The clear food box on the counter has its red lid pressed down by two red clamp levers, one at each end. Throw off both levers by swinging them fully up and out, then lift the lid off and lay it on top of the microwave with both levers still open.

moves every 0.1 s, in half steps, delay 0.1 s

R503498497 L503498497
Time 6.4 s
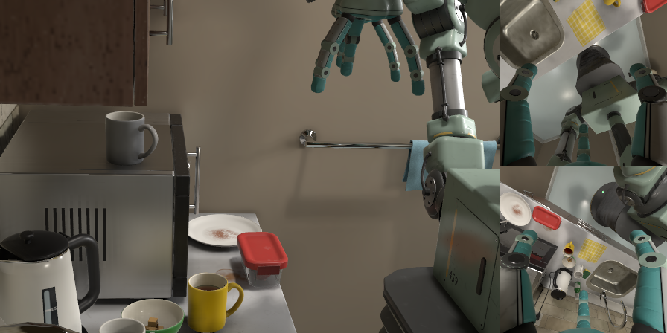C519 R549563581500600500512500401142t500418647i571541647m429541647e597541617 L541553506500600500488500599142t500582647i571459647m429459647e586531466

L503500497
Re494500508 Le495494491
Re489496515 Le493488482
R503498497e484494522 Le492478475
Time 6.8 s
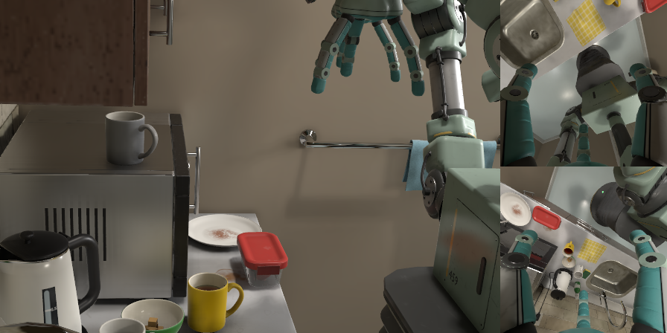C519 R549564581500600500512500401142t500418647i571541647m429541647e597541617 L541553506500600500488500599142t500582647i571459647m429459647e586531466

Re480492528 Le491474471
Re478490532 Le490468467
Re475488535 Le487464464
Re475486535 Le486460462
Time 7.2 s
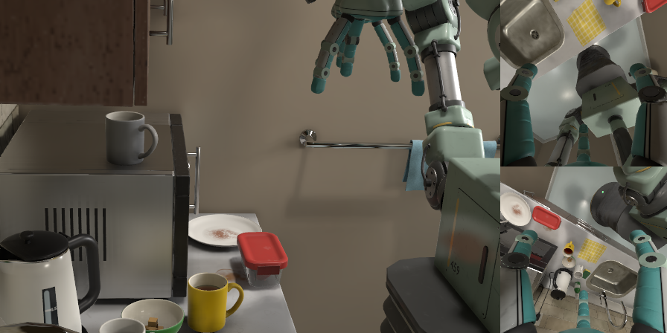C519 R549564581500600500512500401142t500418647i571541647m429541647e594539622 L541553506500600499488501599142t500582647i571459647m429459647e585527461

Re475484535 Le484458463
Re473482534 Le486456465
Re475482532 Le485456468
Re477482531 Le485456471
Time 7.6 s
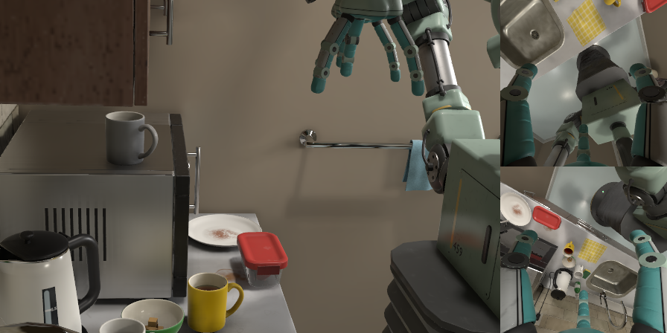C519 R549564581500600500512500401142t500418647i571541647m429541647e590536628 L541553506500600499488501599142t500582647i571459647m429459647e583519455

Re480480525 Le483460475
Re483480523 Le485462476
Re483482520 Le484466482
Re485484516 Le487470485
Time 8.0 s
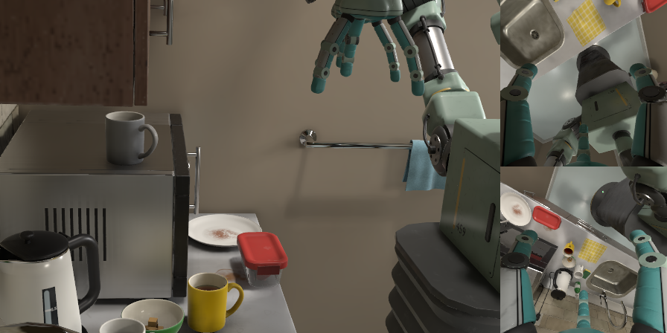C519 R549564581500600500512500401142t500418647i571541647m429541647e587533633 L541553506500600500488500599142t500582647i571459647m429459647e581511450

Re488488513 Le490476488
R503496497e489490509 L506496498e491482492
Re494492505 Le493488495
hold
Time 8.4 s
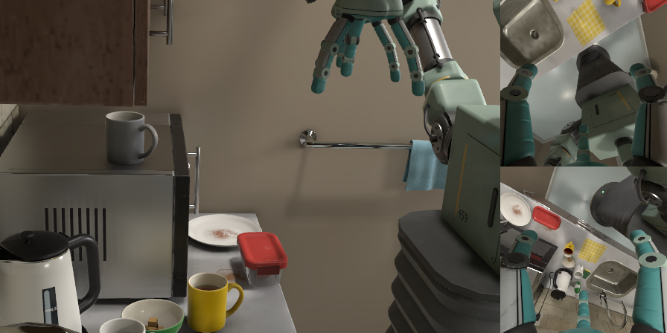C519 R549564581500600500512500401142t500418647i571541647m429541647e585530635 L541553506500600500488500599142t500582647i571459647m429459647e579506447

L503498497
hold
hold
hold
R497510505495488504500t500506500i495497500m505497500
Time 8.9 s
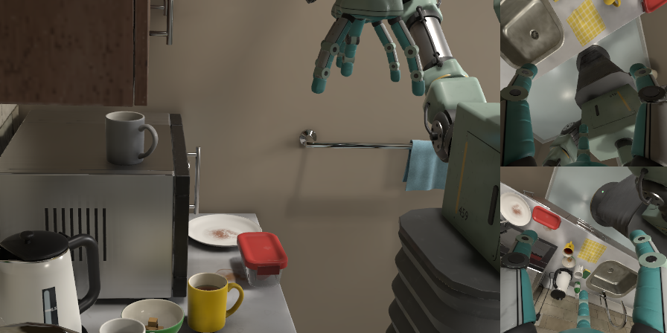C519 R549564581500600500512500401142t500418647i571541647m429541647e585530636 L541553506500600500488500599142t500582647i571459647m429459647e579506447

R487528516489476509500t500512500i490494500m510494500
R474550531481456514500t500511500i490494500m510494500
R463568540473442518500t500509499i491495499m509495499
R454580545470434523500t500506500i491495500m509495500
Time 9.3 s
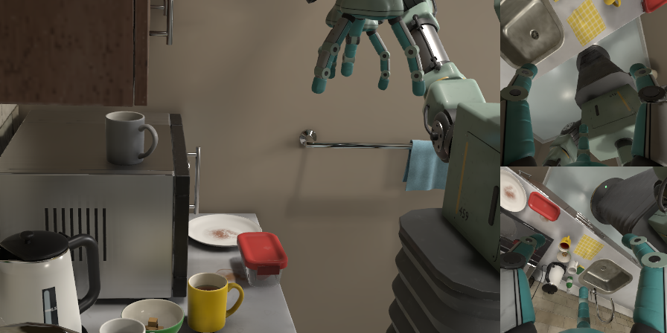C519 R546570584495600492530493405123t500430647i560535647m440535647e585536641 L541553506500600500488500599142t500582647i571459647m429459647e579506447

R452584542470432526500t500505500i490495500m510495500
R449584536472432529500t500506500i490494500m510494500
R450586528476434534500t500507500i490494500m510494500
R447588522479434537500t500508500i490494500m510494500
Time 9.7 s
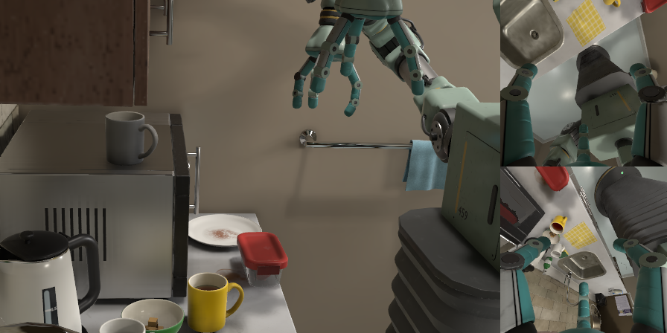C519 R536585592488594469568485428100t500438647i548528647m452528647e584561653 L541553506500600500488500599142t500582647i571459647m429459647e579506447

R443590520483436541500t500508500i490494500m510494500
R440592525485438544500t500508500i490494500m510494500
R438594530489440549500t500508500i490494500m510494500
R439596540496442554500t500508500i495497500m505497500e524606500
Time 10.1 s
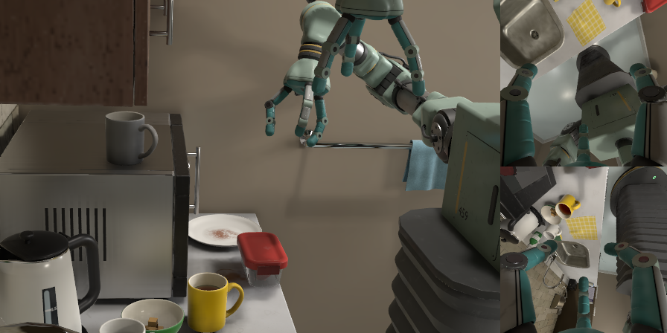C519 R525602596480586453592500461074t500448647i536521647m464521647e586585658 L541553506500600500488500599142t500582647i571459647m429459647e579506447

R438596548500446558500t500512500i496498500m504498500
R440596560507452563500t500512500
R444596567511458565500t500503499i493496498m506496498
R452596576516464568500t500508497i485491495m515491495
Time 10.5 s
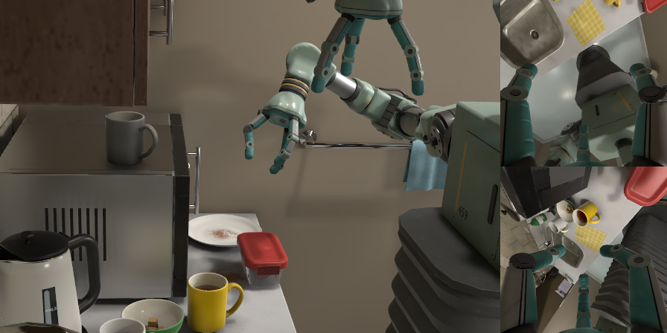C519 R513619605468577444594534493058t500462647i531518647m469518647e591604657 L541553506500600500488500599142t500582647i571459647m429459647e579505447

R459594581521468570500t500503499i497498499m503498499
R468592586525476571500t500509499i495497499m505497499
R478590585530482572500t500499502i508505503m492505503
R490588583533490572500m493504502
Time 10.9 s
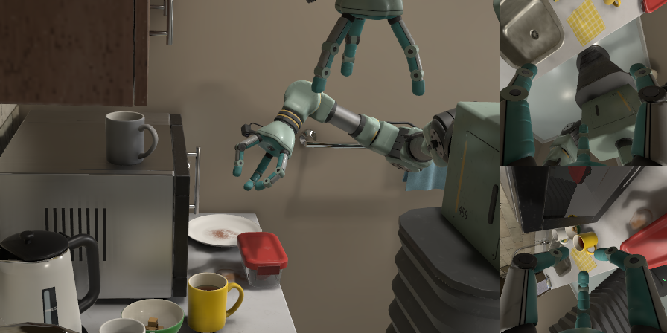C519 R505636620448566446571569515041t500468645i523513645m477513645e600622653 L541553506500600500488500599142t500582647i571459647m429459647e579505447

R498584581536494572500
R511576580539498569500
R525566581545502564500
R542556582551506559500
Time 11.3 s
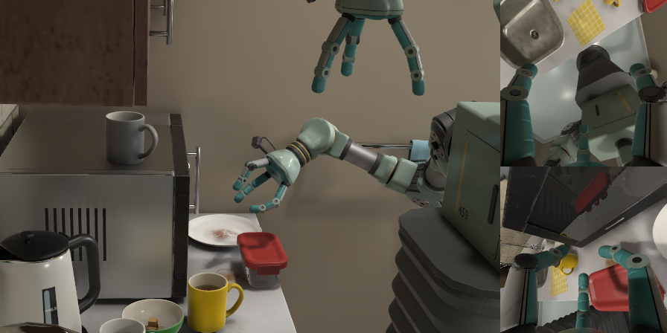C519 R504651635425549456535587536054t500465647i530517647m470517646e612641642 L541553506500600500488500599142t500582647i571459647m429459647e579505447

R555550582556510555500
R562546578556512549500
R563546573554512544500
R551550556545510530500
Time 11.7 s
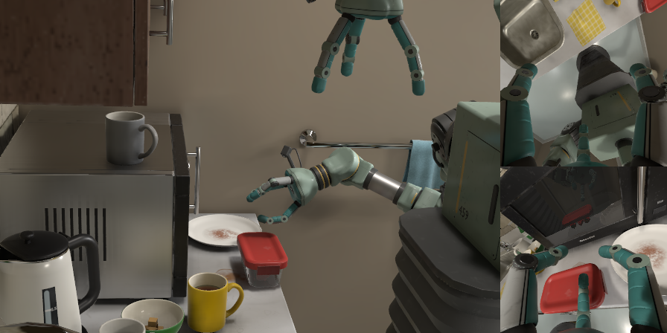C519 R513660651409533475511578562054t500465647i530517647m470517646e624653629 L541553506500600500488500599142t500582647i571459647m429459647e579505447

R537558540534506515500
R521562519523504499500
R511564504514502485500
R506552498507502483500
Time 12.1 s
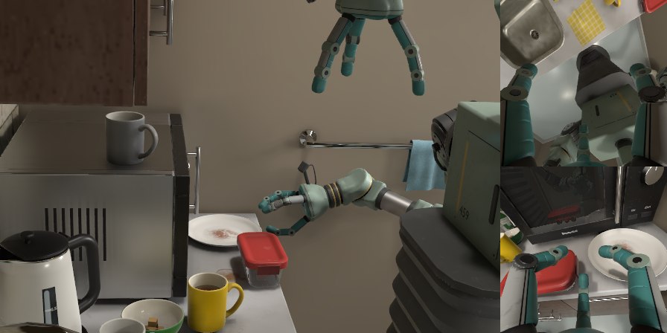C519 R519671658406530484508564576054t500465647i530517647m470517646e628658621 L541553506500600500488500599142t500582647i571459647m429459647e579505447

R503536495504500486500e497500503
hold
R503504497
hold
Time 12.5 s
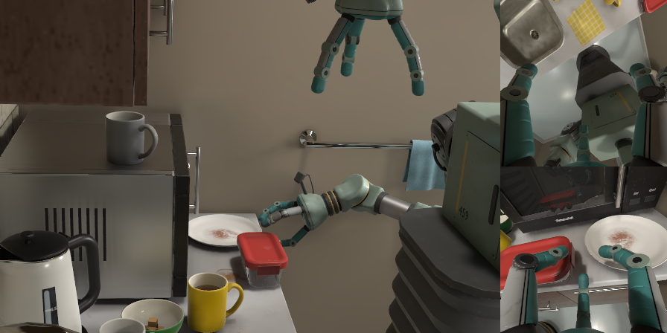C519 R520678657408537485513562578054t500465647i530517647m470517646e628658621 L541553506500600500488500599142t500582647i571459647m429459647e579506447

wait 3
R502494496
hold
R505494496
hold
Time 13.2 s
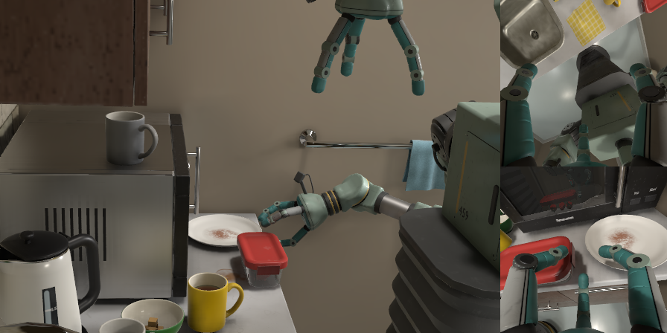C519 R520678657408537485513562578054t500465647i530517647m470517646e628658621 L541553506500600500488500599142t500582647i571459647m429459647e579506447

hold
R502496499
hold
R499496496
R496498490
R490502482
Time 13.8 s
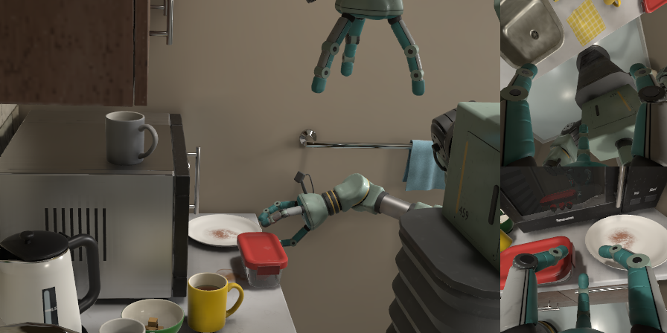C519 R520677657408537485513562578054t500465647i530517647m470517646e629658621 L541553506500600500488500599142t500582647i571459647m429459647e579506447

R483506475
R481506472
R481502472
R485500476500498500500
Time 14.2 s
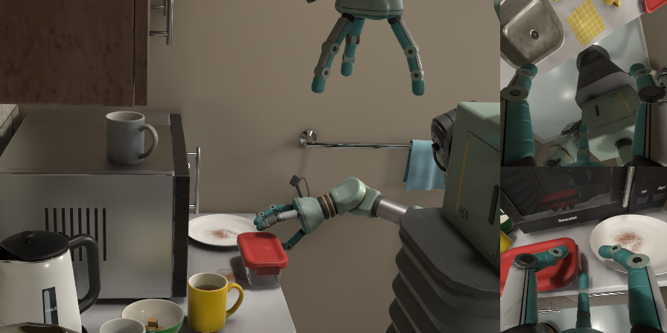C519 R516679653408537485513562578054t500465647i530517647m470517646e627659620 L541553506500600500488500599142t500582647i571459647m429459647e579506447

R488496484
hold
R498496494500500500500
R500496497
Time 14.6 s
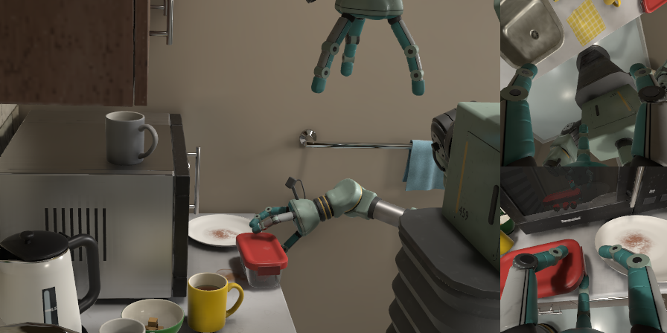C519 R514679650409537485512562578054t500465647i530517647m470518646e626660619 L541553506500600500488500599142t500582647i571459647m429459647e579506447

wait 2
Rt500508500i493496500m506496500
Rt500512500i490494500m510494500
Rt500504499i497498499m503498499
Rt500508497i489493495m511493496
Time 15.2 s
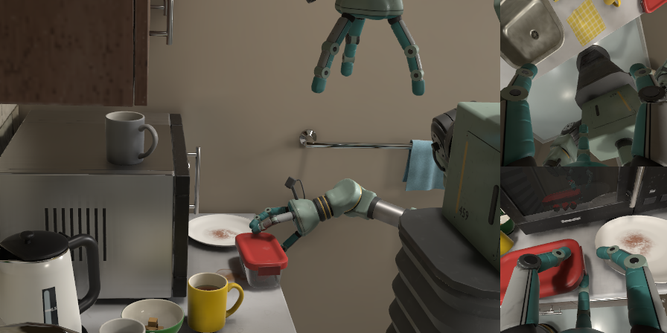C519 R514679650409537485512562578042t500472647i525515647m474515647e626660619 L541553506500600500488500599142t500582647i571459647m429459647e579506447

Rt500514493i481489490m520488490
Rt500521490i474485484m527484484
Rt500513494i487493493m517488490
Rt500510497i497498500m508490496
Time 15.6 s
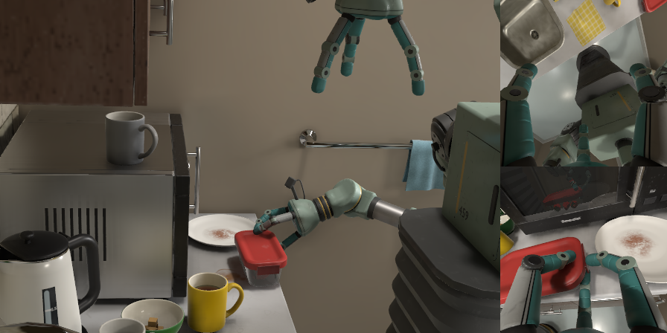C519 R514679650409537485512562577019t500479644i509505640m484513643e626660619 L541553506500600500488500599142t500582647i571459647m429459647e579506447

Rt500511496i496496499
Rt500510497i496496499
Rm506491497
R503498497t500508497i498497499m503492498
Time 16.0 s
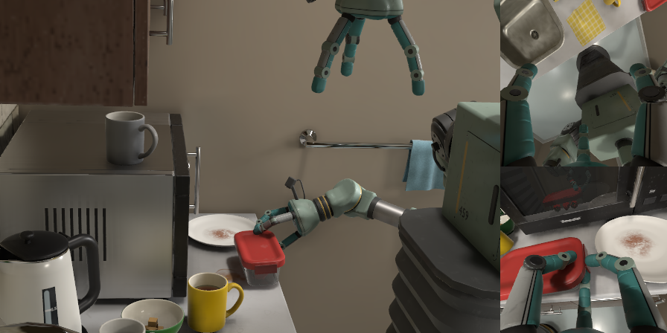C519 R514679650409537485512562578017t500479645i509506641m485511644e626660619 L541553506500600500488500599142t500582647i571459647m429459647e579506447

Rt500506498i501498500m501493499
Rt500504499i503499501m498494500
R502496499506498500500t500503499i505500502m497496500
R500496500513494502500t500502499i504501502m496497500
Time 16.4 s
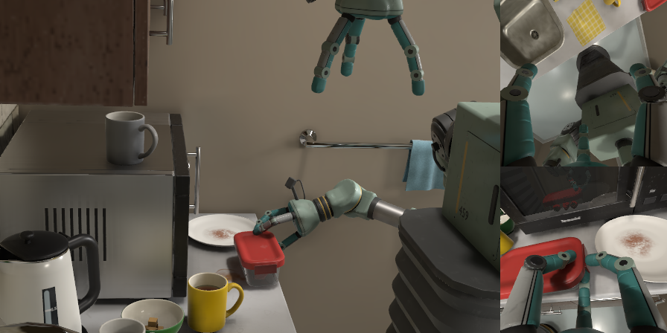C519 R514679650409537485512562578019t500479646i510506642m484511645e626660619 L541553506500600500488500599142t500582647i571459647m429459647e579506447

R498494501524490503500i503504502m497497500
R498492501532486507500t500504499i501502501m500496500
R498490501539484508500i500501501m502496500
R498488501542484509500i499500500m504496499
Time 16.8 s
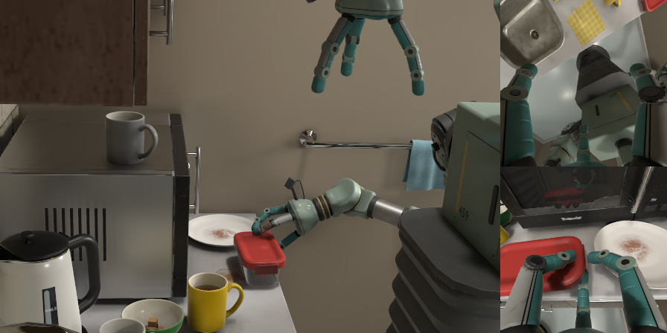C519 R514679651409538484507552585024t500479645i514508644m480510646e626659620 L541553506500600500488500599142t500582647i571459647m429459647e579506447

R498488501542484509500m504497498e497494508
R500486500542484506500t500501500i501501501m506500498e497494508
R500488500541482507500i502501501m506501498
R499488498541484507500t500500501i503501501
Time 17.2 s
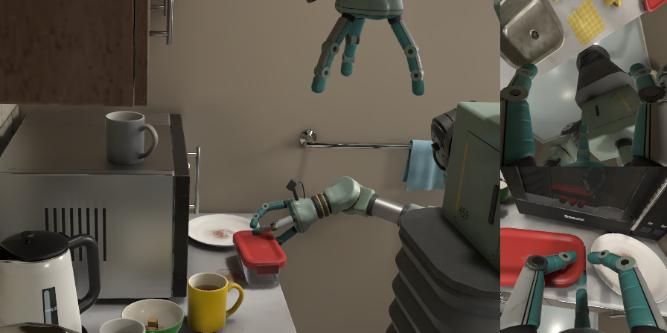C519 R513677651408537485496529596025t500480646i514508644m476509647e626658622 L541553506500600500488500599142t500582647i571459647m429459647e579505447

R499490498535486507500m507499499
R500492497528488505500t500500499i502501501m507498499
R500492497518492503500t500501499
Rm505496498
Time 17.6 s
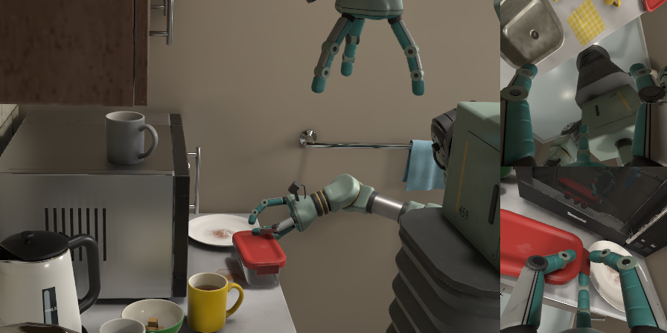C519 R512676651408537485486507599030t500478647i516509645m476515648e626657623 L541553506500600500488500599142t500582647i571459647m429459647e579505447

Rt500501500i501501501
hold
hold
R503496500497502500500m501499500
R502494499494502500500t500500499m501500500
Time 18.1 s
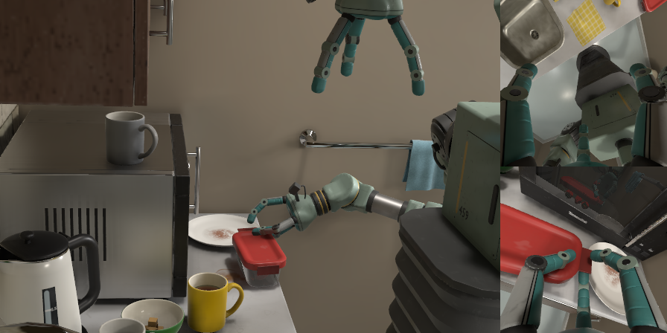C519 R512676651409537485485503599029t500478647i518510647m478513647e626657624 L541553506500600500488500599142t500582647i571459647m429459647e579505447

R503494497490504498500t500499500i501500500m499501500
R503492497486504496500t500497500i502501500m498501500
R504492499483506496500t500496500i504502499m496502499
R504492502483506496500t500493500i508505500m494503499
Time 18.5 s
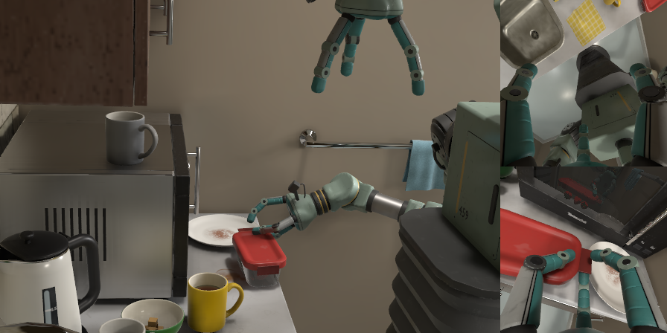C519 R512675651409538484487509599032t500476646i518510647m477514648e626656624 L541553506500600500488500599142t500582647i571459647m429459647e579505447

R511494509482506497500t500490500i511506500m491505499
R520492520480506496500m492504499
R529490528478508496500i505503500m496503499
R532484533475508498500m501500500
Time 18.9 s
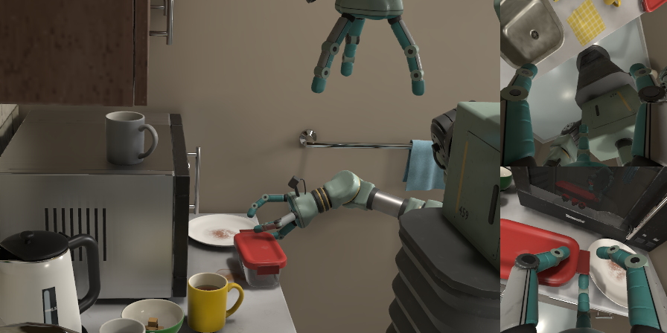C519 R514675653409538483491520597053t500466646i528516646m468518646e627656625 L541553506500600500488500599142t500582647i571459647m429459647e579505447

R528466526468508506500m502499500
R520446517462510511500
R516438497452512512500m501499500
R513444475446514507500e507520475
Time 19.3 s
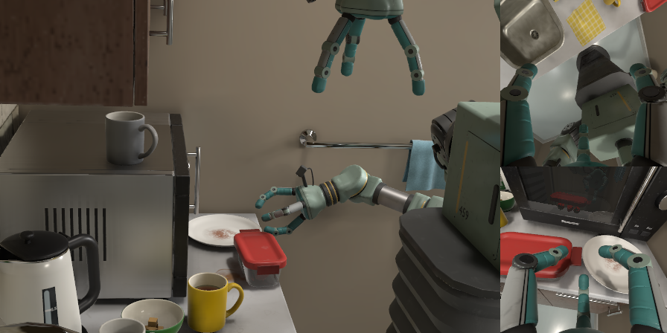C519 R518670658407533482495538592055t500465646i530517646m468519646e628654625 L541553506500600500488500599142t500582647i571459647m429459647e579505447

R516460452436516500500
R518474432431516491500
R519488418426514485500
R519492412423514482500
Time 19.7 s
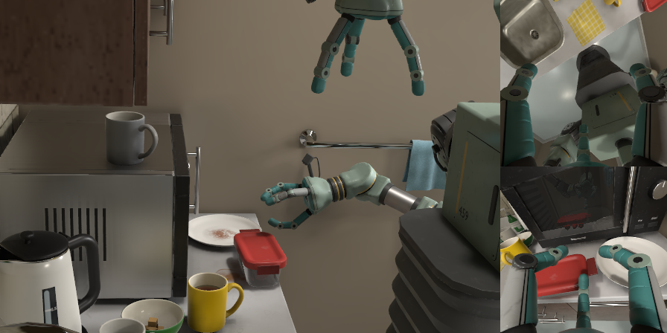C519 R520662651405524480503569572054t500465646i530517646m469518646e632658620 L541553506500600500488500599142t500582647i571459647m429459647e579506447

R519496409421514482500e525520452
R519496409419514480500e521522448
R519496409419514480500e518524445
R519496409421514479500e517524443
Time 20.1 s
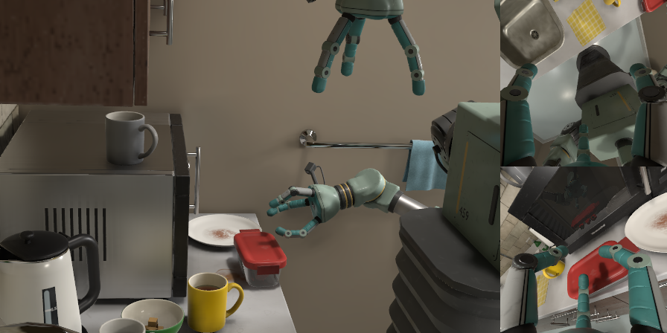C519 R523662635406524477517594531054t500465646i530517646m469518646e637661612 L541553506500600500488500599142t500582647i571459647m429459647e579506447

R519496409421514479500e516524439
R519496409421514479500e512524434
R518496411422514480500
R519500415425514480500
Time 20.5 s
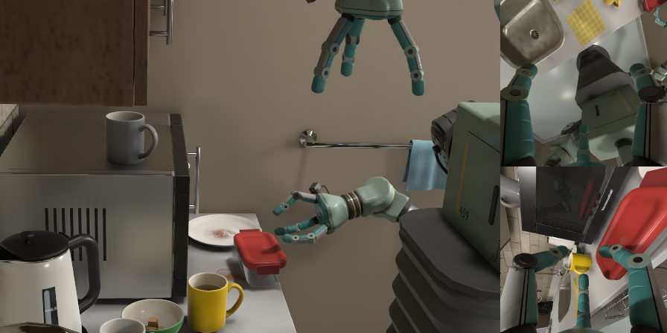C519 R526661619407524473529594481054t500465646i530517646m469518646e640665600 L541553506500600500488500599142t500582647i571459647m429459647e579506447

R515508429435512480500
R512518447449510481500
R507530468466506482500
R505544485479504481500
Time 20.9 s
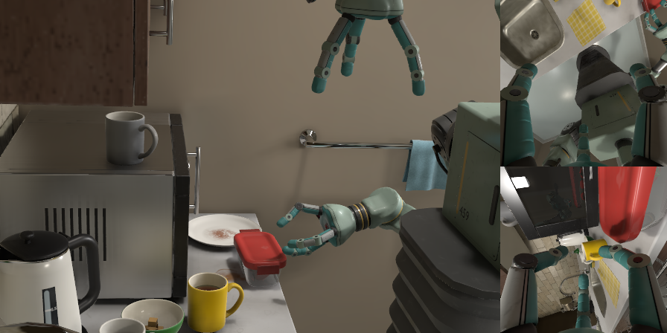C519 R529663606407523471536574443054t500465646i530517646m469518646e641669589 L541553506500600500488500599142t500582647i571459647m429459647e579506447

R502554499491502481500
R500560506500502479500
R500550506506500482500
R501536504504500486500
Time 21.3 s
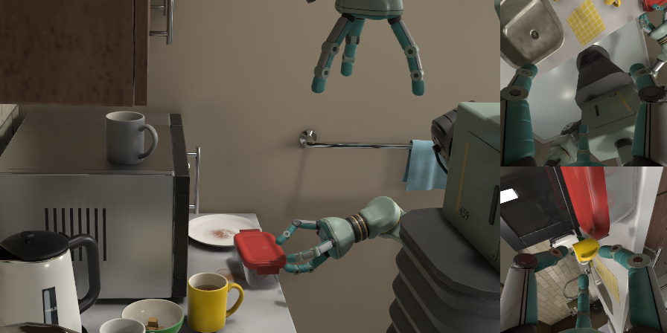C519 R529673605410531471543564436054t500465646i530517646m469518646e642669588 L541553506500600500488500599142t500582647i571459647m429459647e579506447

R501518502
hold
hold
hold
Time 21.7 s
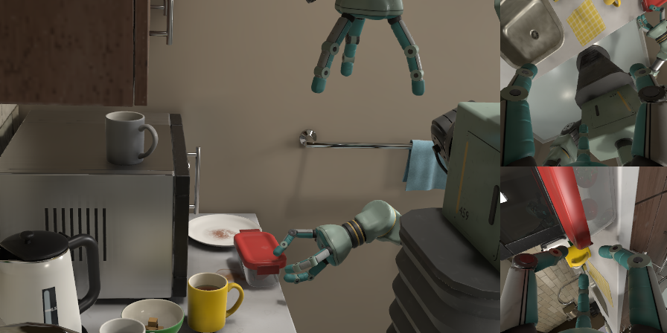C519 R528678606412537471547562437054t500465646i530517646m469518646e641668589 L541553506500600500488500599142t500582647i571459647m429459647e579506447

R493500504500502500500
R484504509500504500500e478512496
R472506514500506500500
R468506515501506502500
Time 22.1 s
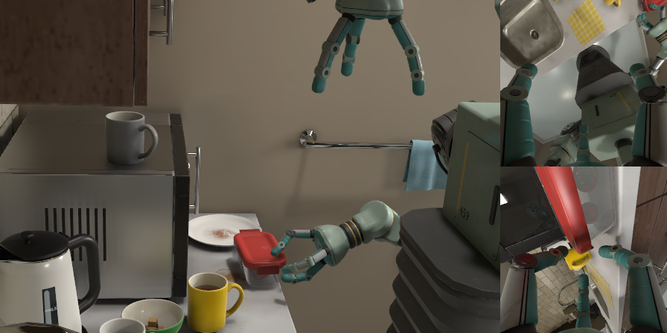C519 R527679607411537472546562436054t500465646i530517646m469518646e640669589 L541553506500600500488500599142t500582647i571459647m429459647e579506447

R474502512
R481498509
hold
Ri501500500
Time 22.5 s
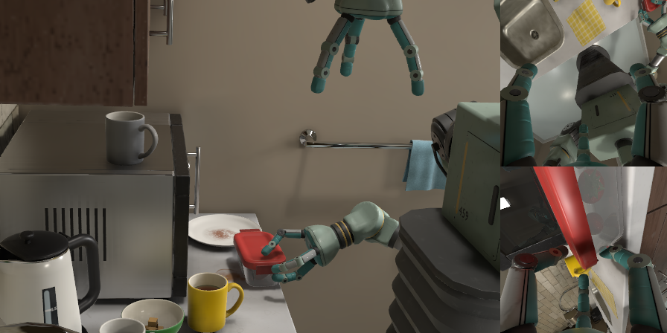C519 R521679609411537474544562436055t500465646i530518646m469518646e634671590 L541553506500600500488500599142t500582647i571459647m429459647e579506447

hold
hold
hold
R502498499t500504500i497498500m503498500
Rt500512500i490494500m510494500
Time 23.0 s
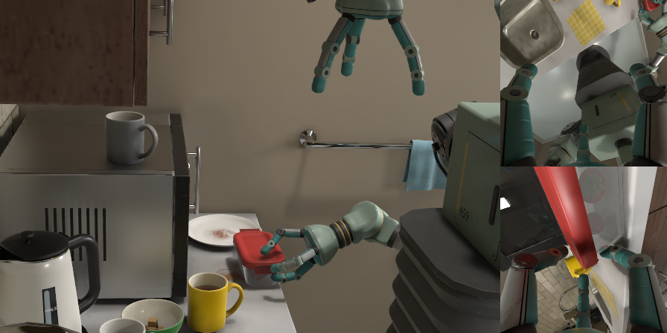C519 R521679609411537474544562436053t500466646i530518646m469518646e634671590 L541553506500600500488500599142t500582647i571459647m429459647e579506447

L503498497
Rt500502499i497498499m502499499
Rt500508497i488493495m511494496
Rt500513495i483490492m516491493
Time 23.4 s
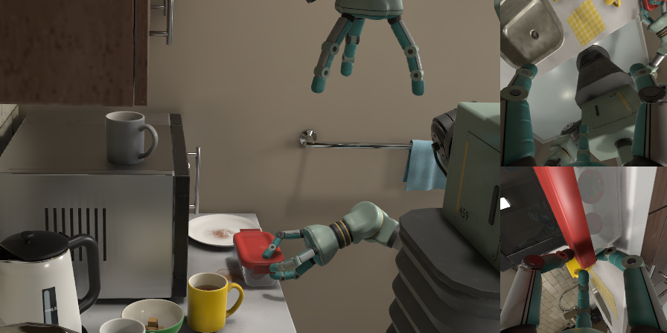C519 R521680609411537474544562436037t500475646i523514646m477513646e634671590 L541553506500600500488500599142t500582647i571459647m429459647e579506447

hold
Rt500506498i494492497m504498499
Rt500507498i495493498m501499500
Ri494493498
Rm502498499
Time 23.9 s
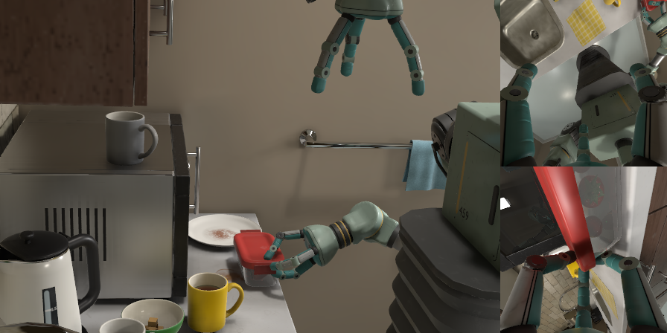C519 R521680609411537474544562436019t500480645i515512644m488507642e634671590 L541553506500600500488500599142t500582647i571459647m429459647e579506447

R502498499t500506498i496494498m501499500
Rt500504499i498495499m498500502
Rt500502500i500496500m496501503
R503498497499500498500t500501500i501497500m496502502
R502496496492504497500
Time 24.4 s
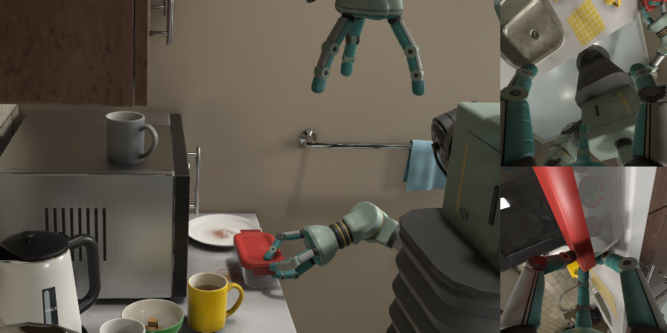C519 R521680609411537474544562436022t500480646i515512645m485508644e634671590 L541553506500600500488500599142t500582647i571459647m429459647e579506447

R502494496482508494500t500503499
R500492494471512491500t500502500i500498500m499501501
R500492494464516489500t500501500m499501501
R500490494461516489500i499499500m499501501
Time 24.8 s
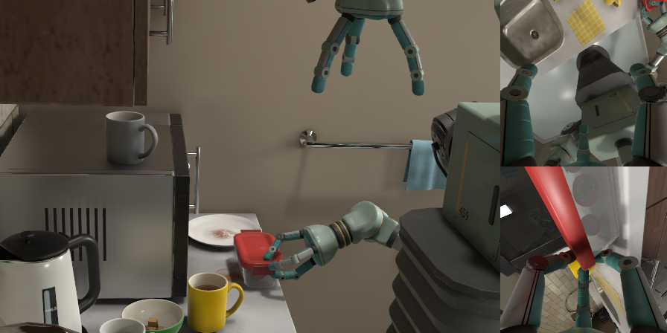C519 R521679609411537474544554428024t500480646i518511646m483509645e633672589 L541553506500600500488500599142t500582647i571459647m429459647e579506447

R500490494460518487500
R500488494460518487500
R500488494458518488500i496500499
R500488494458516488500m499501500
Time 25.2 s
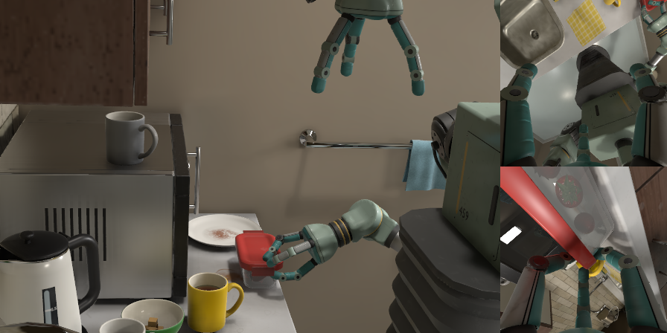C519 R521678608411538475538532413026t500481646i522510647m483510646e631673586 L541553506500600500488500599142t500582647i571459647m429459647e579506447

R500488494461516489500i495500499
R501488486471512491500
R504490478481508493500e489508472
R507492475489504496500e495506473
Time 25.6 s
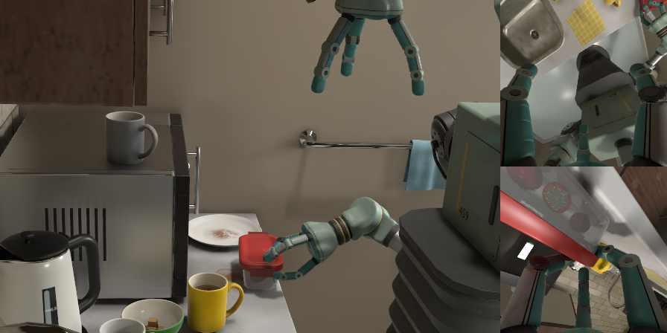C519 R520677607411537475531508405028t500482646i525509648m482511646e628675584 L541553506500600500488500599142t500582647i571459647m429459647e579506447

R507494478e500502479
hold
hold
hold
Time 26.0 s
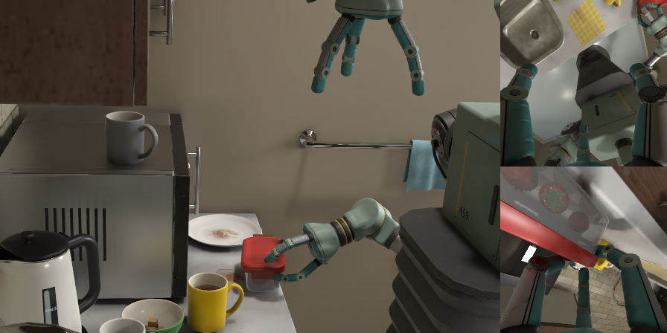C519 R521676604411537474529504404028t500482646i525510648m482511646e628675580 L541553506500600500488500599142t500582647i571459647m429459647e579505447

hold
hold
R504498502500494500500
R505498509500488500500
R507500515502478499500
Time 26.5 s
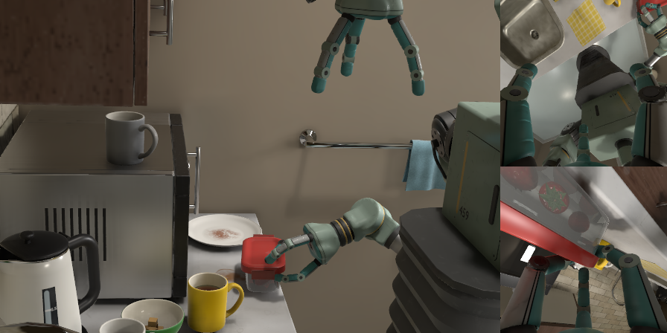C519 R521676604411538473531504405028t500482646i525510648m482511646e628675580 L541553506500600500488500599142t500582647i571459647m429459647e579505447

R508500522502472499500
R508500525502470499500
R508500525502470499500
R507502518502476499500
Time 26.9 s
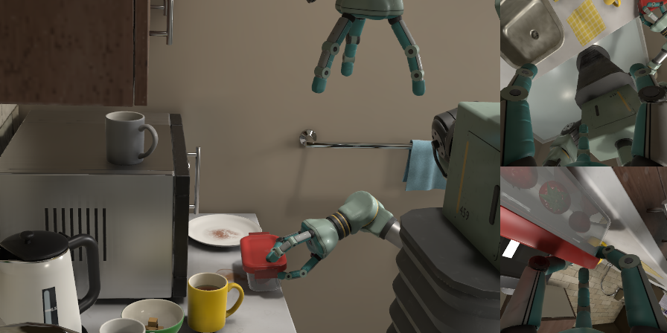C519 R523676607417538459546505411028t500483645i524511648m482511646e628672593 L541553506500600500488500599142t500582647i571459647m429459647e579505447

R505504509502482499500
R503506503502488499500
R502506499
hold
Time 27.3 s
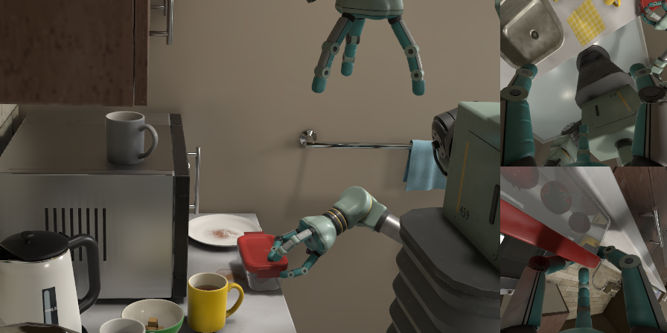C519 R523677609422539451555506417028t500483645i525513649m482511646e628669602 L541553506500600500488500599142t500582647i571459647m429459647e579505447

hold
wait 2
Rt500493502i496499498m497502501
Rt500486502i501502498m492505501
Rt500482502i505505498m489506500
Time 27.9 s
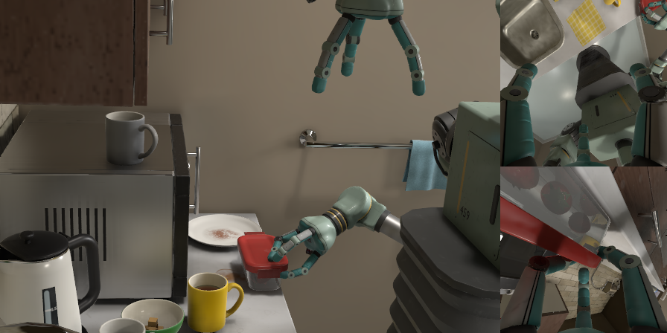C519 R524677609422539450556506417029t500483645i525513649m481511646e628669602 L541553506500600500488500599142t500582647i571459647m429459647e578505447

Rt500482502i505505498m491505500
Rt500485502i505506499
Rt500488502i504506500
Rt500490501i504506500
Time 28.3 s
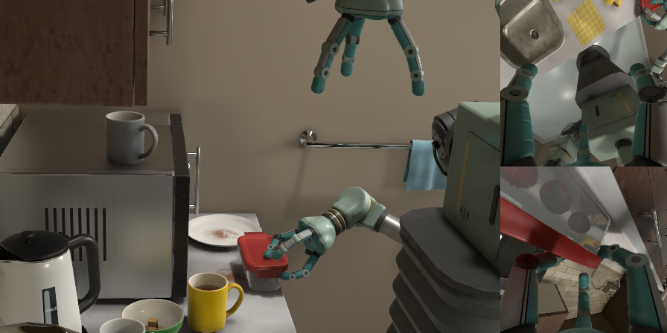C519 R523677609423539450556506417050t500468646i529515646m471517647e627669602 L541553506500600500488500599142t500582647i571459647m429459647e578505447

Rt500492501i502503500
R502500499i499499500
Rt500496501
R503498500t500497501
R503498500500500500500t500498501
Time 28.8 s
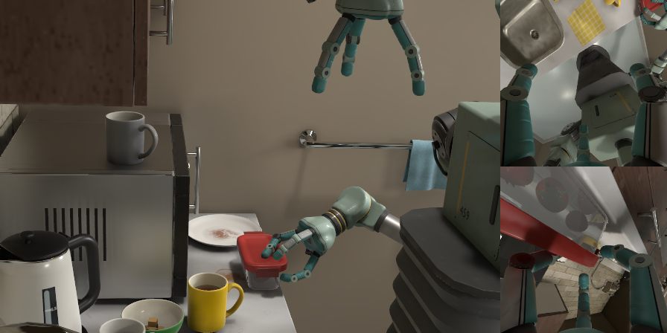C519 R523677609423539450556506417057t500461646i531518646m470518647e628669602 L541553506500600500488500599142t500582647i571459647m429459647e579505447

Rt500499501
R504496499501502502500t500500501
R509494495511504504500t500500501
R515496487522506510500t500501500
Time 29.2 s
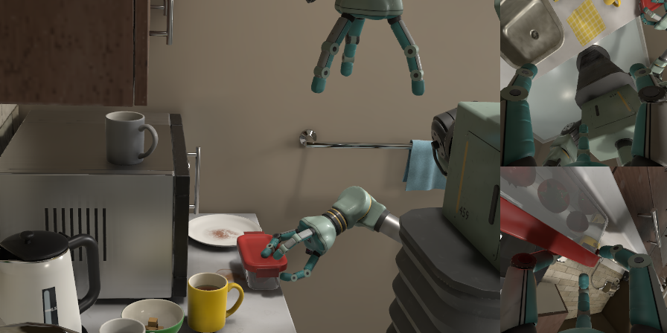C519 R524677609422539451555508417057t500461648i530518646m470518647e628669602 L541553506500600500488500599142t500582647i571459647m429459647e579505447

R517498477538508517500t500503499
R515502471551512522500t500503499
R509508468562514526500e535516403
R504512468563514527500e528516391
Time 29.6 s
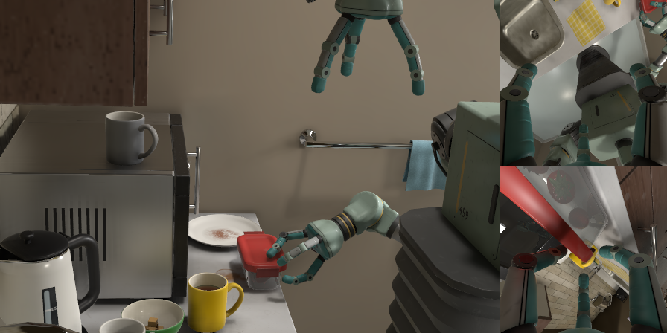C519 R526678606416541465549532419055t500464647i531518646m470518647e634670594 L541553506500600500488500599142t500582647i571459647m429459647e579505447

R501510473551512522500t500501500
R500506482534508515500
R499502490518504508500
R502500496508502503500
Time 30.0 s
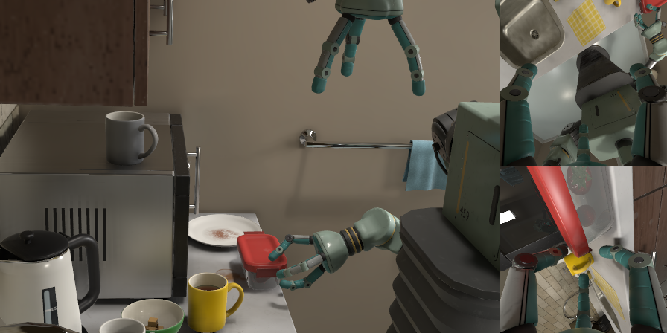C519 R525680602409538483538561431054t500465647i531518646m470518647e638672577 L541553506500600500488500599142t500582647i571459647m429459647e579505447

hold
hold
hold
R496498498
R490498501
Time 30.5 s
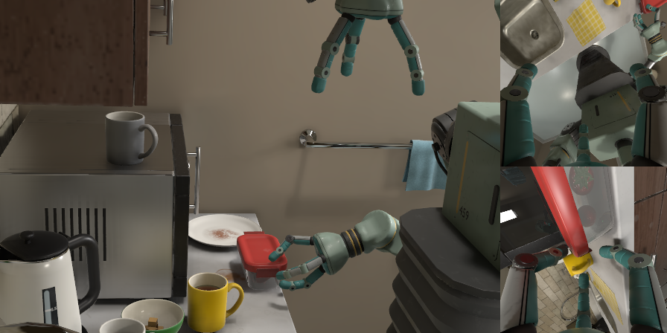C519 R525680602409538484538562431054t500465647i531518646m470518647e638672576 L541553506500600500488500599142t500582647i571459647m429459647e579505447

R480498501
R477498504500502500500
R481498506
R491498508
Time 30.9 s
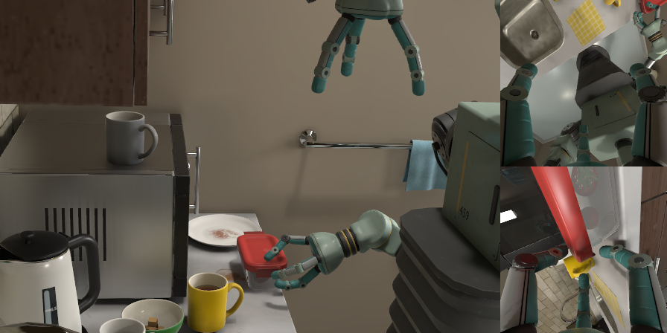C519 R522680603409538484538562431054t500465647i531518646m470518647e635673577 L541553506500600500488500599142t500582647i571459647m429459647e579505447

R497496508
R501496507
hold
hold
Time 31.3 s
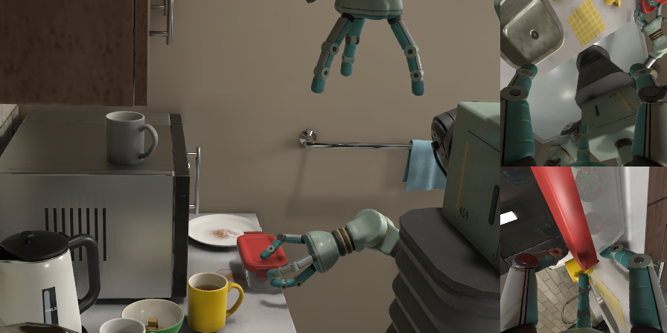C519 R521680604409538485537562431054t500465647i530518646m470518647e633674578 L541553506500600500488500599142t500582647i571459647m429459647e579505447

hold
Rt500505500i498498501m504498500
Rt500512500i491494501m510494500
Rt500511500i490493500
Rt500504499i495496499m505497499
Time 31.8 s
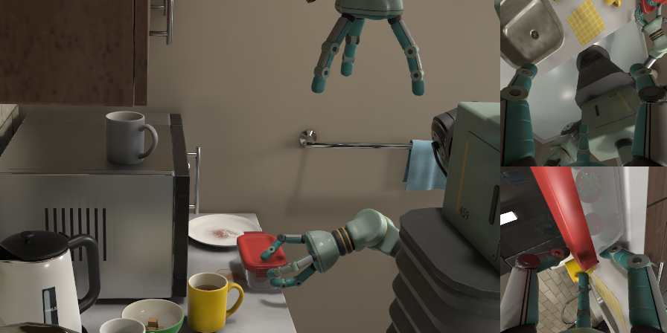C519 R521680605409538485537562431041t500473647i526516647m476514647e633674579 L541553506500600500488500599142t500582647i571459647m429459647e579505447

Rt500510496i488492494m512493494
Rt500509496i490494495m510494495
Rt500507498i493495497m506496498
Ri495493498
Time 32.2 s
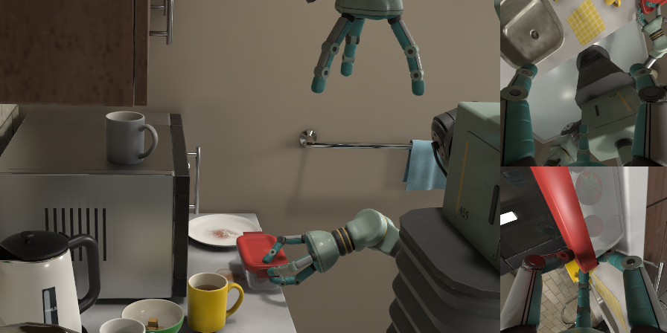C519 R521680605409538485537562431026t500477645i520514645m486508643e633674579 L541553506500600500488500599142t500582647i571459647m429459647e579505447

R502496499
R500498500
hold
Ri495492497
R502498499498500501500t500504499i497493498m498501501
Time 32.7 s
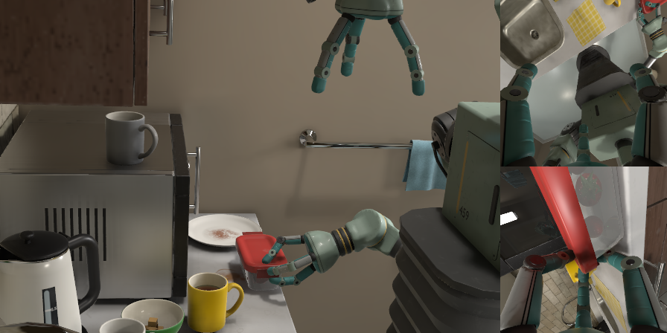C519 R520680605409538485537562431025t500478646i520514646m487507643e633674579 L541553506500600500488500599142t500582647i571459647m429459647e579505447

R500496497492504499500
R500494497482508497500t500504499i498494499
R499492496471512494500t500504499m498501501
R500492494462514493500t500503499
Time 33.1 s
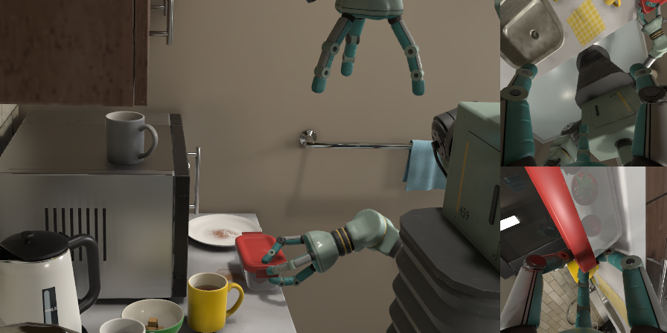C519 R520680605409538485535556425027t500477646i522513646m486508644e632674578 L541553506500600500488500599142t500582647i571459647m429459647e579505447

R500490494459516493500t500502499i495497498m498501501
R500490494458518494500
R500488494458518491500t500503499m500501500
R499488496458518491500t500505498i488497496m502499499
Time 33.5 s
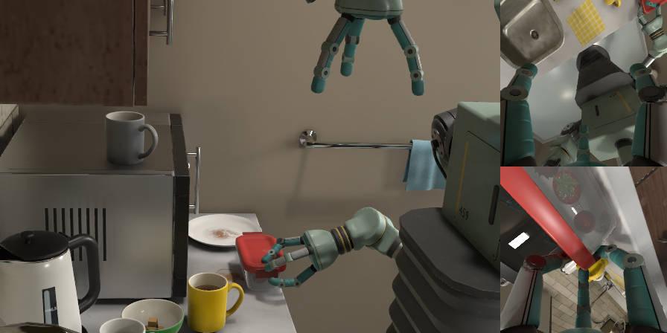C519 R520679604408537485529535411031t500477646i528512647m484509645e629675574 L541553506500600500488500599142t500582647i571459647m429459647e579505447

R499488496458516491500t500506498i484495495m505497498
R500490497462516493500t500507498i481494494m506496498
R500492497469512495500t500508497i477492492m507496497
R500494497478510496500m504498498
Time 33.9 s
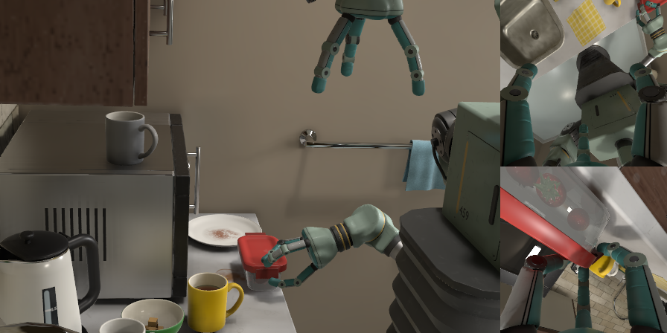C519 R519677604408537485521511403030t500479646i532514649m489506643e625677571 L541553506500600500488500599142t500582647i571459647m429459647e579505447

R502496499486506496500t500507497i478491492m500500499
R501498502t500506498i481490494m498501501
Ri489491496m497502501
Rt500503499i496491498m497502502
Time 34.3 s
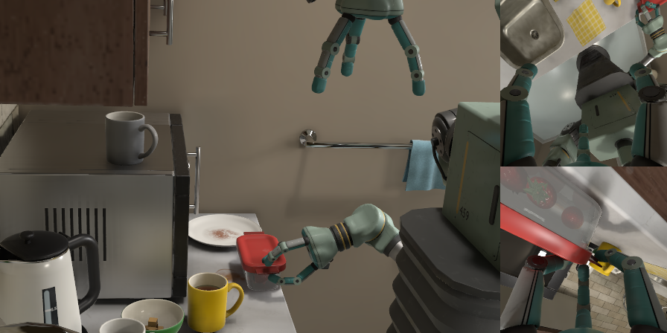C519 R519677603409538485517503402022t500480645i521516646m490506642e624677569 L541553506500600500488500599142t500582647i571459647m429459647e579505447

Rt500501499i498492498m496502502
Rt499500500i498497499 L503500500501502502500t500496500i496502500m504502500
R503496497503498500500i499501500m500500499 L500506506501512504500t500488500i489506500m511506500
R503496497506496500500t500499500i500504500 L495516515501526507500t500491501i494504501m506504501
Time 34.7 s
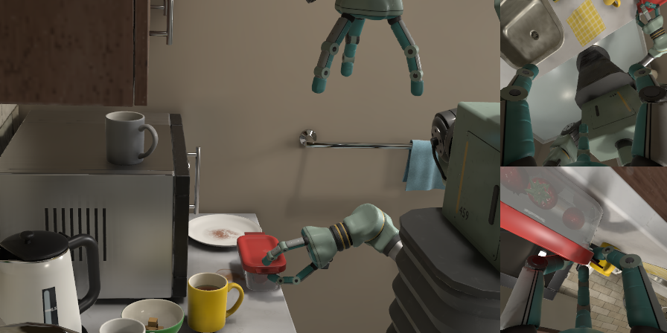C519 R519677604409538485517503402023t500481645i523510646m487508644e624677570 L541553506500600500489500599142t500579647i568461647m432461647e579505447

R503494497510496502500t500498500i501504500m500500499 L486530530502546511500t500494502i492505503m508505503
R502494499513494502500t500496500i502504500m498501500 L481542543505562515500t500502499i499501499m501501499
R502494499515494503500t500495500i503503500m497502500 L478548548504574517500t500501499
R503494497517492504500t500487501i511507500m486508503e502500506 L477550549506576519500t500499499i500500498m500500498
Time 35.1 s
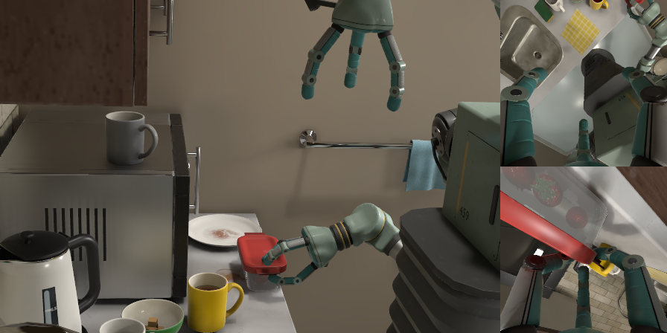C519 R519676603409538485520509403028t500478645i524515647m486508643e625677571 L538559512493600503518499598125t500572647i560465648m440465648e574507448

R510492494517488504500t500479502i516509500m478513504 L478548551507576520500t500495501i495502501m505503501
R522492489515480505500t500474501i521511500m472516503 L481548551508576522500t500485502i482510502m518510502e459528501
R534492484515472505500t500473500i522512499m472516501 L483546554508576525500t500499500i501500500m499499500e459528501
R541490480515466505500t500474500i523513500m473515500 L487544559508574525500
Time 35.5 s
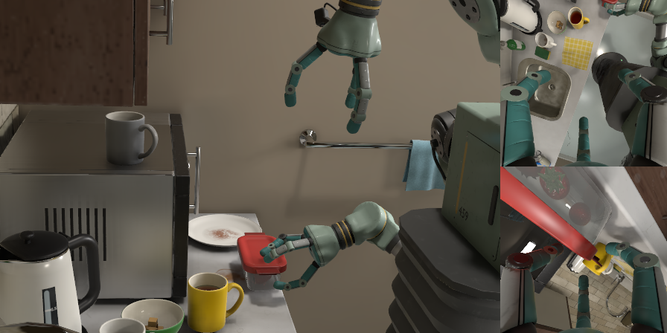C519 R521676602409538480529520406078t500452647i543525647m462522647e627676573 L533569522484598512561501579105t500563648i551470648m449471648e566512448

R538474483511462504500t500481500i518510500m479512500 L489544560509574526500i509495498m491495498
R526456488507460502500t500488500i509505500 L489544560511574528500t500502499
R512442495503458497500t500493499 L489544560512572529500
R501436502501460492500t500496500 L489544560512572529500
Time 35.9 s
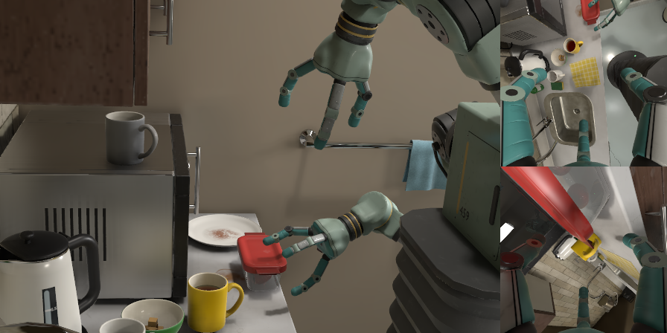C519 R527671599415538462549526417128t500428647i563536647m438536647e634673585 L531577534477594526590510543122t500569647i560466647m440466647e558518449

R493440514498462483500t500499500 L491544560513570531500
R487448522498466473500t500501500 L493544559516570531500
R479460531497468463500 L494546561519568534500
R475470535499470456500 L494550561522568534500
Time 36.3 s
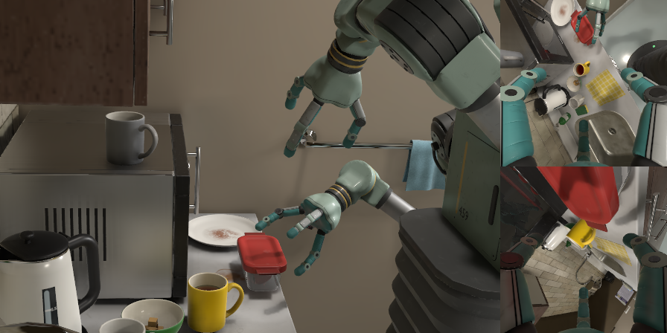C519 R526662601431547444569518430129t500427647i563536647m437536647e627666610 L528585546475586545597526503123t500569647i560466646m440466646e549527449

R473480539499472453500 L497558564524568534500e442578503
R472488540501472452500 L497566566527566532500
R472496540498472452500 L499574569531560529500
R470502539499472453500e398402581 L501582571534552524500
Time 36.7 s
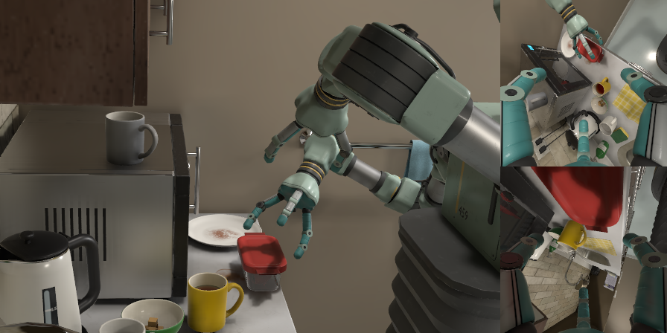C519 R521659608459562433583495444129t500427647i563536647m437536647e612651634 L527596558482573566583547470123t500569647i560466646m440466646e539540449

R473510539499474453500e398406562 L500588574534542518500
R475512535500476457500 L500592577536534514500
R482510529502482466500 L497592579535524510500
R490506519502488477500 L494586582535512504500
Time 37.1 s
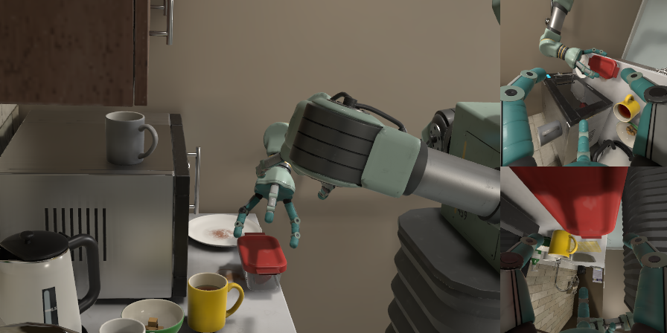C519 R516662615489568428586470458129t500427647i563536647m437536647e594634647 L527612573495556583568563462123t500569647i560466646m440466646e528562454

R498502510501494489500 L491578584534500500500
L488568587534490497500
R504496499 L484560585533484495500
L482554579530482495500
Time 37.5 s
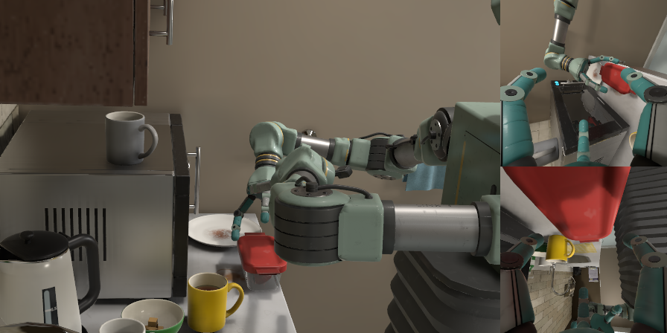C519 R515663617497569428585464462129t500427647i563536647m437536647e587627649 L525625589496538592568569475123t500569647i560466646m440466646e525593463

L483542563524484495500
L487528543517486496500
L494512521
hold
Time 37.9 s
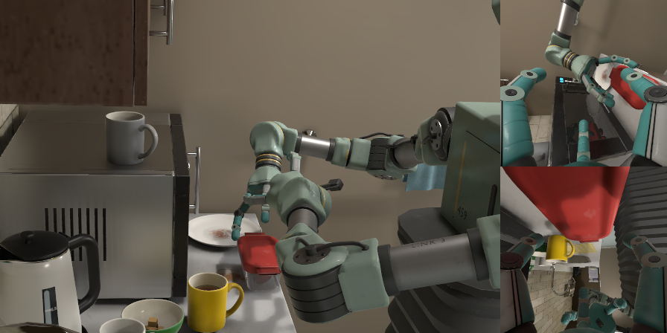C519 R516663617497569428585464462129t500427647i563536647m437536647e587627649 L522632600488525596572569491123t500569647i560466646m440466646e530618472

L502498499
hold
hold
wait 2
L505496496
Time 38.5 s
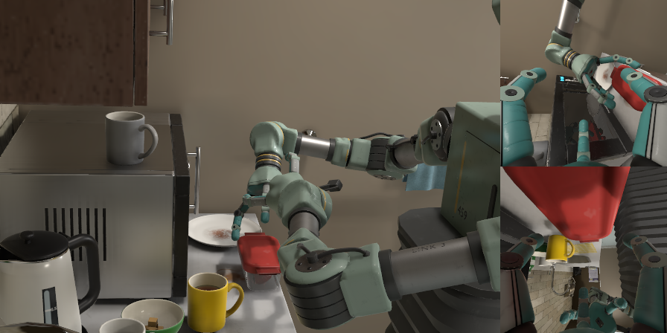C519 R515663617497569428585464462129t500427647i563536647m437536647e587627649 L522633601487524596572569492123t500569647i560466646m440466646e532621474

R506498498 L507494496
hold
L505494496
hold
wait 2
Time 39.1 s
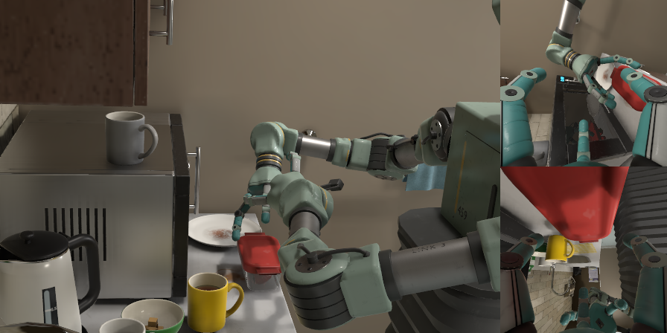C519 R516663617497569428585464462129t500427647i563536647m437536647e588627649 L522632601487524596572569492123t500569647i560466646m440466646e531621473

hold
R503494497 L503500497
Re494502502 L504504499e501508504
Re494506502 L504512499e501514504
Re493510504 L504516499e500520506
Re494512505 L502520499e498522504
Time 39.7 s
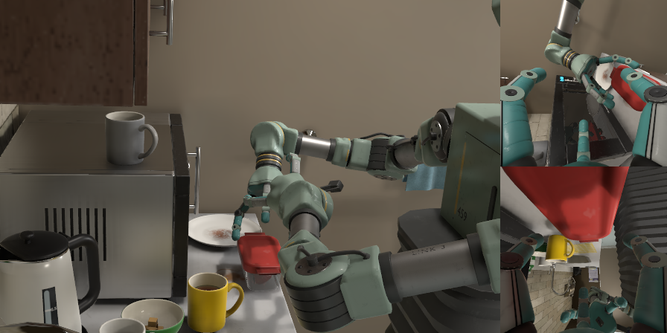C519 R516663617497569428585464462129t500427647i563536647m437536647e588628650 L522634601487524596572569492123t500569647i560466646m440466646e532623473

Re492516507 L503526497e498526504
Re492518507 L503530497e498530504
Re492520507 L503534497e498534504
Re491522508 L503538497e498540504
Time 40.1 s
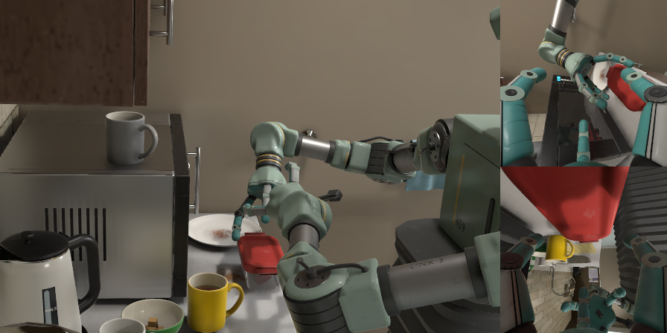C519 R516663617497569428585464462129t500427647i563536647m437536647e587630650 L522639601487524596572569492123t500569647i560466646m440466646e532628473

Re491524508 L503544497e498544504
R503494497e491526508 L503546497e498548504
Re489524509 L503548497e498548504
Re488526508 L503548497e498550504
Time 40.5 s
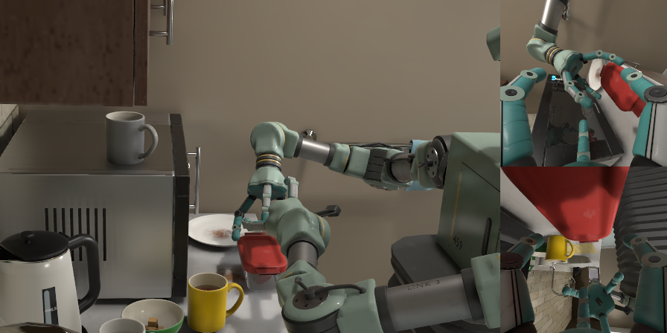C519 R516663617497569428585464461129t500427647i563536647m437536647e587635652 L522647601487524596572569492123t500569647i560466646m440466646e532636473

Re488526508 L503550497e500550503
Re488524508 L503550497e500550503
Re490522506 L504550499e500550503
Re490522506 L504550499e500548503
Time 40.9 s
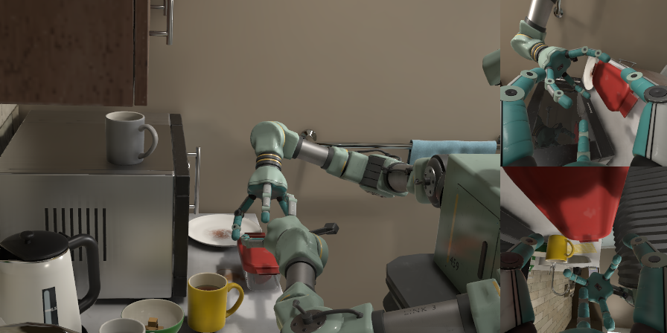C519 R516663617497569428585464461129t500427647i563536647m437536647e586640653 L522656601487524596572569492123t500569647i560466646m440466646e532646473

Re490520506 L504546499e498546504
Re490520506 L503544497e498544504
R504498499e490518506 L503540497e498542504
Re491514505 L503536497e500538503
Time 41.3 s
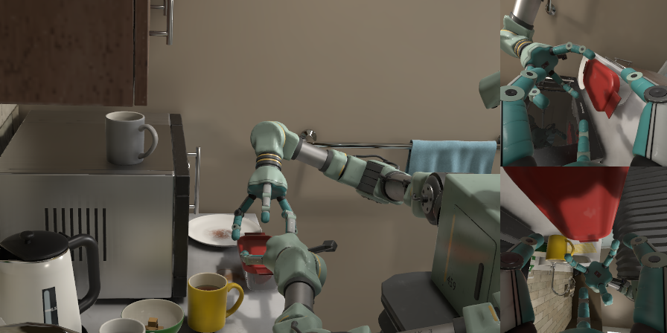C519 R516663617497569428585464461129t500427647i563536647m437536647e584644655 L522666601487524596572569492123t500569647i560466646m440466646e532655473

Re493510504 L503532497e500532503
Re493508504 L503528497e500528503
Re494508502 L503524497e500524503
L502520499e500518503
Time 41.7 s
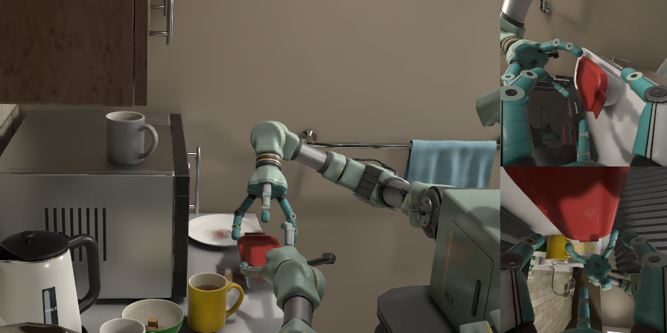C519 R516662617497569428585464461129t500427647i563536647m437536647e583647655 L522672601487524596572569492123t500569647i560466646m440466646e532661473

L502512499e500512503
R503500497 Le500506503
L504502499
hold
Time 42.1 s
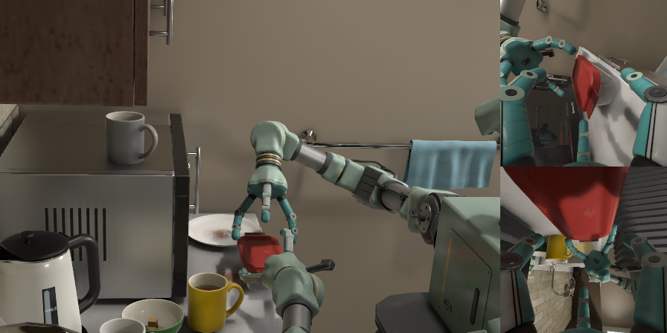C519 R516662617497569428585464462129t500427647i563536647m437536647e583648656 L522675601487524596572569492123t500569647i560466646m440466646e532664473

hold
hold
R505506496 L498504504
R505514496 L493510514501500502500
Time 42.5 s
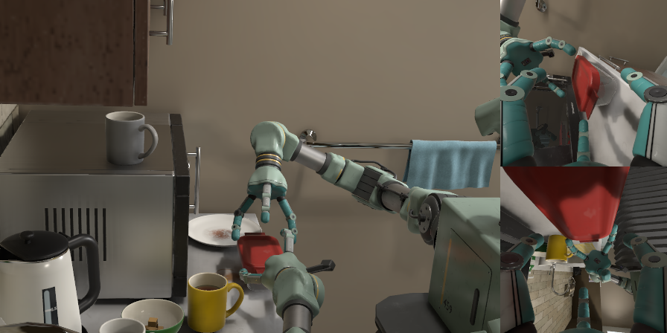C519 R516663617497569428585464462129t500427647i563536647m437536647e583648656 L522675601487524596572569492123t500569647i560466646m440466646e532665474

R505526493 L490516528
R503532492 L489520539
R505534493502500499500 L491520545
R503532495 L494516545
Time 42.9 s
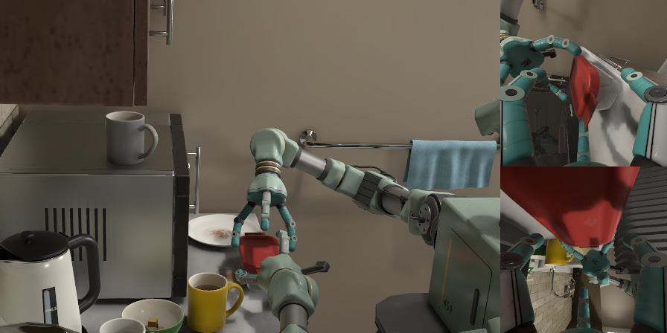C519 R516668616497569428585464462129t500427647i563536647m437536647e583651655 L520679606487524596571570492123t500569647i560466646m440466646e533665478

R505528496 L497510539500500500500
R505524496 L498506531
R505518496 L500502521
R503512497 L500500513
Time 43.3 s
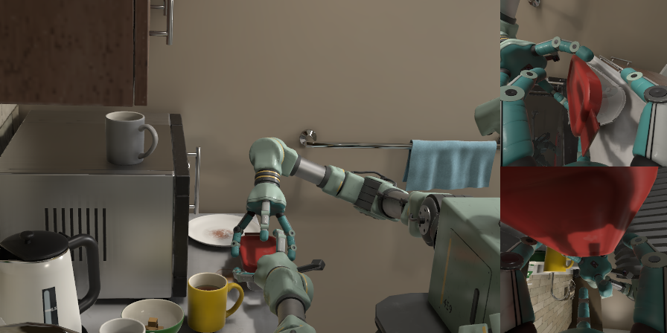C519 R516673616497570428585463461129t500427647i563536647m437536647e584654655 L519681614487524596571569492123t500569647i560466646m440466646e534663486

hold
hold
hold
R504498499500496500500t500504500i498499499m503499499 Lt500493500i496502500m504502500
R504496499500494500500t500512500i491495499m509495499 Lt500486500i489506500m511506500
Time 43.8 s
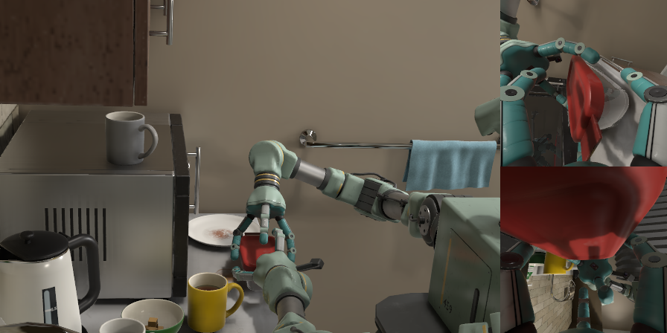C519 R516674616497570428585464461129t500427647i563536647m437536647e584655654 L518681615487524596571569492123t500569647i560466646m440466646e534663488

R504496499t500499500i491495500m510495500 Li489506500m511506500
Rt500498500i500500501m500500501 Li491505500m509505500
Rt500506502i492495502m508495502
Rt500521501i477487500m522487500 Li499501500m501501500
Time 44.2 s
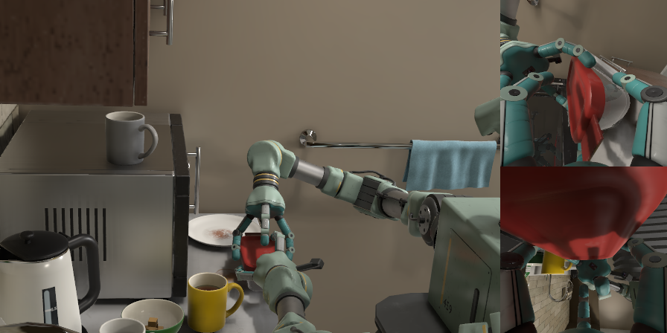C519 R516674616499570428586463464118t500430647i557533647m444533647e584653655 L518681615487524596571569492096t500556647i548472646m452472646e535663488

Rt500529499i465479495m535480495 L503498497i489506500m511506500
Ri468477495m526485495 Lt500487500i477513497m524514497
Rt500527497i471471493m516491494 Lt500480498i469518493m531518493
Rt500518499i482473497m498501501 Lt500487499i485509496m521514496
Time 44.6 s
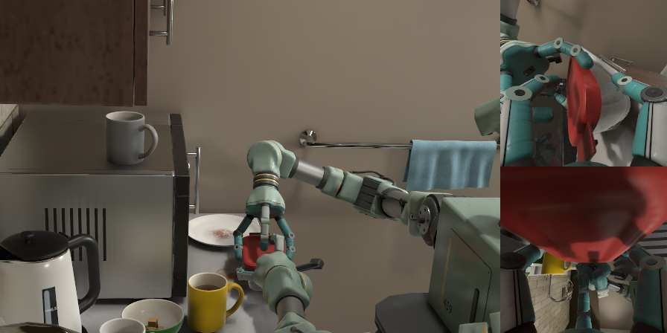C519 R516674616499570428586463464084t500440647i547538647m474515645e584654655 L518682615487524596572569492084t500555647i537478646m456474647e534663488

Rt500512499i489474498m488507503 Lt500487499i497502500m515516497
Rt500508500i493477499m483510504 Lt500491499i507496502m509515498
Rt500506500i495480500m485508502 Lt500494500i509495503m505514499
Rt500505501i495484500m489506501 L504498499t500495500i509495502m504511499
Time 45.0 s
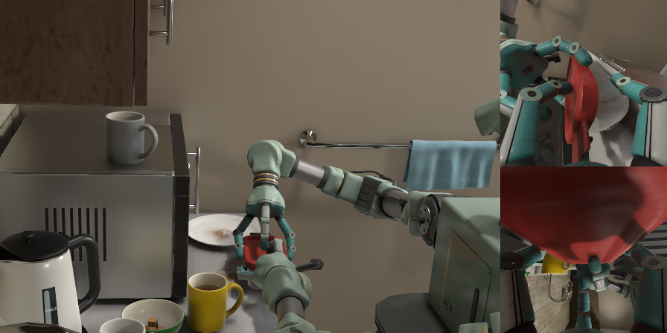C519 R516674616499570428586464464091t500440646i551538646m468519646e584653655 L518682615487524596572569492072t500554647i525486644m460472647e535663488

R503496497500498497500t500504501i495487500m492505500 Lt500496500i507496501m504508499
R502494499500498494500t500504501i495489501m494504500 Lt500496500i505497501m504506500
R502492499501498492500t500504501i496490501m495503500 Lt500497500i504498501
R502490499502500490500t500503501i496491501m496502500 Li503498501m504505500
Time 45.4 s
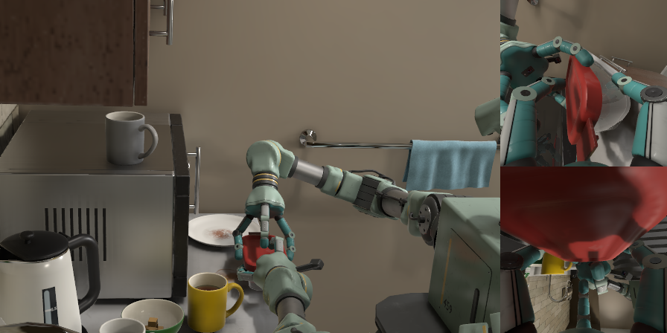C519 R516674616501570428585461464103t500438646i553536646m455526647e583652655 L518682615487524596572569492082t500556647i535480646m457474647e535663488

R502490499502500490500 Lt500498500
R500490500503500492500t500505500i494491500m500500499 Li502499500
R503490500t500509500i489487500m505497500 Lm504504500
R503490500t500510500i486485500m508495500
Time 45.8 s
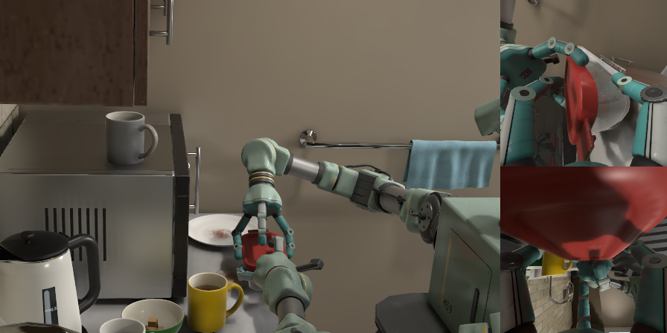C519 R515673616505570429582457463104t500438646i554535646m453527647e580649655 L518682615487524596572569493084t500556647i537478647m456474647e535663488

R506488500i488486500m506496500 Li501499500
R506486500500498503500t500508500i490487500m502499500 Lt500499500
R506484500498500507500t500506500i492488500m497502500
R507484499498500510500t500505500i494489500m495503500
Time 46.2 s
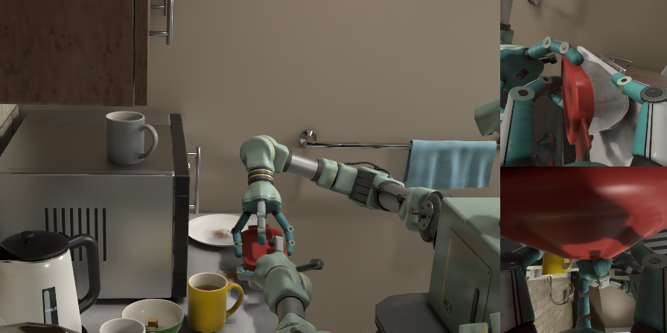C519 R515672616505570429582457463098t500439646i553535646m459523647e580648655 L518682615487524596572569492085t500556647i538478647m457473647e535663488

R507484499499500511500t500504501i495490501m495503500 L505496496
R509484498499500511500t500504501i495491501m496503500
R509488498499500508500t500504501i495492501m497502500
R507492496500500506500t500504501m497502500 L503494497
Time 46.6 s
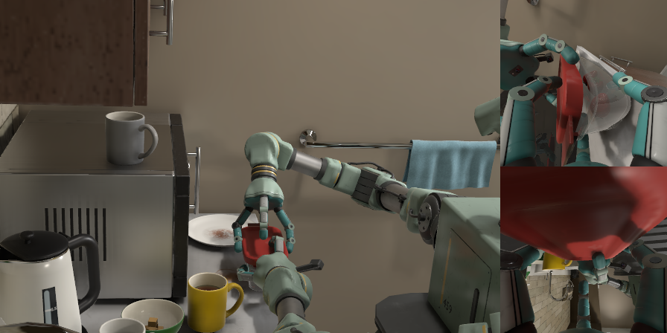C519 R515669617501570428585462464104t500437646i554535646m454527647e582649655 L518682615487524596572569492086t500557647i539477647m457474647e535663488

R506494498t500505501i493492501m500499500
Rt500508501i488488501m505497500 Li501500500
Rt500511501i484485500m510494500
Rt500512500i483484499m510495499
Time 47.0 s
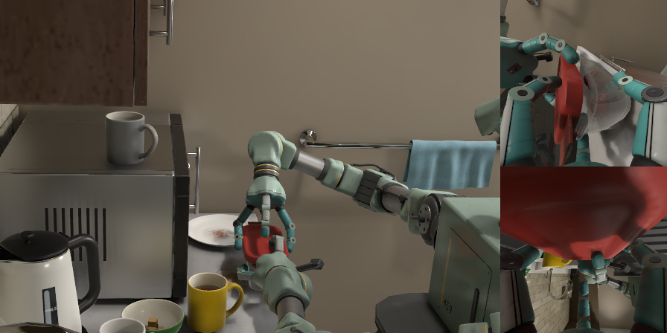C519 R516669617499570428586464464104t500437646i554534646m453527647e583650655 L518682615487524596572569492086t500557647i539477647m457474647e535663488

Rt500511500i487486500m505497500
Rt500508500i492488500m497502500 Lt500498500m502502500
Rt500506501i494489501m493504501 Lt500499500m501501500
Rt500505501i495490501m493504501 Lt500501500i501500500m499500500
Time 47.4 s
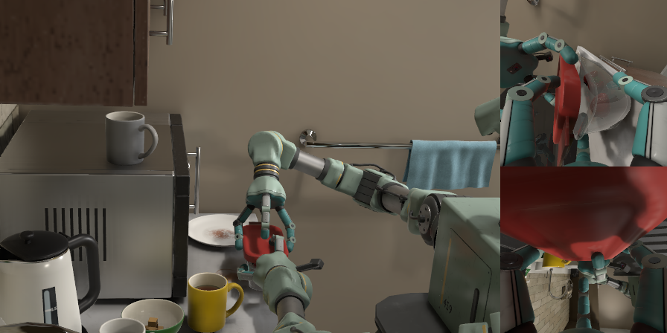C519 R516669617499570428586464464097t500438646i552535646m461523647e583649655 L518682615487524596572569492087t500557647i540477647m457474647e534663488

Rt500504501i495491501m495503500 Lt500502500i502499500m498499500
Ri495492500m496502499 Lt500503500i503498500m497498500
Ri495493500 Lt500504500i504497500m497498500
Ri493492501m499500500 Lt500511500i515491500m489494500
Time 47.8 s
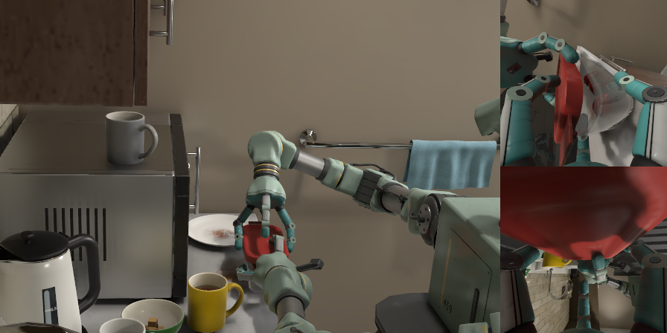C519 R516669617499570428586464464105t500437646i554534646m454527647e583649655 L518682615487524596572569492091t500560647i542476647m455473647e535663488

Rt500507500i491490500m503498500 Lt500513500i518489500m485492500
Rt500509500i487487500m506497500 Lt500507500
Rt500510500i486486500m507496500 Lt500501500
Rt500509501i489487501m504498500
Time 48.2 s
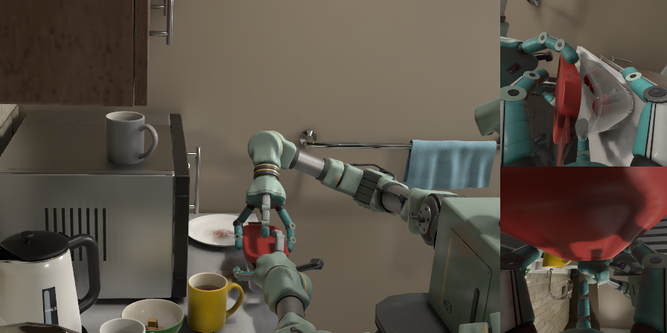C519 R516669617499570428586464464101t500438646i553534646m456525647e583649655 L518682615487524596571569492124t500572647i559465647m440465647e535663488

Rt500507501i492489501m499501500
Rt500506501i494490501m496502500
Rt500505500m495503500
Rt500504500i495492500m496503500
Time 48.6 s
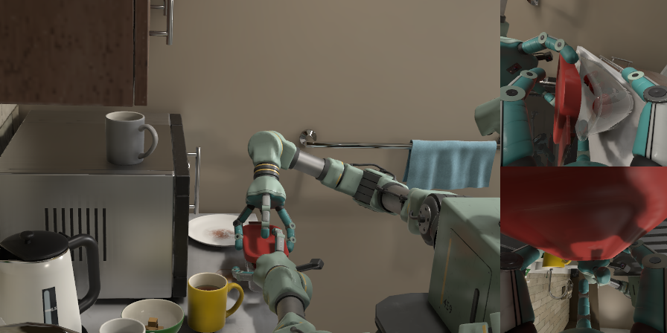C519 R516669617499570428586464464101t500438646i553535646m457525647e583649655 L518682615487524596571569492125t500571647i561465647m439465647e535663488

Rm496502500
Rt500504501i495493501
Rm498501500
Rt500506501i493491501m501499500
R503496500t500508501i488488501m505497500
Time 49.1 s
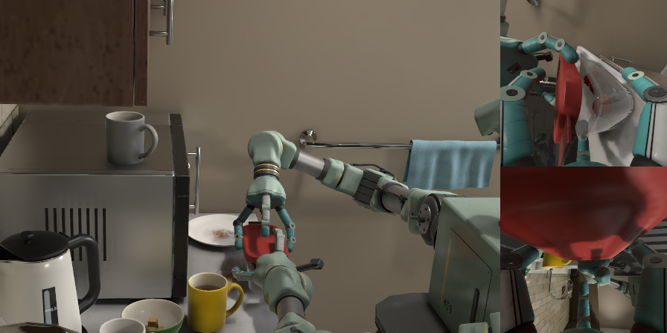C519 R516669617499570428586464464106t500437646i554535646m452528647e583649655 L518682615487524596571569492125t500571647i561465647m439465647e535663488

R502496506t500511501i484485500m510495500
R501496520i485485500m509495500
R500496537500502500500i488486500m504498500
R499496551t500508500i492487500m498501500
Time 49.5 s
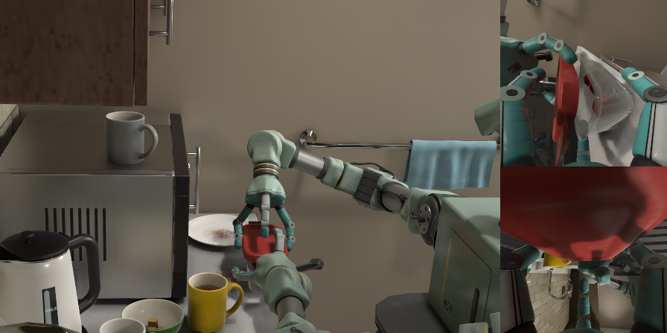C519 R515668619499570428586464464097t500438646i552535647m461523647e583647656 L518682615487524596572569492125t500571647i561465647m439465647e535663488

R499494557500504500500t500507500i494489500m495503500
R499494559501504502500t500505500i495490500m494504500e495466504
R499494559501504502500t500504501i495491501m494503500e491466502
R499494559501506502500i495492501
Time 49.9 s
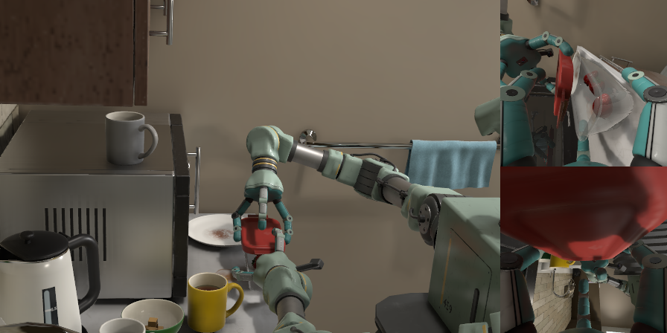C519 R514668629498569428585464462102t500438646i554535646m456526647e583641657 L518682615487524596571569492125t500571647i561465647m439465647e534663488

R499488557500508500500t500504501m497502500 L505496496
R498476549500516500500i495493501m497501500 L506494489
R496460538501524502500t500506500i493491500m501500500e504484502 L509490479
R497452521501530502500t500508500i488488500m505497500e514500504 L508488472e494502487
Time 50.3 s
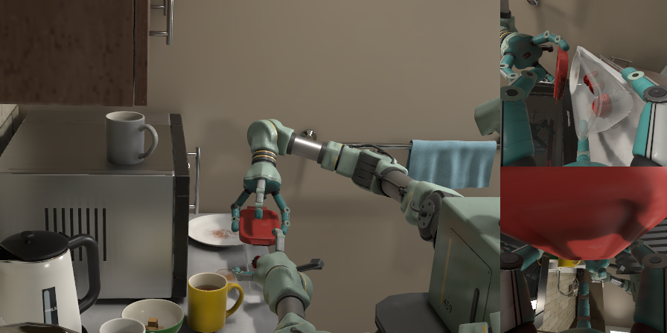C519 R513666639494569428583464458105t500437646i554535646m452528647e582637657 L519681614487524596571569492125t500571647i561465647m439465647e534663487

R497450508501532502500t500511501i484484500m510494500e511522501 L509488468e492498472
R500450503501532502500t500511501i486486501m508495500e507534499 L509486468e492496472
R497448503500534500500t500509501i489487501m502499500e504532499 L510488465e494500471
R494434505500542500500t500507501i493488501m497502500e503526497 L514482458
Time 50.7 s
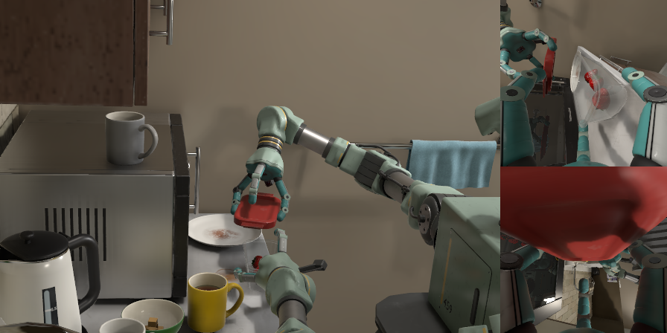C519 R511658643480570431574465443098t500438646i552535646m460523647e584640657 L519680609487524596571570492125t500571647i561465647m439465647e533664482

R491416505498552501500t500506500i494489500m494503500 L521474450
R488406505500558503500t500505500i495490500m494503500 L532462446
R487402503500560503500i495491500m495503500 L544452444
R485402505501560502500t500504501i495492501 L549444444
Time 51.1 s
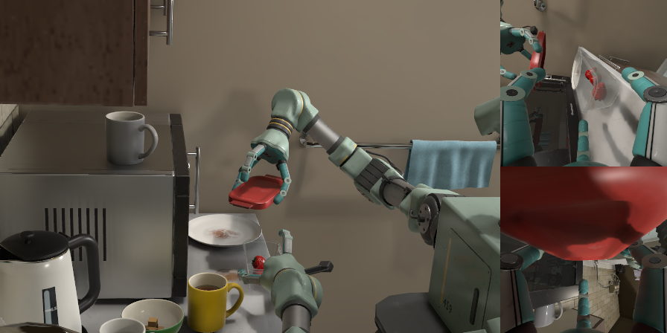C519 R508645644460569440554465424102t500437646i553535646m455525647e585644657 L522676602487524596571569492125t500571647i561465647m439465647e532665474

R485402507500560503500i495493501m497502500 L552442444
R485404507500560503500t500504501 L552440447
R484404506498562501500t500507501i492490501m502499500 L549446452
R481406503498560501500t500510500i486486500m508496499 L538456462
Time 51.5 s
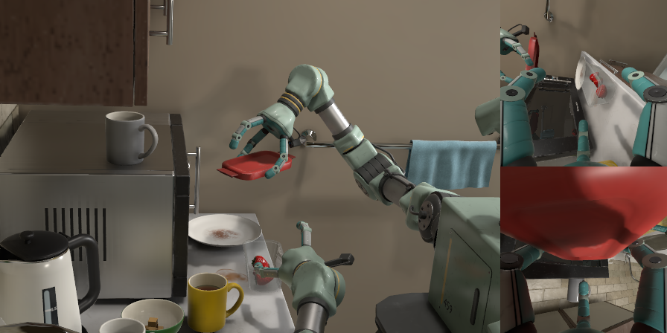C519 R504628646440569459523465409106t500437646i554534646m452528647e584640657 L531666592487524596572569492125t500571647i561465647m439465647e531664466

R479408503500558503500t500513500i482483499m512493499 L527470474
R467418502500554503500i484484499 L517484486
R456430501500550503500t500510500i488486500m502499500
R438448498498544501500t500508501i492487501m496502501 L503496497
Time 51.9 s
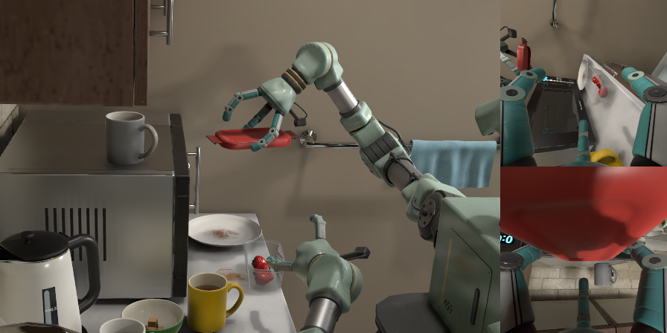C519 R498611648429569486485466407095t500439646i551535646m463522646e588619657 L536660586487524596572569492125t500571647i561465647m439465647e530662463

R422462496498536501500t500506501i494488501m493504501
R404478493500528503500t500505501i495489501m493504501
R390490489500522503500t500504501i495491501m494503500
R382500489500518503500i495492500
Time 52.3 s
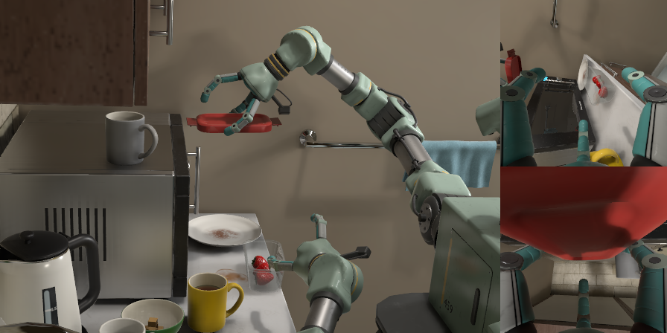C519 R486605649427568500467465412102t500438646i553535646m456525647e587604654 L536660586487524596572569492125t500571647i561465647m439465647e530662462

R378506487500516503500t500504500m497502499 L504498499
R378508487500516503500i495493500
R376508485500516503500t500506501i493491501m501500500
R376506488501516502500t500508501i491489501m504498500
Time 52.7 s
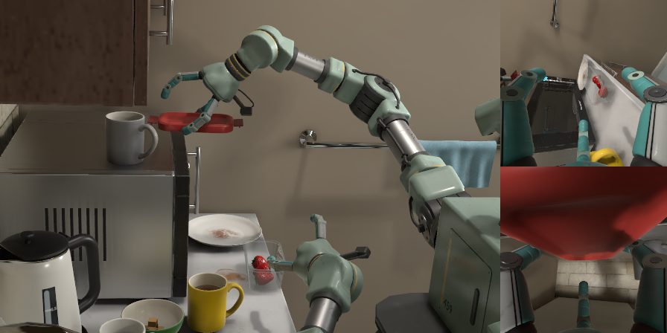C519 R464606647427568508458465416105t500437646i554534646m452527647e573591644 L536660586487524596572569492125t500571647i561465647m439465647e530662463

R379508488501516502500i489488501m505497501
R390512489500514500500t500509500m505497500
R409516489500510503500t500508500m503498500
R437522491500506503500i491489501m499500500
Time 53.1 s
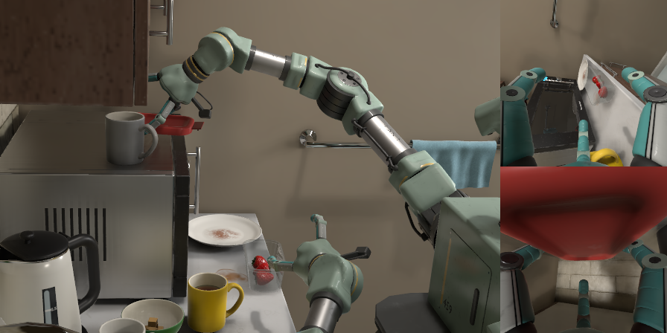C519 R442607646428568515450465421101t500438646i553534646m457525647e552586629 L536660586487524596572569492125t500571647i561465647m439465647e530662463

R462526496t500506501i493490501m497502500
R485524497t500504501i494491501m496502500
R495518497i495492501m496502500 L504496499
R502512496m497502500
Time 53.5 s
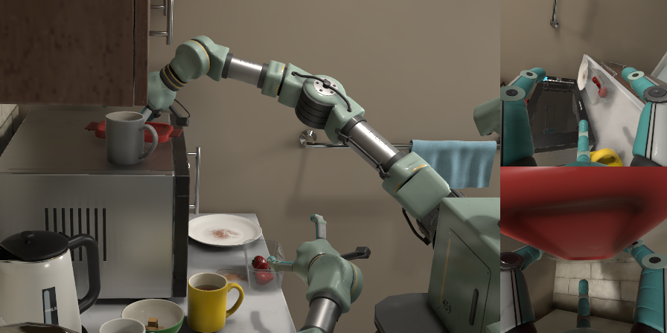C519 R432612645428567517448465422103t500438646i554535646m455526647e542589623 L536661586487524596572569492125t500571647i561465647m439465647e530662463

R502506496t500504500i495493500m497502500
R503504497t500506500i493491500m501500500
Rt500508501i491488501m505497500
Rt500510501i489487501m507496500
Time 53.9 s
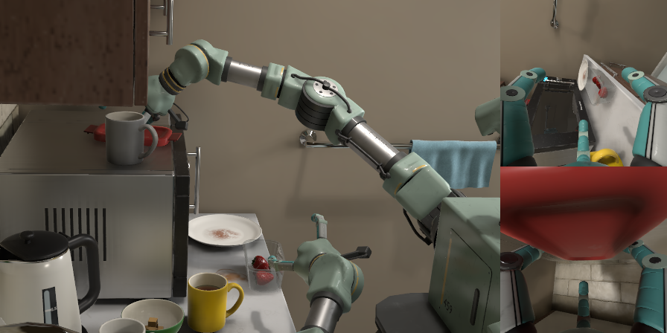C519 R432614645428567517449465422104t500437646i553535646m453527647e542590623 L536660586487524596572569492125t500571647i561465647m439465647e530662463

Rt500509501i490487501m505497500
Rt500508501i492488501m501500500
Rt500506501i494489501m497502500
Rt500505501i494493501m496502500
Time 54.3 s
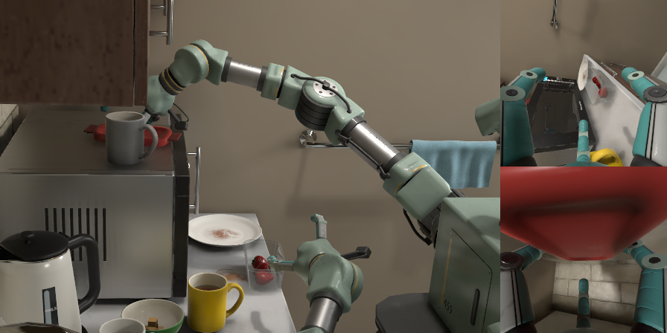C519 R432614645428567517448465422100t500438646i552535646m458524647e542590623 L536660586487524596572569492125t500571647i561465647m439465647e530662463

Rt500502500i498495500m499501500
Rt500500499i500499500m502499500
Rt500498500i501500500m501499500
Rt500497500i502500500m499500500
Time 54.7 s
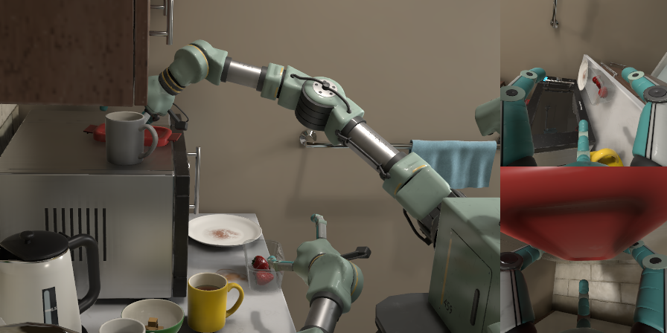C519 R432614645428567517448465422102t500438646i553536646m457525647e542590623 L536660586487524596572569492125t500571647i561465647m439465647e530662463

Rt500495500i504501500m497502500
Rt500490500i509502500m488507500
Rt500482500i517505500m480512500
Rt500483499i518505499
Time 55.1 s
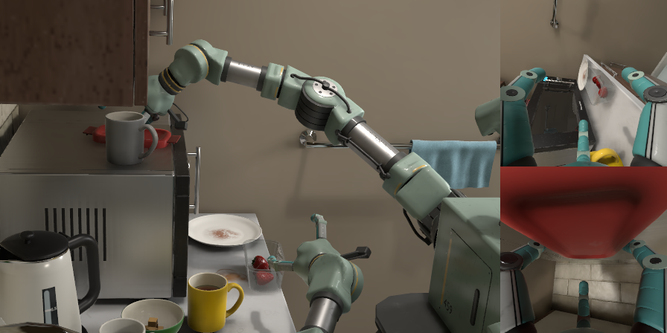C519 R431613645428567517449465422113t500433647i556539647m449530647e542590623 L536660586487524596572569492125t500571647i561465647m439465647e530662463

R504508499t500486498i517503498
Rt500491497i514501496
Ri513499496m499500499
Rt500500499i507495497
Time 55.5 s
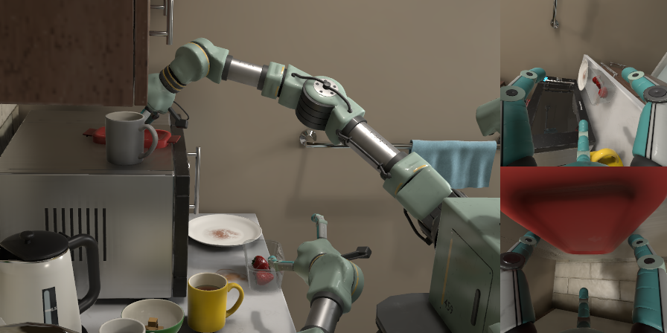C519 R432612645428567517449464422138t500422646i566544648m436537647e542590622 L536660586487524596571569492125t500571647i561465647m439465647e530662463

Rt500503500i502494499
Rt500504501i500493500
Ri501494501m502499500
Rt500507502i496491503m507496502
Rt500511503i491488504m511494503
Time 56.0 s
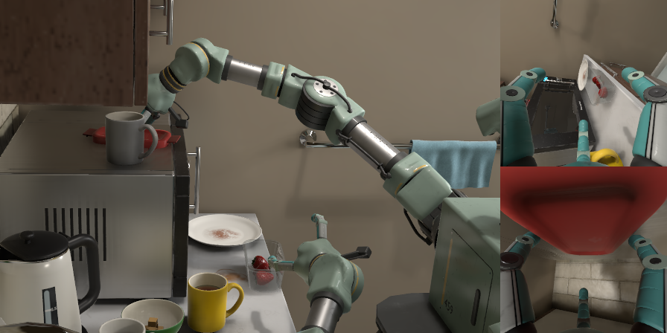C519 R432612645428567517449465422137t500423646i565544646m436537646e542590622 L536660586487524596571569492125t500571647i561465647m439465647e530662463

Rt500512503i490487504m511494503
Rt500508501m507496501
Rt500503500i499494500m501499500
Rt500498499i504497499m496502499
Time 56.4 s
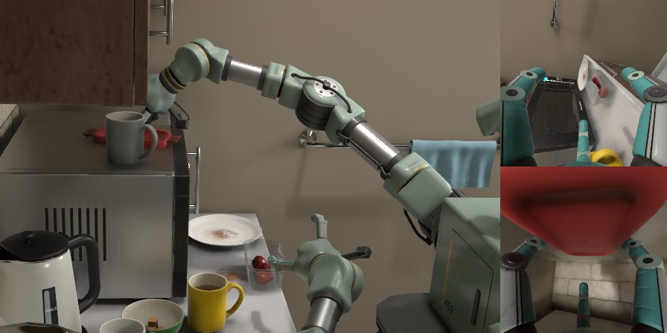C519 R432613645428567517448465422112t500434649i554537650m448530649e542590622 L536660586487524596572569492125t500571647i561465647m439465647e530662463

R502506499t500496499m493504499
Rt500495499i506499499m493504499
Rt500494499i507500498m495503499
Ri508500498m496502499
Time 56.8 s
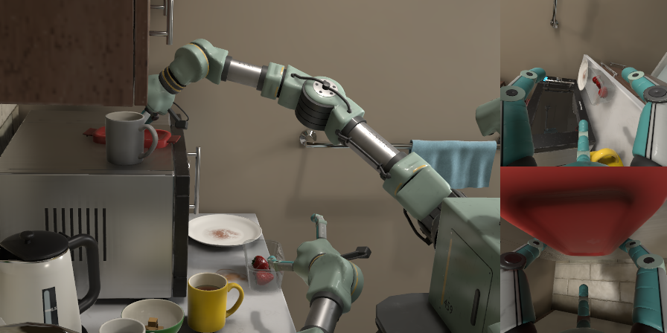C519 R432613645428567517449465422116t500434648i554535649m442533648e542590622 L536660586487524596572569492125t500571647i561465647m439465647e530662463

R503504500t500494499i508501498
Rm498501499
R504502499t500495499i507500499
R504502499i507500499m498501499
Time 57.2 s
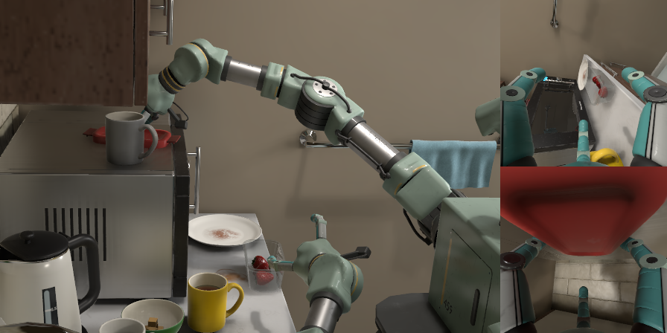C519 R432613645428567517448465422123t500430647i557536648m438536647e542590622 L536660586487524596572569492125t500571647i561465647m439465647e530662463

R504500499
R507492499m499501500
R513480497i506500499
R526466496t500498500
R542454493t500498500i503501499m499501500e525484513
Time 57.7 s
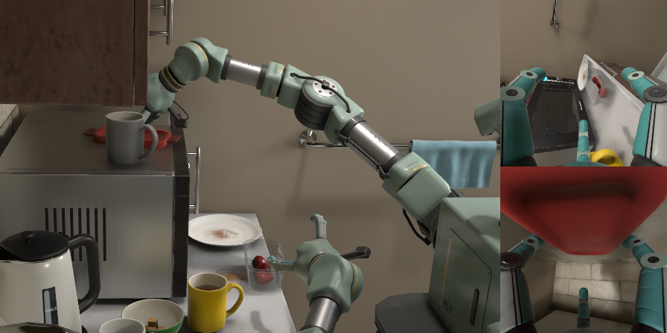C519 R432612645428567517448465422129t500427647i561536647m436537647e542589622 L536660586487524596572569492125t500571647i561465647m439465647e530662463

R567456492e553480536
R592464487e578478557
R613474487e599482568
R624480485e604492568
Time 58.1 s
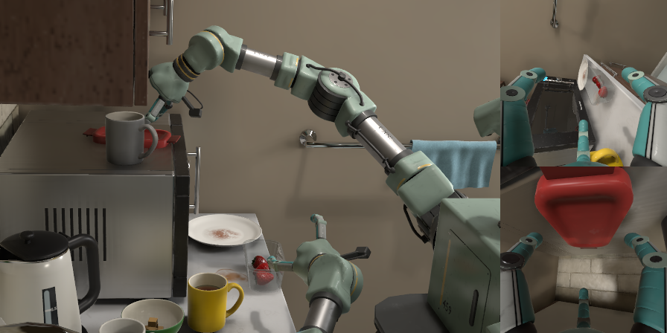C519 R441605644428567517448465422133t500425647i564537646m436538647e552585628 L536660586487524596572569492125t500571647i561465647m439465647e530662463

R624484485e602504563
R619486484e591512553
R599490486
R573492490
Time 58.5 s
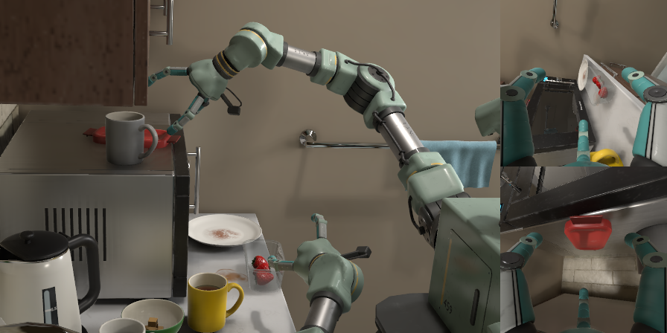C519 R463602641427567517449464422133t500425647i564537646m435538647e572585640 L536660586487524596571569492125t500571647i561465647m439465647e530662463

R544494493
hold
hold
hold
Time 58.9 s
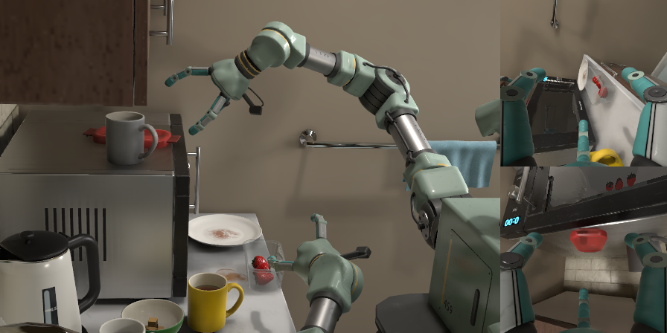C519 R472601640428567517449465422133t500425647i564537646m435538647e580587644 L536660586487524596572569492125t500571647i561465647m439465647e530662463

hold
hold
R506496498
hold
hold
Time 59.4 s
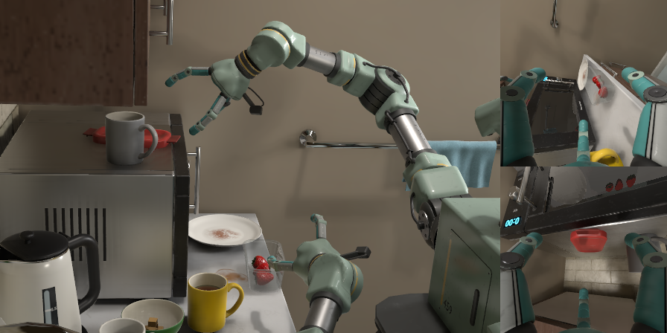C519 R473601640428567517448465422133t500425647i564537646m435538647e580586644 L536660586487524596572569492125t500571647i561465647m439465647e530662463

hold
hold
hold
hold
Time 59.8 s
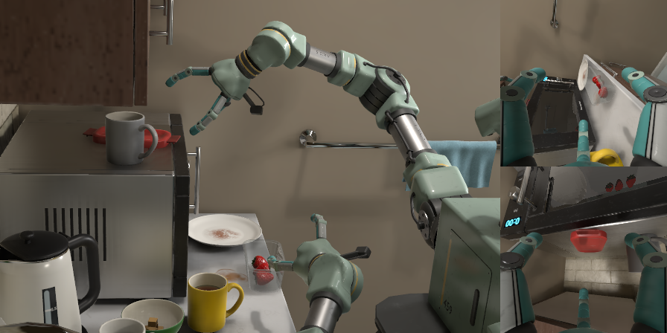C519 R473601640428567517448465422133t500425647i564537646m435538647e580586644 L536660586487524596572569492125t500571647i561465647m439465647e530662463

hold
hold
hold
hold
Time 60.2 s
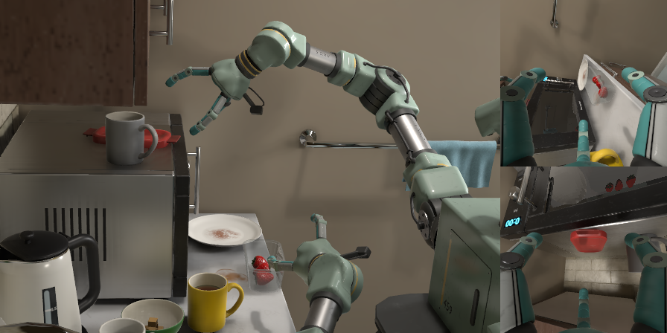C519 R473601640428567517448465422133t500425647i564537646m435538647e580587644 L536660586487524596572569492125t500571647i561465647m439465647e530662463

done
